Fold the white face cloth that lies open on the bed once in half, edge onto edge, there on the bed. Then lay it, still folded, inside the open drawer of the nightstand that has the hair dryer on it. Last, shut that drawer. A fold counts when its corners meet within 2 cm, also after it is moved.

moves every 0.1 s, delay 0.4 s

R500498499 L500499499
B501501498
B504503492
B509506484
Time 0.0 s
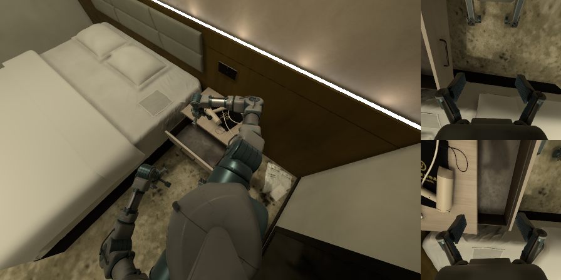C565 R474715387500600500448500414096e549644361 L420722284501600500449500414096e403672205 E442565

B514510476
B519513468
B523516461
L500498498 B527518454
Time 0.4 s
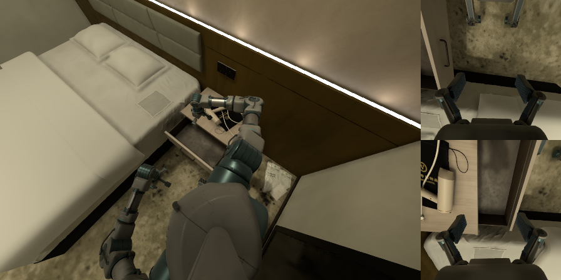C566 R474715387500600500448500414096e548644361 L419722284500600500449500414096e402672205 E442565

B530520447
B534522442
B537524436
B540525431
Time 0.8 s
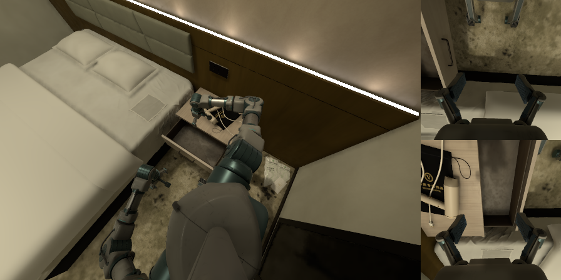C566 R474715386500600500448500414096e548644361 L419722284501600500449500414096e403672204 E442565

B543527427
B545528424
B546529422
B548529420
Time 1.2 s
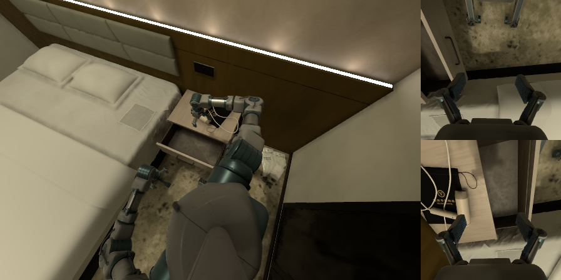C565 R474715387500600500448500414096e548644362 L420722284501600500449500414096e403672205 E442565

B548529418
B548530418
B548530419
B547529420
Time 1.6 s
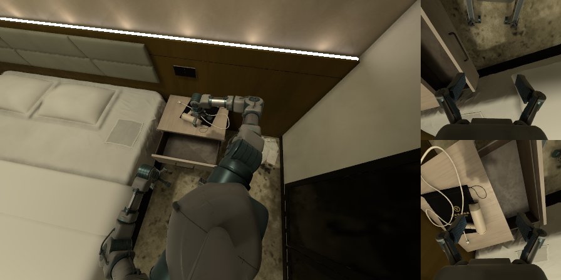C565 R474715387500600500448500414096e549644362 L420722285501600500449500414096e403672206 E442565

B545528422
B544527426
B542526429
B539525433
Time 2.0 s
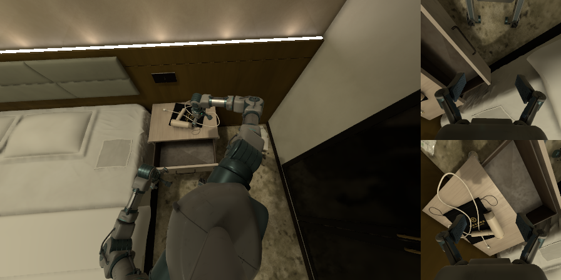C565 R475715387500600500448500414096e549644362 L420722285501600500449500414096e404672206 E442565

B536524438
B532521445
B528519451
B525516457
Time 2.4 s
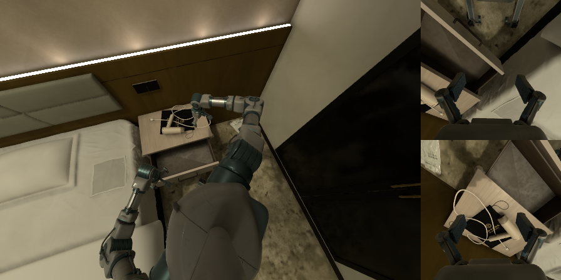C565 R475715387500600500448500414096e549644362 L420722285501600500449500414096e404672206 E442565

B521514464
B516511471
B512508479
B507505487
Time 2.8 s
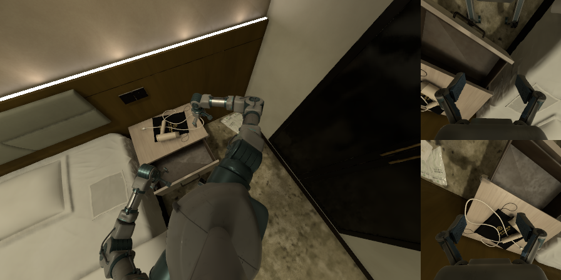C565 R475715387500600500448500414096e549644362 L420722285501600500449500414096e404672206 E442565

hold
hold
hold
hold
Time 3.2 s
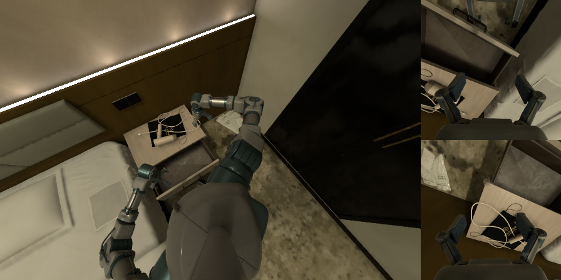C565 R475715387500600500448500414096e550644362 L420722285501600500449500414096e404672206 E442565

hold
hold
hold
hold
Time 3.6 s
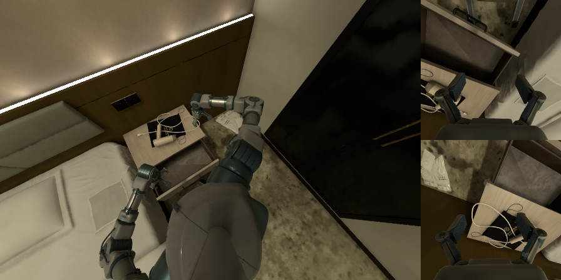C565 R474715387500600500448500414096e549644362 L420722285500600500449500414096e403672205 E442565

hold
L500498499
R500497499e499503501 Le499502502
Re499504501
Re500505501 Le498505503
Re500505501 Le498506503
Re500505502 Le498508504
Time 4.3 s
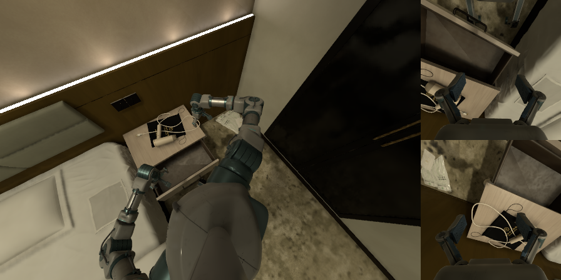C565 R474715387500600500448500414096e549644362 L420722284501600500449500414096e403672205 E442565

Re500506502 Le497508504
Re500507502 L500498499e497509504
Re501507502 Le497510505
R501497499e501508503 Le496511506
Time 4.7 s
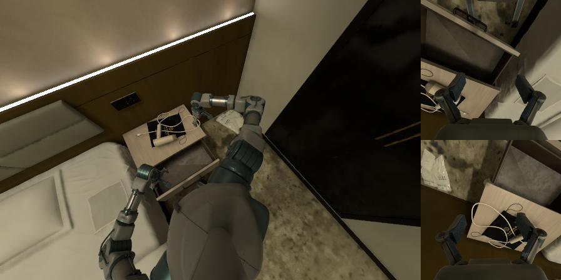C565 R476711386500600500448500414096e550642362 L421718284501600500449500414096e403672205 E442565

Re501508503 Le496513506
Re500508503 Le496514507
Re500509503 L500497500e495514507
Re500510503 Le495515508
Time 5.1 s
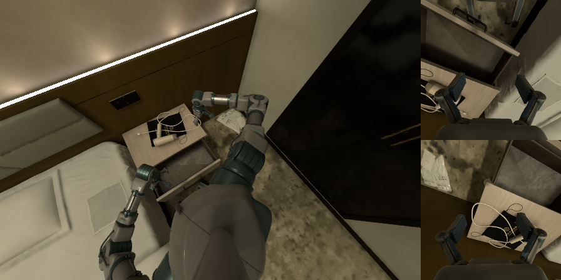C565 R478706385500600500448500414096e554639361 L423713282501600500449500414096e404671204 E442565

Re500510503 Le495516508
Re500509503 Le494516509
Re500509504 Le494516509
Re500508503 Le495516510
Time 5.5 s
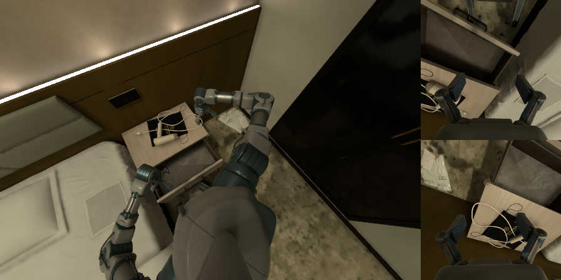C565 R482698382500600501448500414096e559634360 L428705280501600500449501414096e406670204 E442565

R501497499e500508503 Le494515510
Re500508503 Le489510510
Re499507503 Le484504510
Re499506503 Le483501510
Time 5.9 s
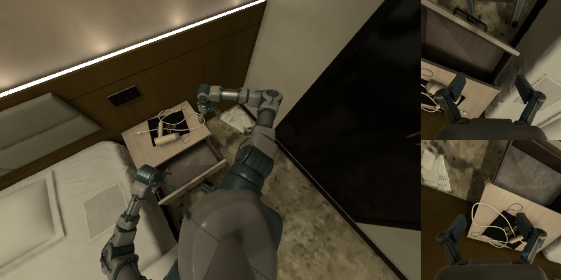C566 R488689379500600500448500414096e565627358 L433696276501600500449500414096e409668204 E442565

Re499505502 L500498499e484501510
R501498499e499504502 Le485501510
Re499503502 Le486502510
Re499501501 Le486503510
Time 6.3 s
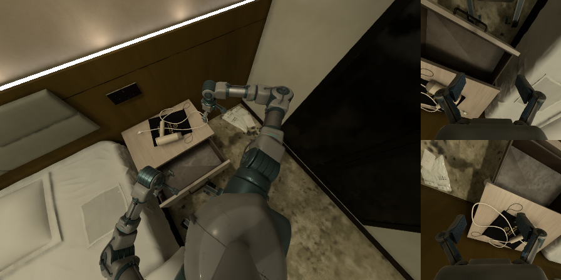C566 R495679375500600500448500414096e572619355 L440686272500600500449500414096e410661203 E442565

Re498498500 L500499499e486502511
Re498497499 Le487502511
R501498499e498498499 Le488503511
Re497500498 Le488503511
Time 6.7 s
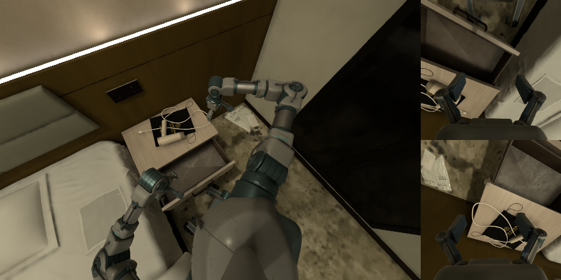C566 R502669370500600501448500414096e580608351 L448676268500600500449500414096e411652203 E442565

Re497502497 Le488503511
Re497503497 L500499500e489503511
Re497505497 Le490503511
R501499499e497507497 Le490504511
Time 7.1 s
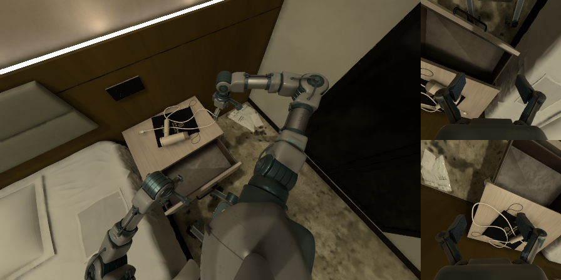C566 R511659365500600501448500414096e588594345 L456666262500600500449500414096e414642202 E442565

Re497508497 Le491505511
Re496508497 Le492505511
Re496508497 L501499499e493505510
Re496509498 Le494504508
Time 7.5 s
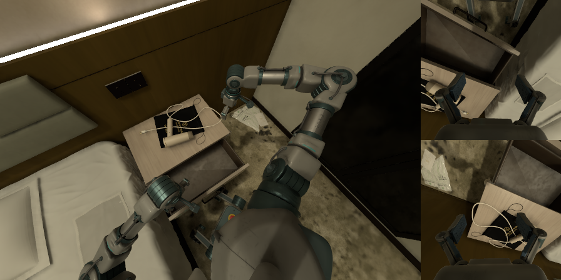C566 R520647359500600501448500414096e597583337 L466654257500600500449500414096e418632201 E442565

Re496508499 Le495503506
R501499499e496507500 Le496502505
Re496507501 Le496503504
Re496507501 L500500499e497503503
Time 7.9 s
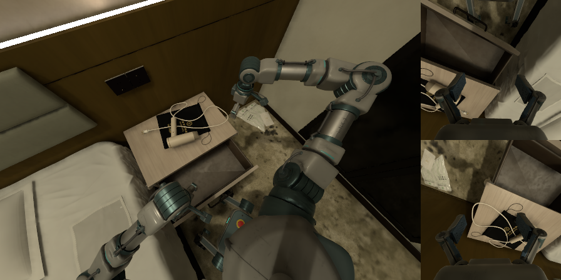C566 R530635354500600501448500414096e607573328 L476642251500600500449500414096e425622199 E442565

Re496506502 Le497503503
R501500499
Re496505503 Le499503502
L501500499
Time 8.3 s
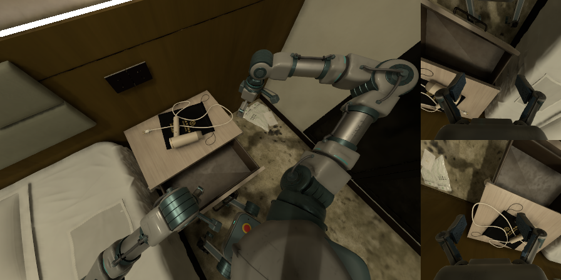C566 R535628350500600501448500414096e612568324 L481635248500600500449500414096e428615198 E442565

hold
hold
hold
L500499499
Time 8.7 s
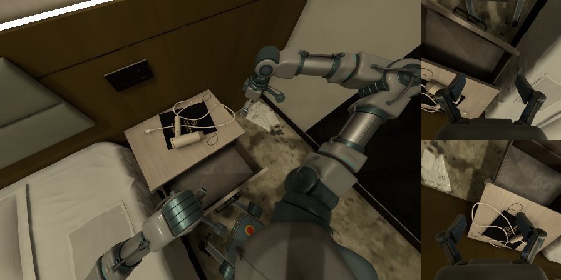C566 R538625349500600500448500414096e614566322 L483632246500600500449500414096e430613198 E442565

hold
hold
E511500
E534501
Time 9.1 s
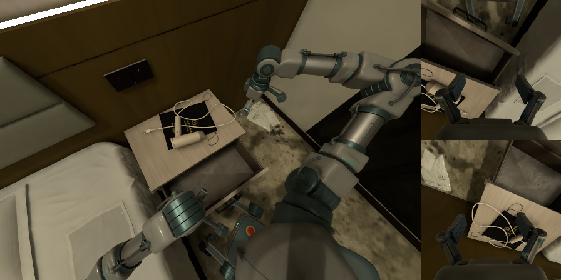C566 R538625349500600500448500414096e614566322 L484632246500600500449500414096e430612198 E442565

E565503
E596504
E623506
E643506
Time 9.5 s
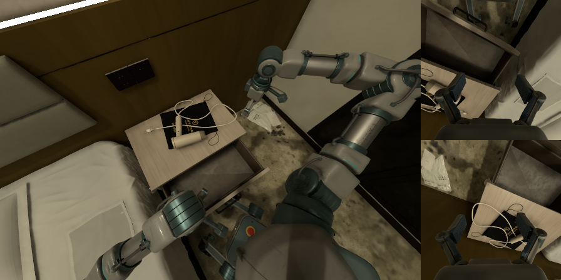C566 R543625347500600500444500417096e618566316 L484632247500600500445500417096e428612201 E444565

E654507
E654507
E645506
E626505
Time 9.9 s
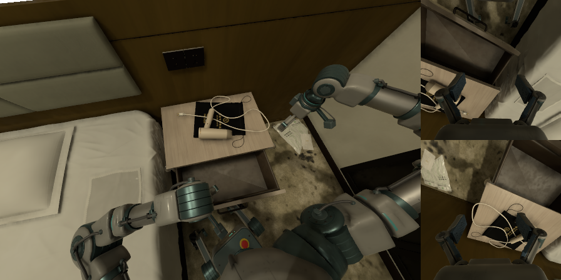C567 R590625312500600500412500452096e642566251 L491632252500600500412500452096e420612236 E472567

R499498499 E599504
E566503
hold
hold
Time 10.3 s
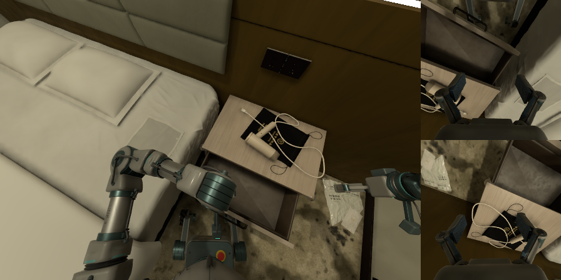C568 R617625241500600500401500515096e621565161 L501632252500600500401500514096e436612282 E509568

hold
hold
hold
hold
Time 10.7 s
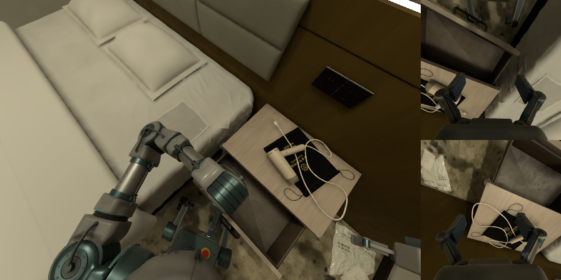C569 R615625214500600500407500536096e601565135 L505632250500600500407500536096e447612295 E522569

hold
R490501506503498502496 L496501506500497499500e489495505
R481503514507497505490 L492503514500494499500e477488508
R472505521510495508500 L487504523500491500500e467484509
R467506525513494509495 L484505528500490500496e461480508
R465508527514494510500 L483507531500489500500e458480507
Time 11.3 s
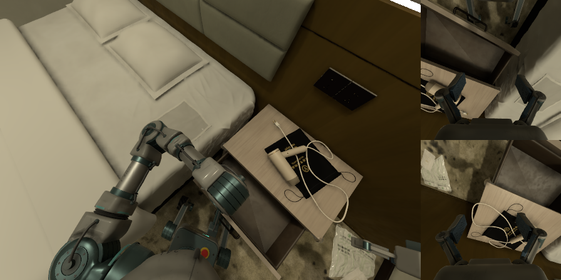C569 R613625215499600502407498536093e601566134 L504632251500600500406500534096e446610295 E522569

R465508528514493510494 L483507533500488500494e460480504
R465507528514493510500 L483506533500488500500e463481501
R465506528514493510495 L483506532500488500500e467489499
R465507529513493508500 L483506532500488500500e472500498
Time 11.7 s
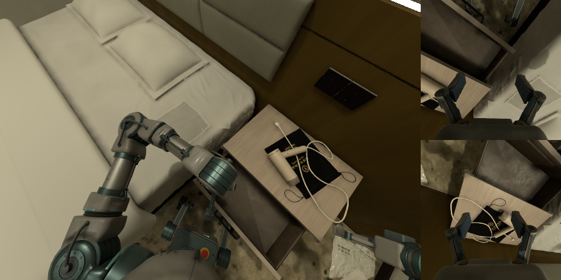C569 R600628225485597519405480526081e605573134 L498635263500600500402500520092e429601299 E522569

R466508530512492506500 L484507532501488500496e476506498
R467507530509491502500 L485507530501488500500e479507498
R469506529506491498496e514590553 L485506528501489500500e482506498
R470507531505491496500 L486506529501490500500e483506497
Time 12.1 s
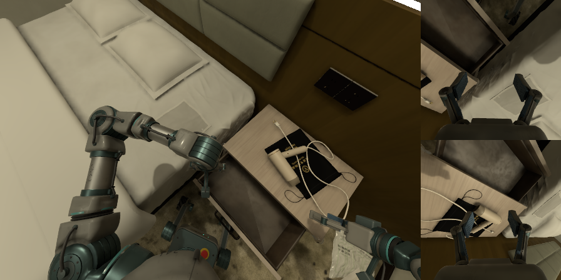C569 R585632238469589534407464510069e610585139 L491638277500600499400500502090e414596298 E522569

R466506535506490495500 L485506531500489500496e485505497
R463506537506489495500 L486506533500488500500
R463507538506489495497 L488507534501488500500
R464506537506489495500 L490506535501488500500
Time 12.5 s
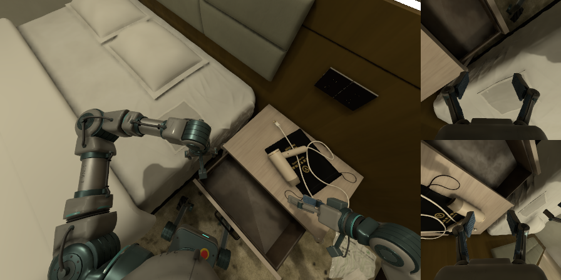C569 R571636251464585538407464494065e615617159 L485641290500600500401500485086e405599296 E522569

R464506536506489495500 L491505535501489500500
R465506536506489495500 L493506535501489500500
R465507536506489496496 L496506535501490500500
R465507536506489496500 L498504536501490500500
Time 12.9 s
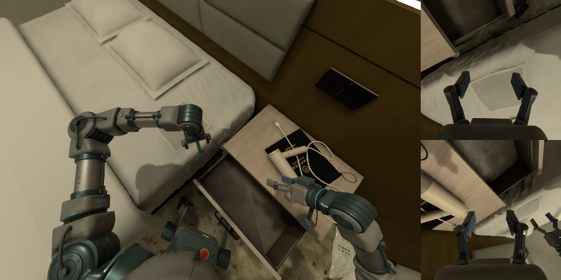C569 R556639267464585540407472475062e611631185 L480644305500600500406500467082e400600295 E522569

R465507537506489495500 L499504536501490500500e513500503
R466507536506489495500 L501504536501491499500
R466507536506489495496 L501504536501491499500
R466508536506489496500 L502504535501490500500
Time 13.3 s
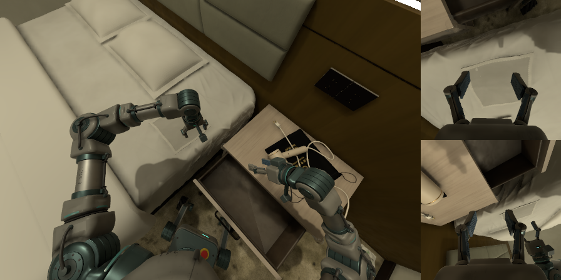C569 R540643283463584540411482458058e601637206 L477647321500600499412500452082e401602295 E522569

R466508537506489496500 L502504535501490500500
R471506532506491496500 L501503529501492500500
R477505525505493497500 L501501522501494500500
R486503514503495499500 L502499512
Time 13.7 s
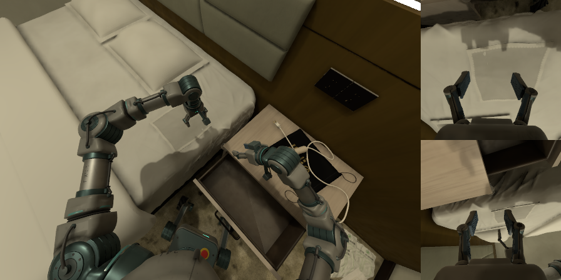C569 R525647299463584540419492442054e589637223 L478650338500600499421500439082e408602296 E522569

R495501505
R501499500 L501498499
hold
hold
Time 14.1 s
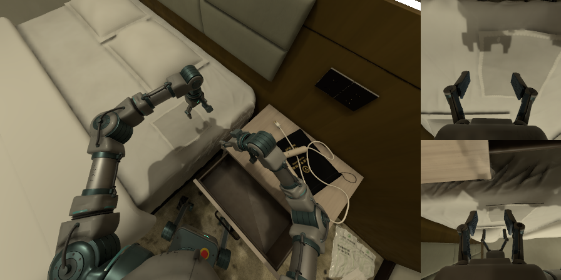C569 R514649311462583541426500432054e580636232 L478652348500600499427500432082e415602297 E522569

hold
hold
R501498498 L501497497
R502497498 L501496497
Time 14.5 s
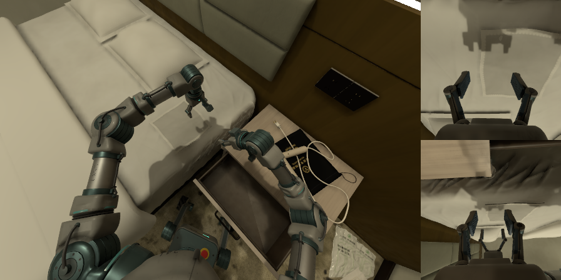C569 R514649311462583541426500432054e580636232 L478652348500600500426500432082e415602297 E522569

hold
hold
R500499499
L500499499
L499505500
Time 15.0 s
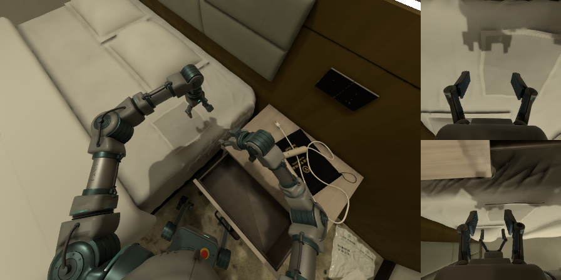C569 R514649311462583541426500432054e580636231 L478651348500600500426500432082e415602297 E522569

L498513501
L497522503e505509500
L496528504501499500500
L495528503
L496526502
L498520501500500500500
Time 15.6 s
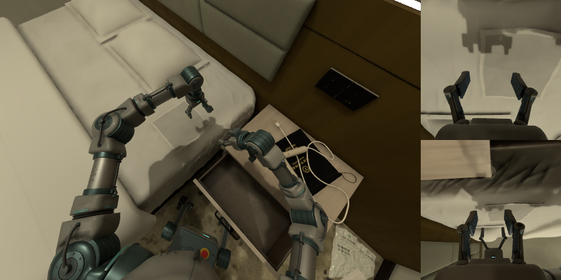C569 R514649311462583541426500432054e580636231 L478656349500600500426500432082e415605297 E522569

L500515500
L500510499
L500506499
L500502499
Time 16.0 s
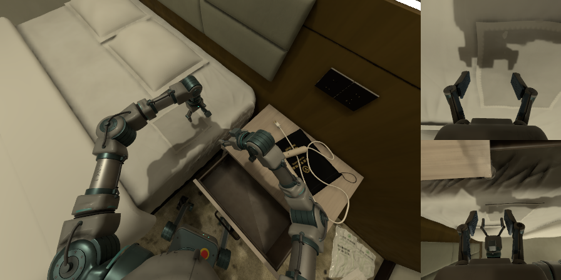C569 R514649311462583541426500432054e580636231 L476669351500600500427500432082e415610297 E522569

hold
hold
hold
L499503499
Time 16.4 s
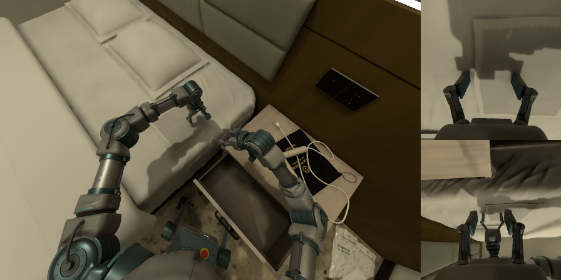C569 R514649311462583541426500432054e580637232 L476673351500600500427500432082e416612297 E522569

L499503498500500501490
L498502497
L497500496500500500490
L496501496500500501490
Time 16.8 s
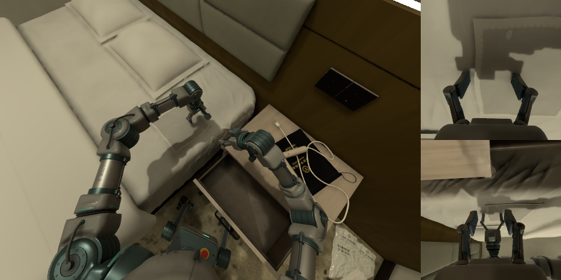C569 R514649311462583541426500432054e580637232 L476673351500600500427500432083e416612297 E522569

L497501496500500501490
L497499496500500501490
L499499498500500501460
L499498499
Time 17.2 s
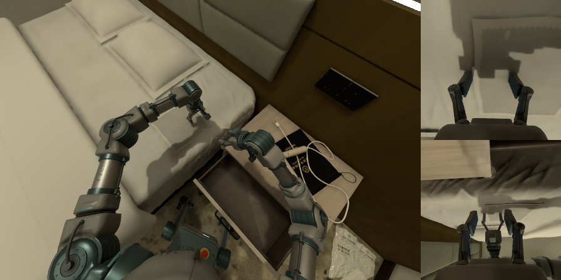C569 R514649311462583541426500432054e580637232 L475672351501600501427501432074e414612297 E522569

L499498498500500500466
L499501498499500500490
L500501499500500501475
L500501499500500501500
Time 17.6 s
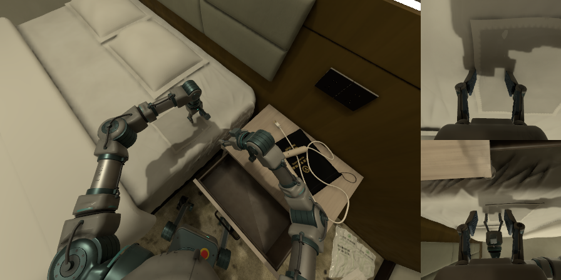C569 R514649311462583541426500432054e580637232 L475671350500600501427501432043e413611297 E522569

hold
hold
hold
hold
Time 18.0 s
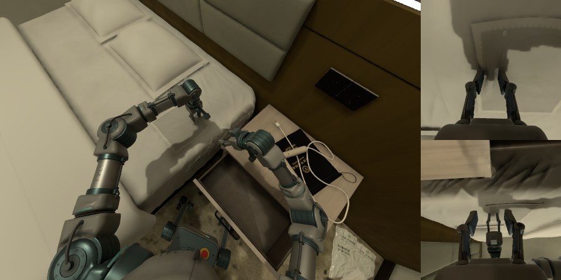C569 R514649311462583541426500432054e580637232 L475670350500600500427500432024e414611297 E522569

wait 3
R496501504 L498499497501500497500
R491503510 L497498497503500493500
R486505515 L496496498504500488500e476503496
R482507519 L496495498505500485500
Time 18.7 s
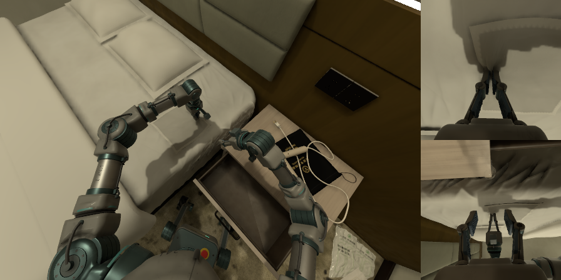C569 R514649311462583541426500432054e580636232 L475671350500600500427500432005e414611297 E522569

R480508522 L497493498505500484500
R480508524501500500500 L497492498505500484500
R480509524 L497492497505500484500
R480509523 L498493497506500484500
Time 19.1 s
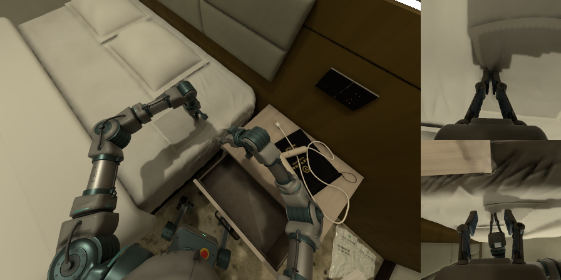C569 R509651316462583541427500432054e573636236 L474670349513599505428513432005e402612294 E522569

R480508522 L498493498506500484500
R482508521 L497492498505501484500
R486506517 L498493498504501486500
R490504511 L499495498504500490500
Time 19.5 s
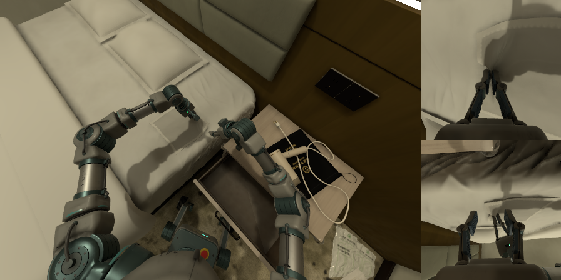C569 R501656327462583541427500432054e563635242 L473667349536592513434535434004e389615289 E522569

R495501505 L500496498
L500497498501500498500
R500498499501500500500
R500498499
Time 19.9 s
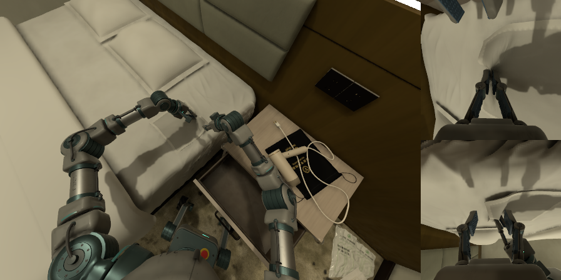C569 R493660335462583541427500432054e554633246 L472665348555581519443553437004e381618283 E522569

hold
hold
hold
hold
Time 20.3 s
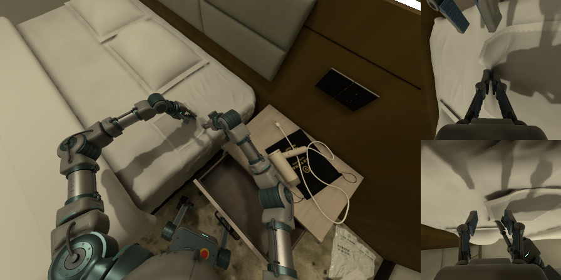C569 R493660336462583542427500432054e553633246 L472665348557579521445556438004e380618283 E522569

R500498499
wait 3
R495502503
R489506508
R485512511
R486515511500500500500
R491515508
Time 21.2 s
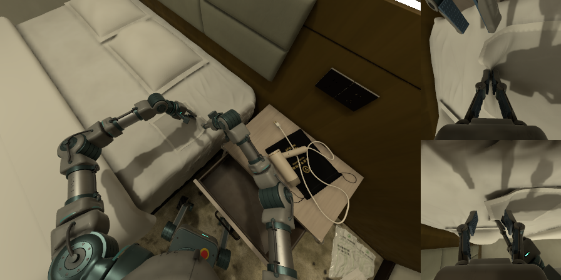C569 R491661337462582542427500432054e552632247 L471665348557579521445556438004e380618283 E522569

R495511504500500500487
R497505499
R497498496501500500473
R497494494
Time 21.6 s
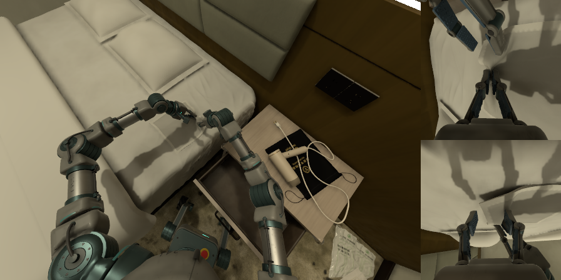C569 R486667342462583541427500432054e543631249 L472665348557579521445556438004e380618283 E522569

R496493494500500500490e499496501
R497494496500500500490
R499494497500500500490
R499497497500500501492
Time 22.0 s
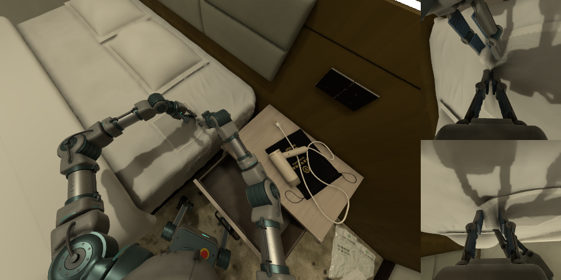C569 R484668342462583541427500432026e543632248 L472665348557579521445556438004e380618283 E522569

R500498499500500501495
hold
hold
R500498498
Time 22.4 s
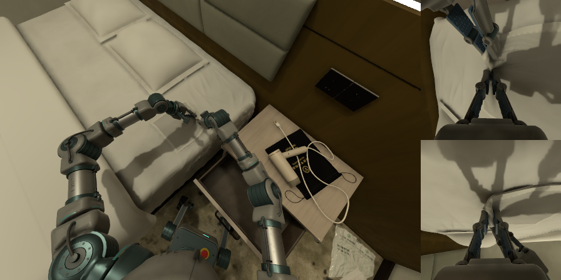C569 R483667341461582541427500432007e543632249 L472665348557579521445556438004e380618283 E522569

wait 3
R502498496503502497500 L501499500498500503500
R504498494507503493500 L502500500495501507500
R507498493509504490500 L503500501493501511500
R508497491511505488500 L502501502491501513500
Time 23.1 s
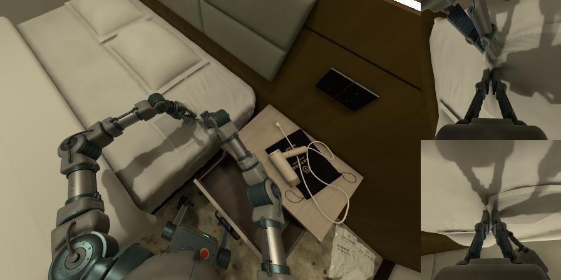C569 R483667341461582541427500432005e543632249 L472665348557579521445556438004e380618283 E522569

R509496490512506487500 L501501502490501514500
R509497490511506487500 L500501502491501514500
R508497491510505489490 L499500503493501513500e531492512
R507497492507504492500 L498500503495500510540
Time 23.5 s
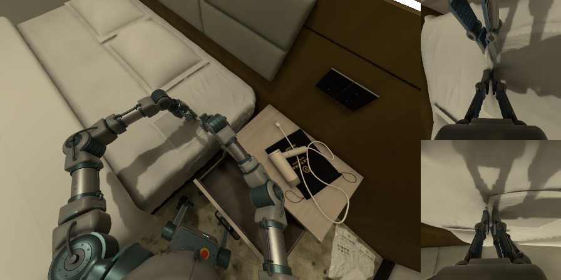C569 R485667339473581552425515436005e548634247 L473666349548587513438544435004e388616288 E522569

R507497494504503495500 L496500504498499506500
L494500504500499504500
hold
hold
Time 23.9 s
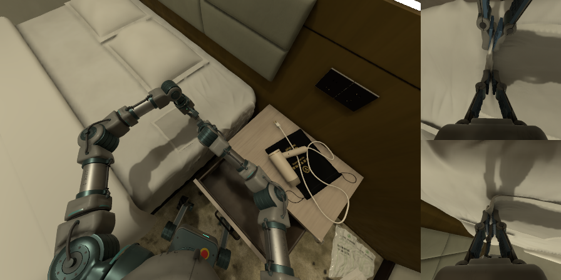C569 R486667336490574566425538446004e550636246 L475666349533594498430523432004e400613293 E522569

hold
hold
L502495499498500502500
L504492500496501504497
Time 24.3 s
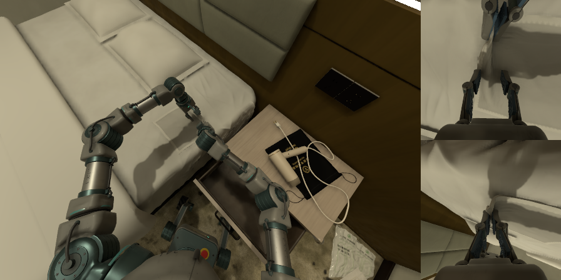C569 R488666335493573568425541448004e551636245 L473667350529596497430519431045e401613293 E522569

L506490501493501506500
L506488501492501507496
L506488501493501506500
L505490500495501505500
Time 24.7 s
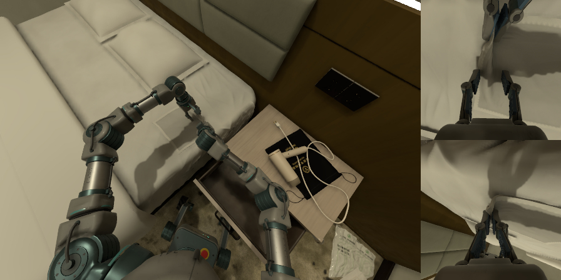C569 R488666335493573568425541448004e551636245 L474665350526596494429515431044e404612294 E522569

L503494499497501503500
L501497498
hold
hold
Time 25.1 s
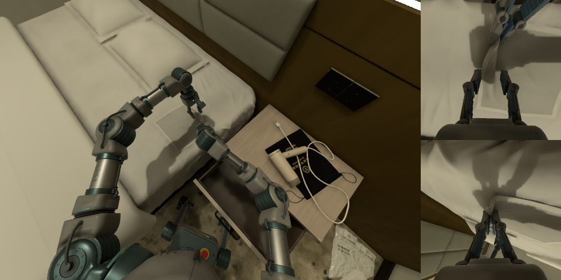C569 R488666335493573568425541448004e551636245 L476661351518597483427501431040e416609297 E522569

L495498506504500503506
L490498514507500507515
L485498521510500510500
L482499525513500511509
L481500527514500512500
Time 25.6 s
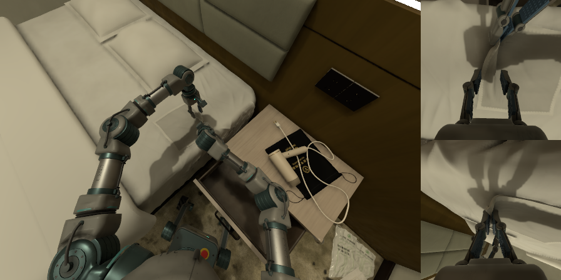C569 R488666335493573568425541448004e551636245 L476661351516597483427500432040e417608297 E522569

L482502526513500512500
L485506521511500510500
L487508515509500507500e511502500
L493504507505500504500e509501500
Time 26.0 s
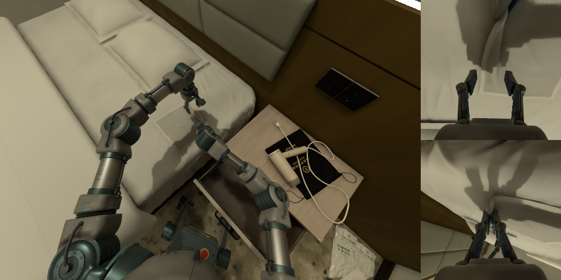C569 R488666335493573568425541448004e551636245 L469662362502600498427500432063e421605297 E522569

hold
hold
L500498498
hold
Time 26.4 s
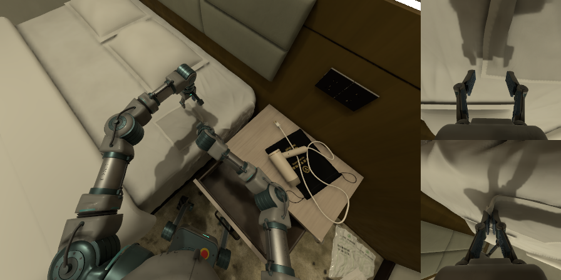C569 R488667335493573568425541448004e551636245 L463665371488599512427500431062e423605297 E522569

hold
hold
hold
L500498497
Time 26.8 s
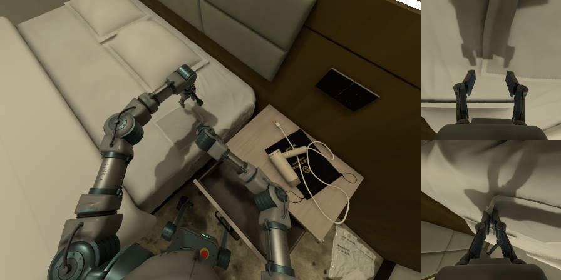C569 R488666335493573568425541448004e551636245 L463665371488598513427500431062e423605297 E522569

hold
hold
hold
L501501494501501500507
L501506489501501500510
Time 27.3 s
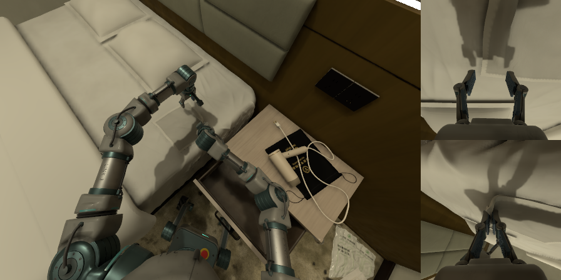C569 R488666335493573568425541448004e550636245 L463665371488598513427500431062e423605297 E522569

L501510489
L501513492
L501512495
L500508497500500500486
L499503497
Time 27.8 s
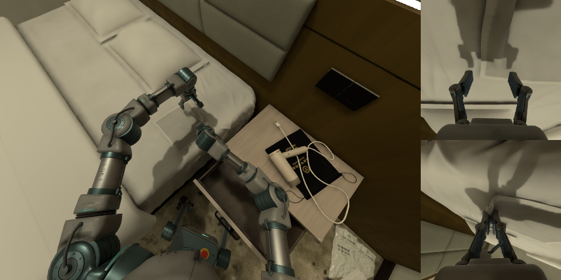C569 R488666335493573568425541448004e551636245 L463667368488598514427501432072e419606297 E522569

L498502496499500500490
L497502496499500500490
L496503495500500501490
L495501494500500501490
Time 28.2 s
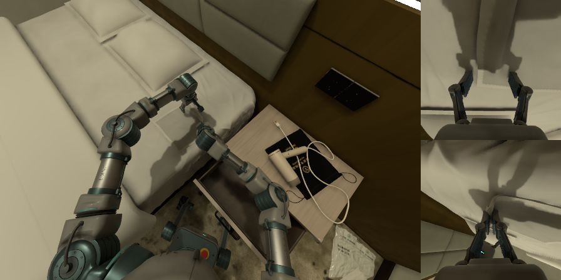C569 R488666335493573568425541448004e551636246 L464672368488598514427501432071e419608297 E522569

L495501495499500501490
L495501496499500501490
L496500496500500501460
L496500497500500501460
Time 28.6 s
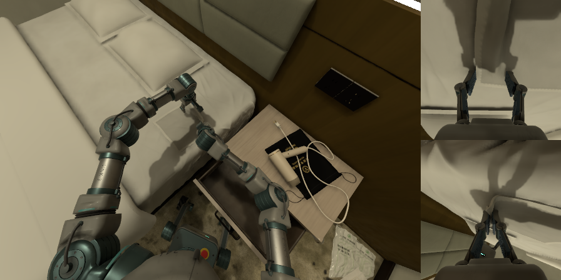C569 R488666336493573568425541448004e550637246 L463671367488598514427501432051e416608297 E522569

L498500498499500501466
hold
L500500498500500500500
hold
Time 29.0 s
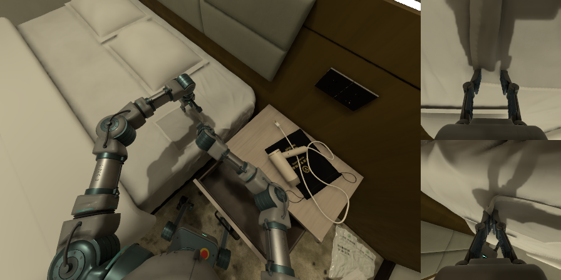C569 R488666335493573568425541448004e550636246 L461670365488598514427501432026e414608297 E522569

hold
hold
R496492494499500499500 L496492495501501499500
R490485489497500499500 L492484492503501497500
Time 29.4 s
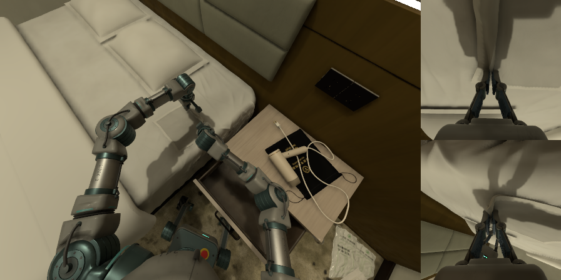C569 R488666335493573568425541448004e550636246 L461670365488598513427500432004e415608297 E522569

R483479483495500499500 L486475490505500494500
R478479477494501498500e485487508 L481473486506501492500e458491491
R472483472495501496500e480488508 L474479481507501489500e447494484
R468488469495501496500e476493506 L470486478507501487500
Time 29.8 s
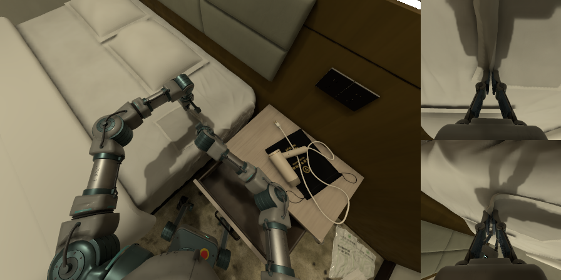C569 R486663333493575566425540447004e549635246 L459667363490598516426503433004e409606296 E522569

R468497468496502495500 L468495477507502486500
R469506469497502494500 L469503478507502486500
R473513472497502495500 L472508480507501487500
R477516476497502496500 L477509483506501489500
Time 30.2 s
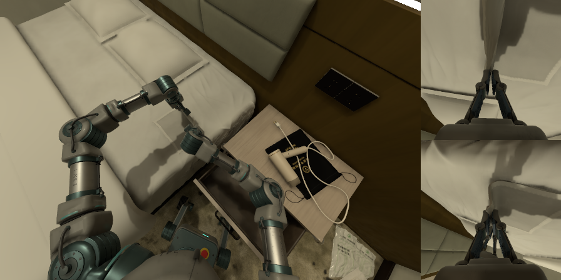C569 R474657322497580560426539445004e542631249 L449659356505596526427522435004e385604288 E522569

R484515482497501497500 L483510487503500494500
R491512488 L488509492
R497507493 L493505497
L497501500501500500500
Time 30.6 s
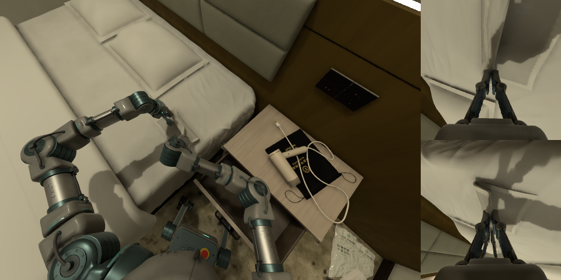C569 R462662311504582557428542445004e531633249 L439662347524591535431541440004e365606274 E522569

R502499498
hold
hold
R499502497501501497500 L494498500502499499500
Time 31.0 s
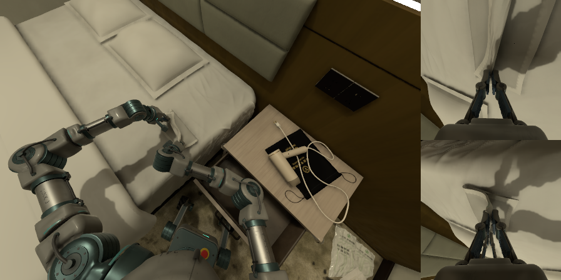C569 R459665308505582556428542445004e529635248 L436666344526590535432543440004e362607270 E522569

R496504496503502495500 L491498497503499498500
R494504495504502495500 L489499496504499498500
R495504496504501496526 L490499497503499498522
R498502497502501497500 L493498498502499499500
R499497498501501499528 L496495498501499500527
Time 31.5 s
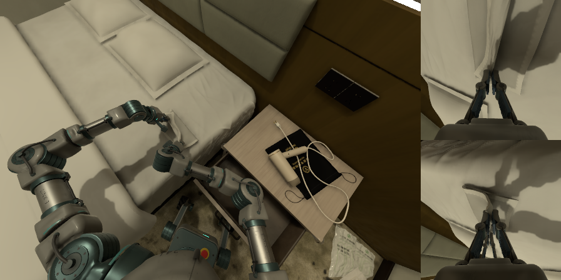C569 R458666308508581557429545446004e526634248 L434666343527589536433544441004e360607268 E522569

R496492496500500500500 L497490496
R494488493499500500507 L496486495500500500510
R493486492497499502500 L496485496497500502500
R495486493494499505503e499494502 L498486497494500505506
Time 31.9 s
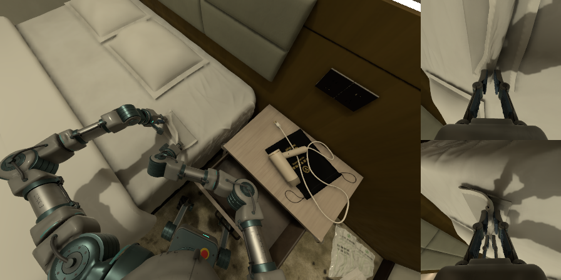C569 R456668306513578561430551449026e524634248 L431666342528587540434548442029e358606265 E522569

R501490497490498508500 L502489500491500507500
R506493502488497510503 L503492502488500509503
R508496505487497510500 L505494503487500510500
R509496505486498510503e510497502 L505494504487500511504e529496528
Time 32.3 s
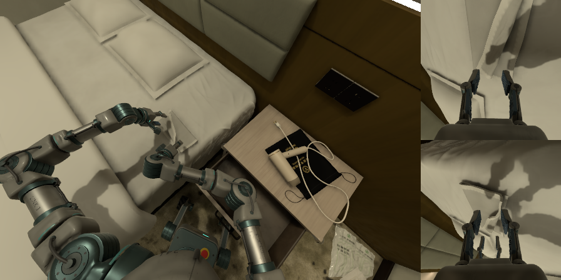C569 R453663304510581558430547447043e523632249 L430661341526589537434545440048e358605265 E522569

R509496504486498511500e510495503 L505494504487500511500
R509495504487497511500e510494503 L505494503488500510500
R508496504488498509500e506495502 L505495502490500508500
R506496502491498506500 L503495501493499506500
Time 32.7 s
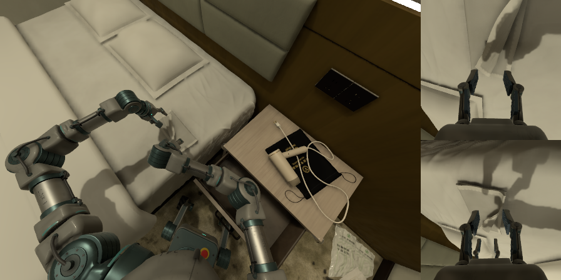C569 R455661305497591542426526438050e527632249 L431658342514597520429524434055e367604275 E522569

R503497500496499503500 L502496500
R501498499499500501500 L501498499499500501500
hold
hold
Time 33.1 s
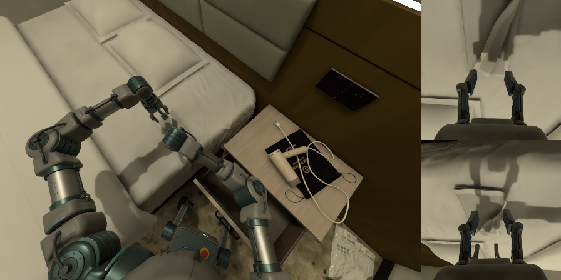C569 R459660307482596523426503432051e531630250 L433656343501600503427503432057e377602283 E522569

R501498499
hold
L500497500
hold
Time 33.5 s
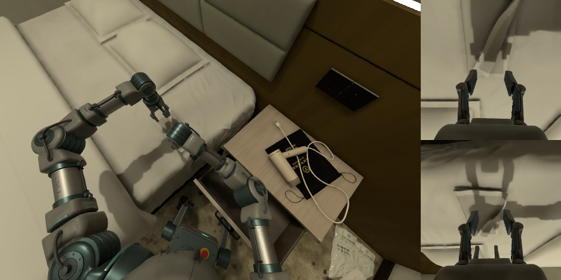C569 R459660308480596521427500432051e531630250 L433656343500600501427500432057e378602284 E522569

hold
hold
L502501498500504500505
L503505498500508500511
L504510497500511500500
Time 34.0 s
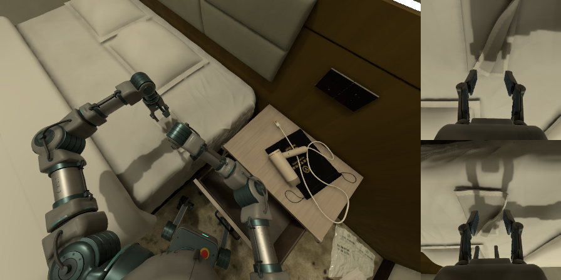C569 R459659308480596521427500432051e531630250 L433656344500600501427500432057e378602284 E522569

L505512497500513500506
L505513497500515500500
L504514497500515500500
L503515497500511500503
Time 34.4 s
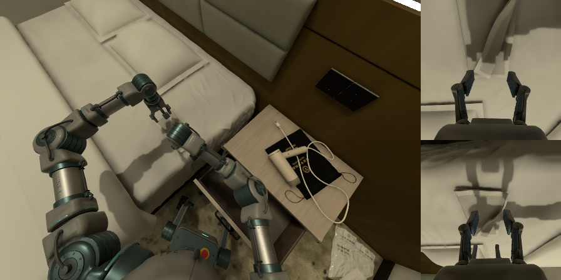C569 R459659308480596521427500432051e531630250 L434659343500600501420500440068e378603284 E522569

L503516497500507500500
L502515498500504500500
L500511499
L494504496
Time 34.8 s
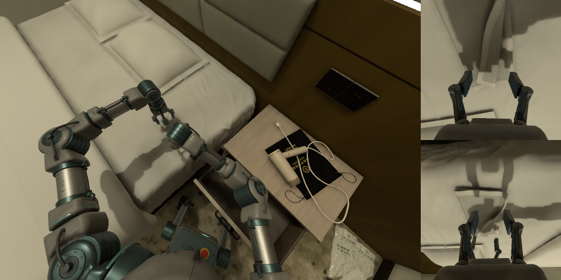C569 R459659308480596521427500432051e531630250 L436666342500600500410500457077e379606284 E522569

L488498494
L485491493
L486486493
L485485493
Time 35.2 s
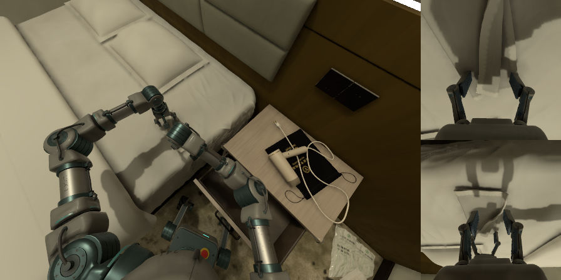C569 R459659307480596521427500432051e531630250 L435672342500600500408500460077e378608284 E522569

L485487492
L485489492
L485490493499499500500
L485491493499495500500e492495494
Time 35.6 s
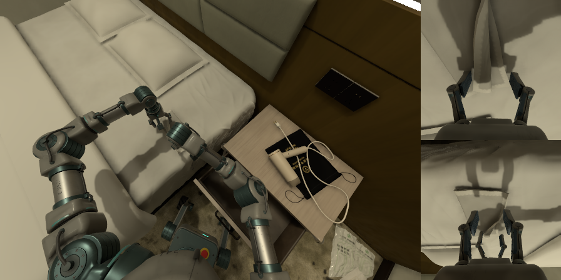C569 R459659308480596521427500432051e531630250 L428668339500600501408500460077e373606280 E522569

L488491494500491500493
L495487501500490500500
L503484509500490500481
L510482515500488501500
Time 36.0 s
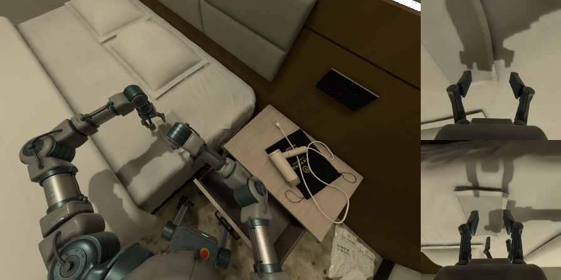C569 R459659307480596521427500432051e531630250 L422664336500600500410500457077e367604275 E522569

L513483517500487501490
L513490516501488500500
L511498512501491500500
L507501506500495500500
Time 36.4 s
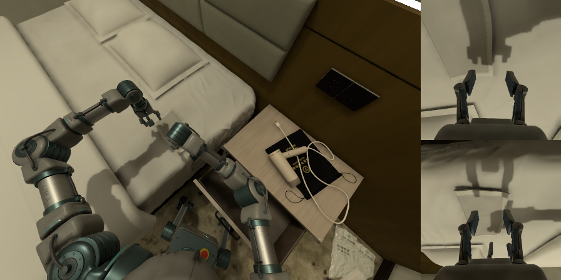C569 R459659307480596521427500432051e531630250 L422658339500600500418500443057e369602277 E522569

hold
hold
L500497499501500500500
R501499499 L501499499
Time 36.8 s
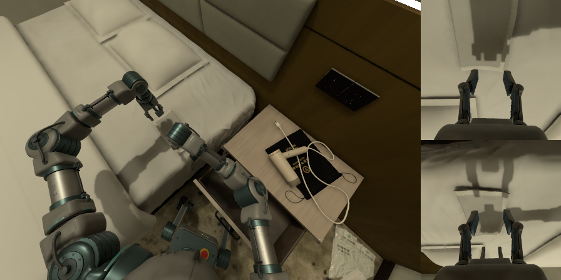C569 R459659307480596521427500432051e531630250 L426656345500600500427500432052e375602282 E522569

R502504500 L501505499
R503510500 L502512499
R503516501500500501500 L502520500
R503519501501500501500 L503524500
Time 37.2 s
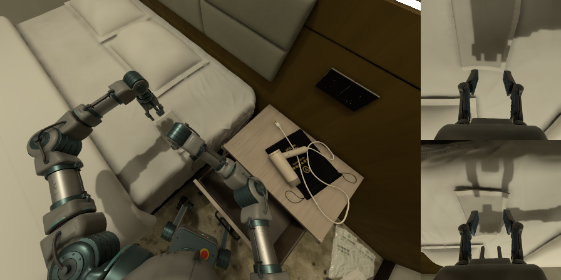C569 R459659307480596521427500432051e531630250 L426656345500600500427500432052e375602282 E522569

R503517500 L502522499
R502512499 L501517499e505505502
R501508499 L500512499
R500506498 L500507499
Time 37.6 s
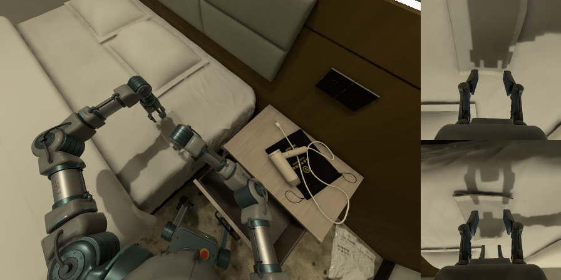C569 R460666308480596521427500432051e532634248 L427665345500600500427500432052e376606282 E522569

R498503496 L497504496500500500497
R495501495500500500490 L495503494500500501490
R493500493499500500490 L493503492
R493499493499500500490 L493503493499500501490
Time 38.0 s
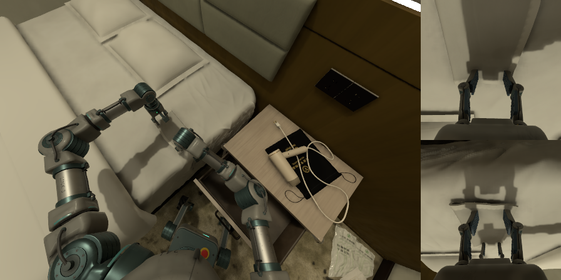C569 R461672309480595522427500432051e532637248 L427672347500600501427501432052e377608283 E522569

R493499493500500500490 L492502492499500501490
R493498494500500501490 L492501492499500501490
R496499496499500501490 L494502494499500501490
R498499498499500500490 L497502497499500501490
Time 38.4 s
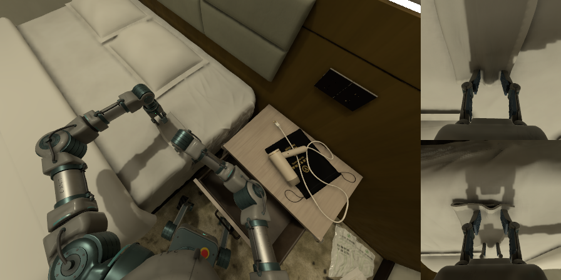C569 R458672307480596522427500432041e531637248 L425671345501600501427501432036e374608282 E522569

R499499499500500500490 L499502498500500501490
R499499499500500500490 L499502499500500501490
R500499499500500501490 L499502499500500501491
R500499500500500500493 L499502499500500501493
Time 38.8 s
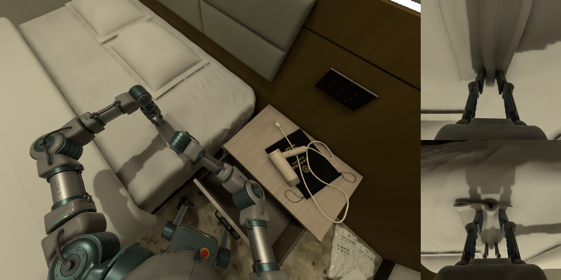C569 R457671306480596522427500432022e530637248 L424671343501600501427501432024e372607280 E522569

R501499500500500500494 L499502499500500501494
R500499499500500500495 L499502498500500500495
R500499499500500500495
R500499499
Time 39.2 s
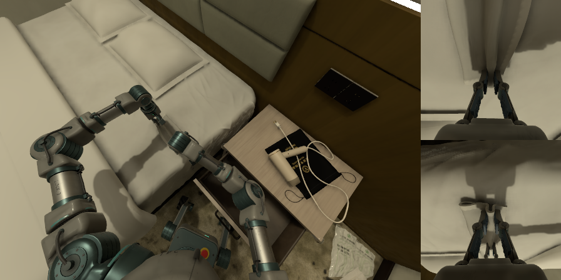C569 R457671306480596522427500432009e530637248 L424671343500600501427501432010e372607280 E522569

hold
hold
hold
hold
hold
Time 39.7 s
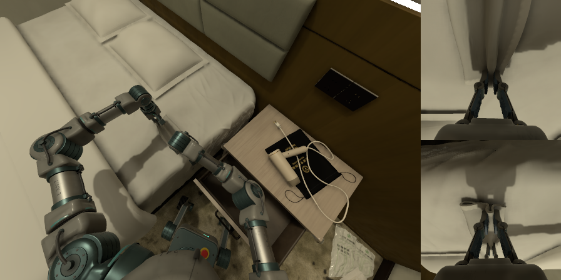C569 R457671306480596522427500432008e530637248 L424671343500600501427501432009e372607280 E522569

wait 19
R505489499 L503491498
R509478499 L507480498
R513467498 L513467499
R517462496e513483507 L517461497
R524464491e524478507 L523462492e512488510
R529470485498500500500e529483504 L529468485499500501500e514489510
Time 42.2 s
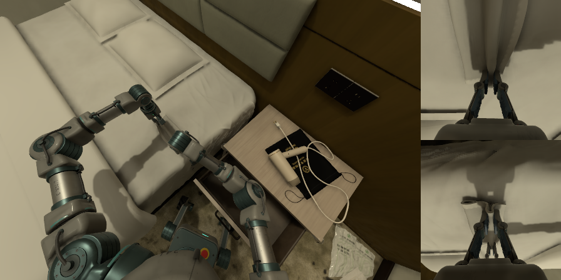C569 R459667305480596522427500432008e532636248 L425667342500600501427501432009e373606280 E522569

R536480476496500499500e533494498 L535478476e515494510
R541491470495500498500e541493494 L539490469499500501500e516499510
R542498467495499497500e548487492 L541497466499500501500e518501511
R542500464495499498500e546490488 L541499465499499501500e520502511
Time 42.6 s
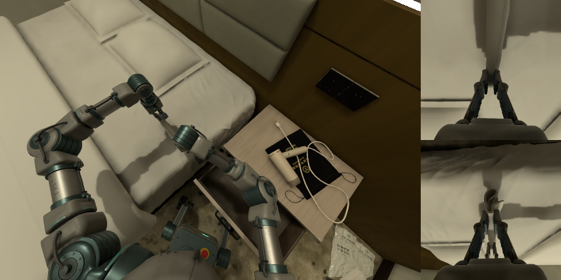C569 R468652302480596522427500432008e542628250 L435652339500600500427500432009e377601283 E522569

R542501464494500498500e545490485 L542500464498499501500e523503512
R542501465494499498500e543490482 L542500464e526503513
R542501464494499497500e543487479 L541501464499500501500e529503513
R542501464494500497500e541490476 L541501464499500501500e532503513
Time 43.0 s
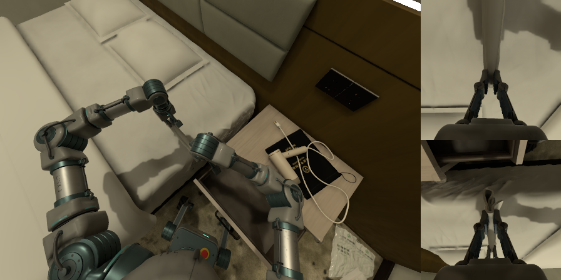C569 R486650288482597517427498432008e563625247 L452650325498600500427498432009e383600287 E522569

R542500465494500498500e537497473 L541500464e535503512
R542501465494499498500 L541501464498500501500e538503511
R542501464495499498500 L541501464e541503510
R542501464495500498500 L541501464e543503508
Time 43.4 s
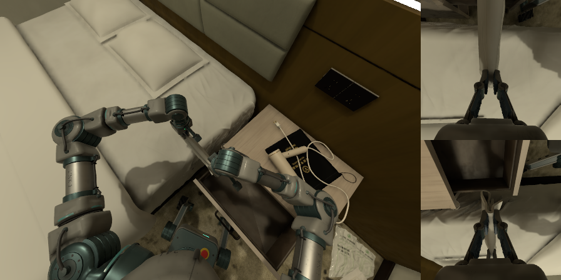C569 R504650273485598510427496432008e582619238 L470650310496600498427496432009e394600292 E522569

R542500465494500497500 L541501465499499501500e545503506
R542500465494499497500 L541500465e547503503
R541504465494499498500 L541503465499500501500e548505500
R540509466495500498500 L540508466499500501500e548507498
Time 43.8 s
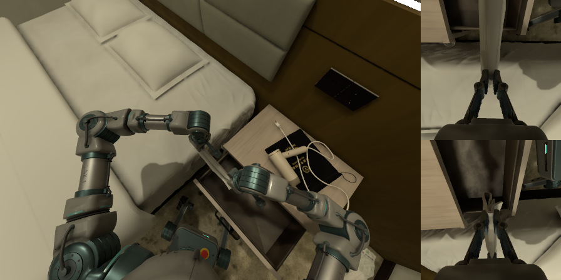C569 R522651258487599504427494432008e597619223 L488650295495600496427494432009e411600297 E522569

R536520469495500498500 L536519469499500501500e543513496
R530530475496499498500 L530530473499500501500e537519494
R520539483497499498500 L521539481e526524493
R511547490 L512547488e516529493
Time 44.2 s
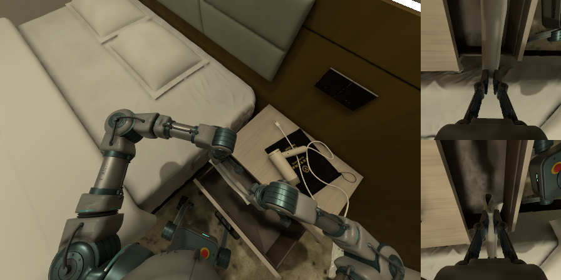C569 R540654244490599497428491432008e610619203 L506653280493600495428491432009e431601298 E522569

R505550495 L506552494e508531494
R502551497 L502553496e505531494
R501552498 L501553497e504530493
R501552499501501500500e492524492 L501553498e505530491
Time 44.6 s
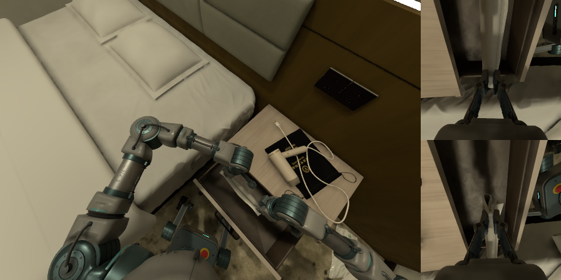C569 R550671237492599493428489431008e613623188 L516669272492599494428490432008e443611296 E522569

R501552499 L501554497e506531489
R499550498500500501500 L500552496499500500500e506530488
R493540493497500504500 L493543492496500504500e506525489
R487531488493500508500 L487533487493500508500
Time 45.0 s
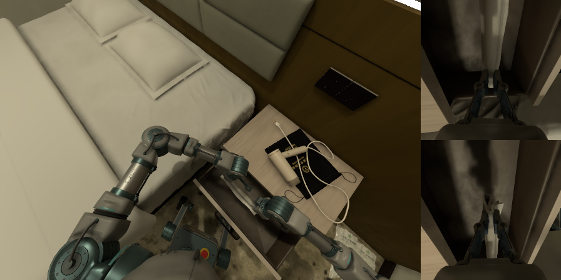C569 R552694235492599493428489432008e611632182 L518693271492599494428490432008e445623292 E522569

R483523485490500511500 L483524484490500511500
R482518486489500512500 L482519484488500512500
R486515489490500511500 L486516488490500511500
R492514493492500509500 L491515493492500509500
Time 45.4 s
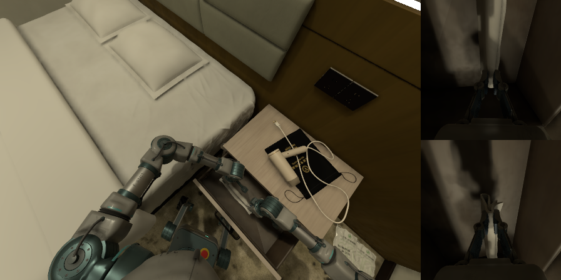C569 R550712231486598487429481433008e608639181 L516712267486598488429482432008e448633288 E522569

R497511498 L497512497
R500508501 L500509500
R501504501 L501503501500500500500
L500500500
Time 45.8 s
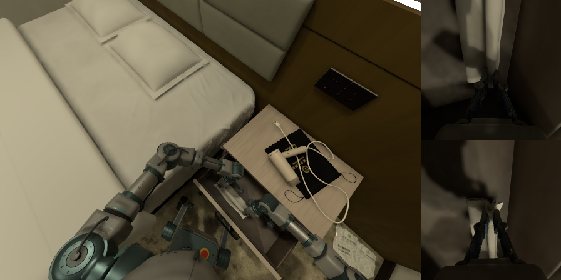C569 R544720227471592473433460437008e605643182 L511720262471592473433461437008e451640283 E522569

hold
hold
hold
L499499500
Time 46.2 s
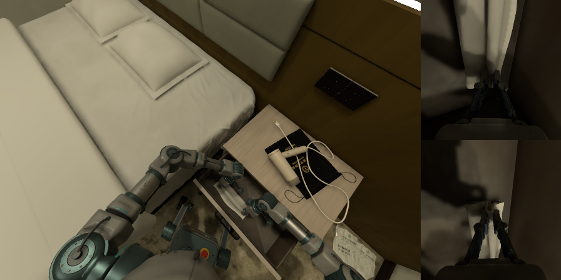C569 R544723227470591472434460437008e605645182 L511723262470591472434459437008e453642282 E522569

R499499501 L498499501
hold
L499499500
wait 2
R499498499500500500522 L499498500500500500522
R499498499500500500540 L499498500500500500540
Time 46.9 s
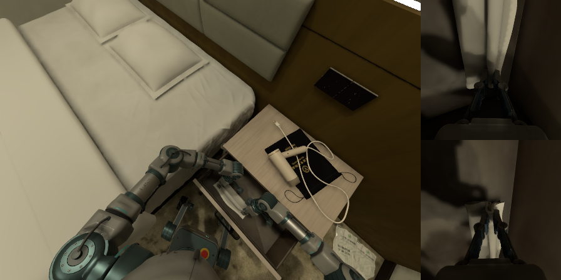C569 R544723227470591472434460437008e604645182 L511723263470591472434460437008e452642282 E522569

R500496500499500500536 L499496500500500500535
R500493500500500500527 L500494500500500500524
R500487501503500497500 L500488500503500497500
R501480501506500494500 L501479500506500494503e491487511
R502471502508500491500 L502469502508500491500e487480515
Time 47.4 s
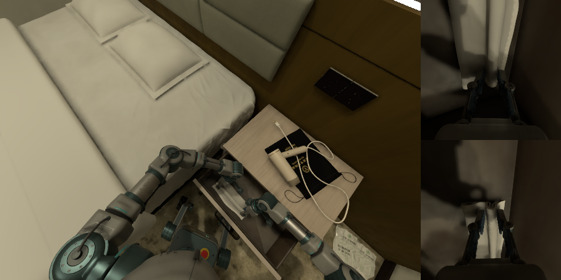C569 R544722227470591472434459437042e605645183 L511722263470591472434460437046e452641283 E522569

R502466502510500489504 L502465502509500489500e484479515
R502469501509500490500 L501468502509500490500
R501476501506500493500 L500475501507500493500
R500487500503500496500 L500487500503500496500
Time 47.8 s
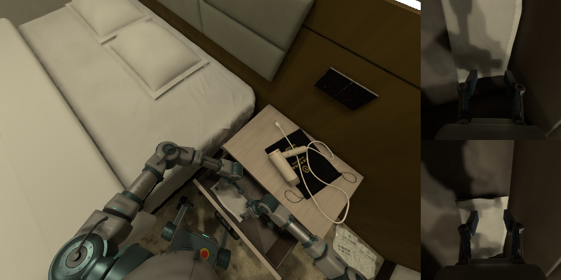C569 R545714228478595480431470434052e607641181 L511714263478595480431470434055e448635287 E522569

R500495500 L500495500
hold
hold
R503485501 L500486498500500500494
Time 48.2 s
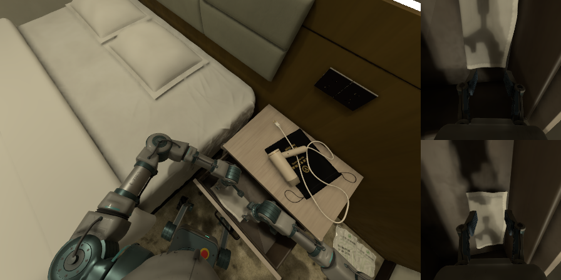C569 R546704228489599490428485432056e609638180 L512704264489599490428486432055e443630291 E522569

R507470502500500500503 L500471497500500500481
R512458502 L499457496e501479506
R517453501500500500503 L498450493500500500475e502474507
R524454496 L497448489e502475505
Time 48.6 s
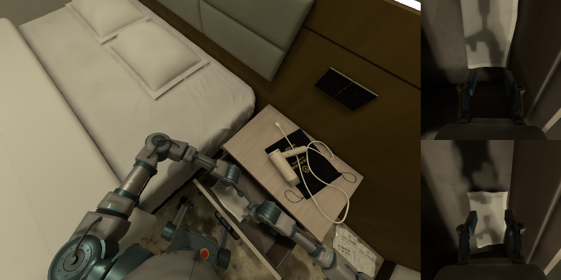C569 R546702228489599490428485432056e609636180 L512701263489599490428485432055e442628291 E522569

R531458489 L495452484500501500487e503479504
R536463483 L492465476502506498500
R537469480 L488480469504512496495
R533475482 L485490463505516494500
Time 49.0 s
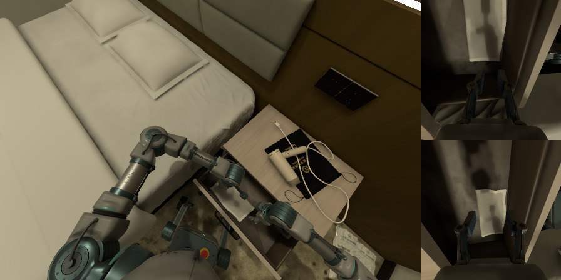C569 R554683229489599490428485432060e614625175 L511682260490599490428486432021e442618294 E522569

R525480486 L483496458505517494500
R514489492 L482499456505516494500e516501495
L482501457505516494491e519502493
L485507461504515494500
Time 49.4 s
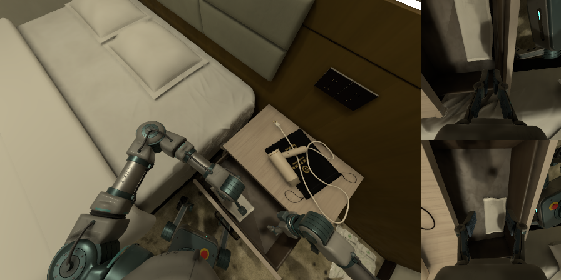C569 R570669222488599491428485432060e616610158 L507671248495600498418494444009e444613295 E522569

L487516468503513495500e515524489
L492531481502507498500e505533491
R499498500 L498543493501502499500e493541491
L508541505502500498500e484541493
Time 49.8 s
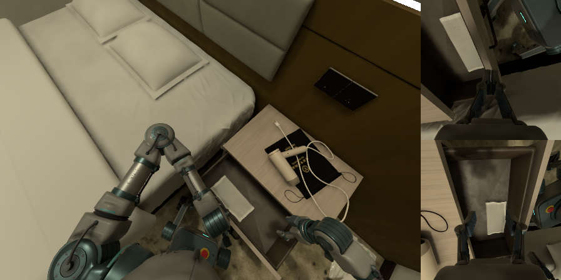C569 R573667220488599490428485432060e616608155 L500673230505600506406507465000e453615292 E522569

L517532516503500496500e481535493
L525518525505500494500e487516498
L531505531507500492500
L540501539509500490500
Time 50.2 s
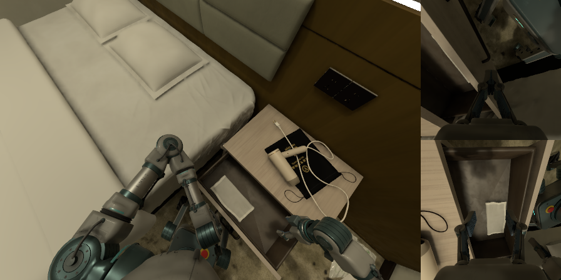C569 R573667220489599490428485432060e616608155 L500690226508599509405510472000e452632288 E522569

L541500539509500490500e496502500
L540499539509499491500e497505499
L540498538508499491500e501498501
L540497539508500490500e504493502
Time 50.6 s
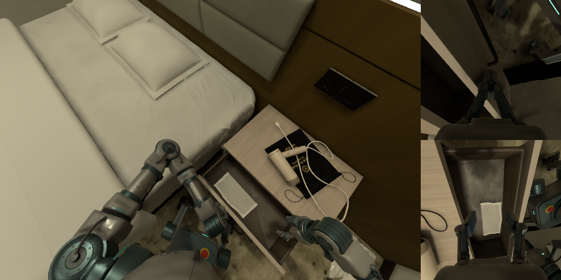C569 R574667220489599490428485432060e616608155 L512694237518597517406522474000e450635287 E522569

L540497538509500490500e505493501
L540496538509500490500e507494500
L539495537509500490500e507495499
L533494532507500491500e507496499
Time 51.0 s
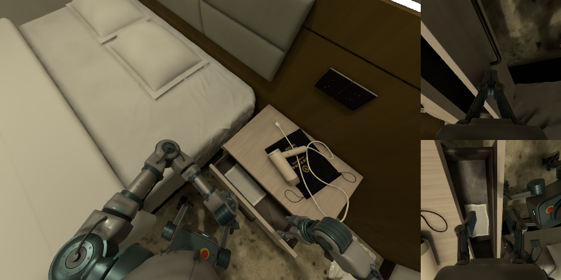C569 R574667220489599490428485432060e616608154 L527695251528592527409535477000e451635287 E522569

L527493526505500493500e507496499
L523493522504500496500
L521493520
L517492517
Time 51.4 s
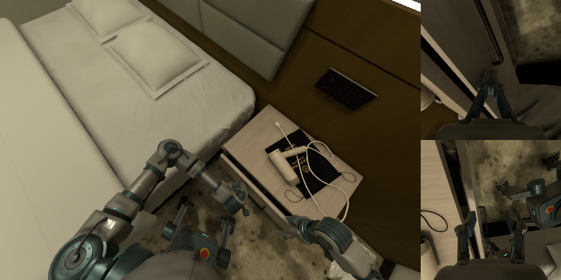C569 R574667220489599490428485432060e616608154 L541695264538585537414547481000e454634286 E522569

L514492514
L510492510
hold
hold
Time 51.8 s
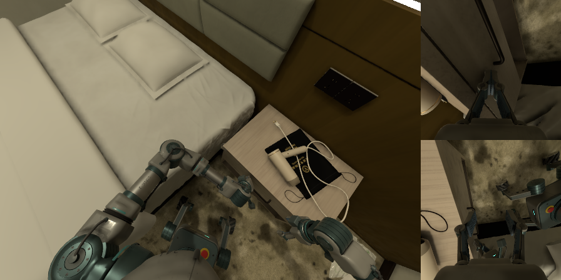C569 R574667220489599490428485432060e616607154 L547695271539584538414548481000e456633285 E522569

L499488501500500499510
L491482496498500502530e496489506
L480480489494500506500e494486508
L474475484492500507540e492486509
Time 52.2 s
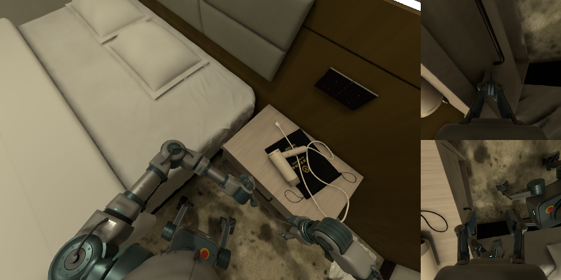C569 R573667220489599490428485432060e616607154 L549695272539584538414548481000e456633285 E522569

L472472483492500508524
L472473483492500509515
L476479484493500508500
L482484489495500506500
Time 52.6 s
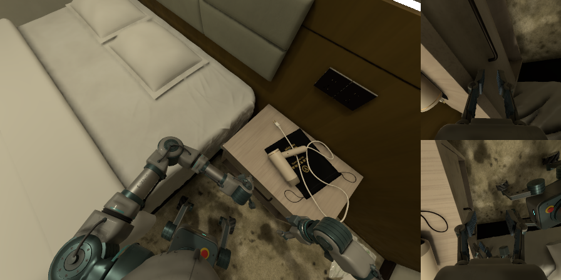C569 R573667220489599490428485432060e616608154 L541689267532590531411540478046e453628288 E522569

L490490494
hold
hold
hold
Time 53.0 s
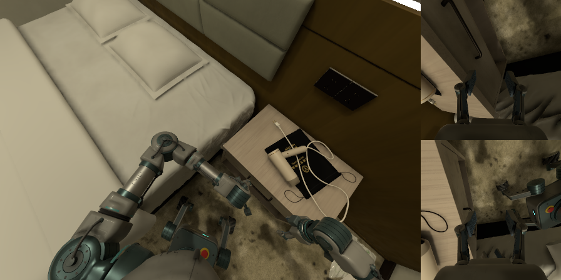C569 R573667220489599490428485432060e616608155 L531680261522595522407528475061e450624291 E522569

hold
hold
hold
L499497500
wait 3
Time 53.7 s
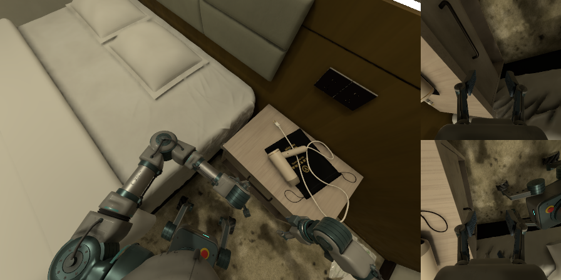C569 R573667220489599490428485432060e616608155 L530679260521595521407526475061e450624291 E522569

hold
hold
hold
hold
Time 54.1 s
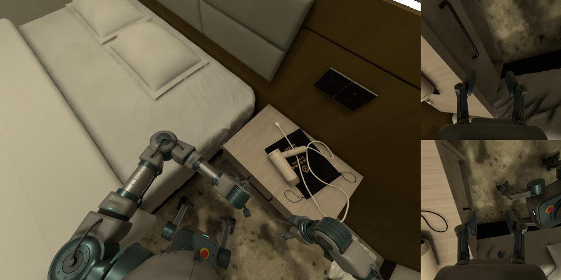C569 R573667220489599490428485432060e616608155 L530679260521595521407526475061e450624291 E522569

hold
hold
hold
hold
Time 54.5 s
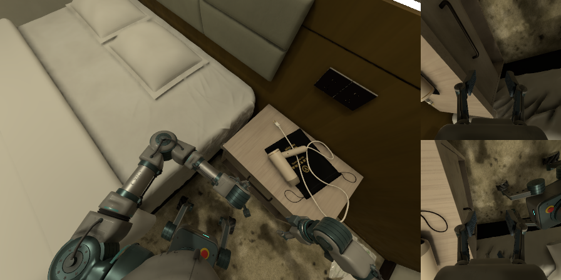C569 R573667220489599490428485432060e616608155 L530679260521595521407526475061e450624291 E522569

hold
hold
hold
hold
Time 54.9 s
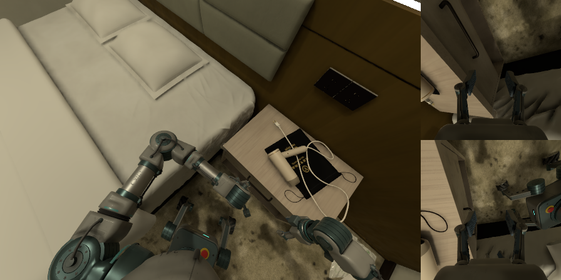C569 R573667220489599490428485432060e616608155 L530679260521595521407526475061e450624291 E522569

done
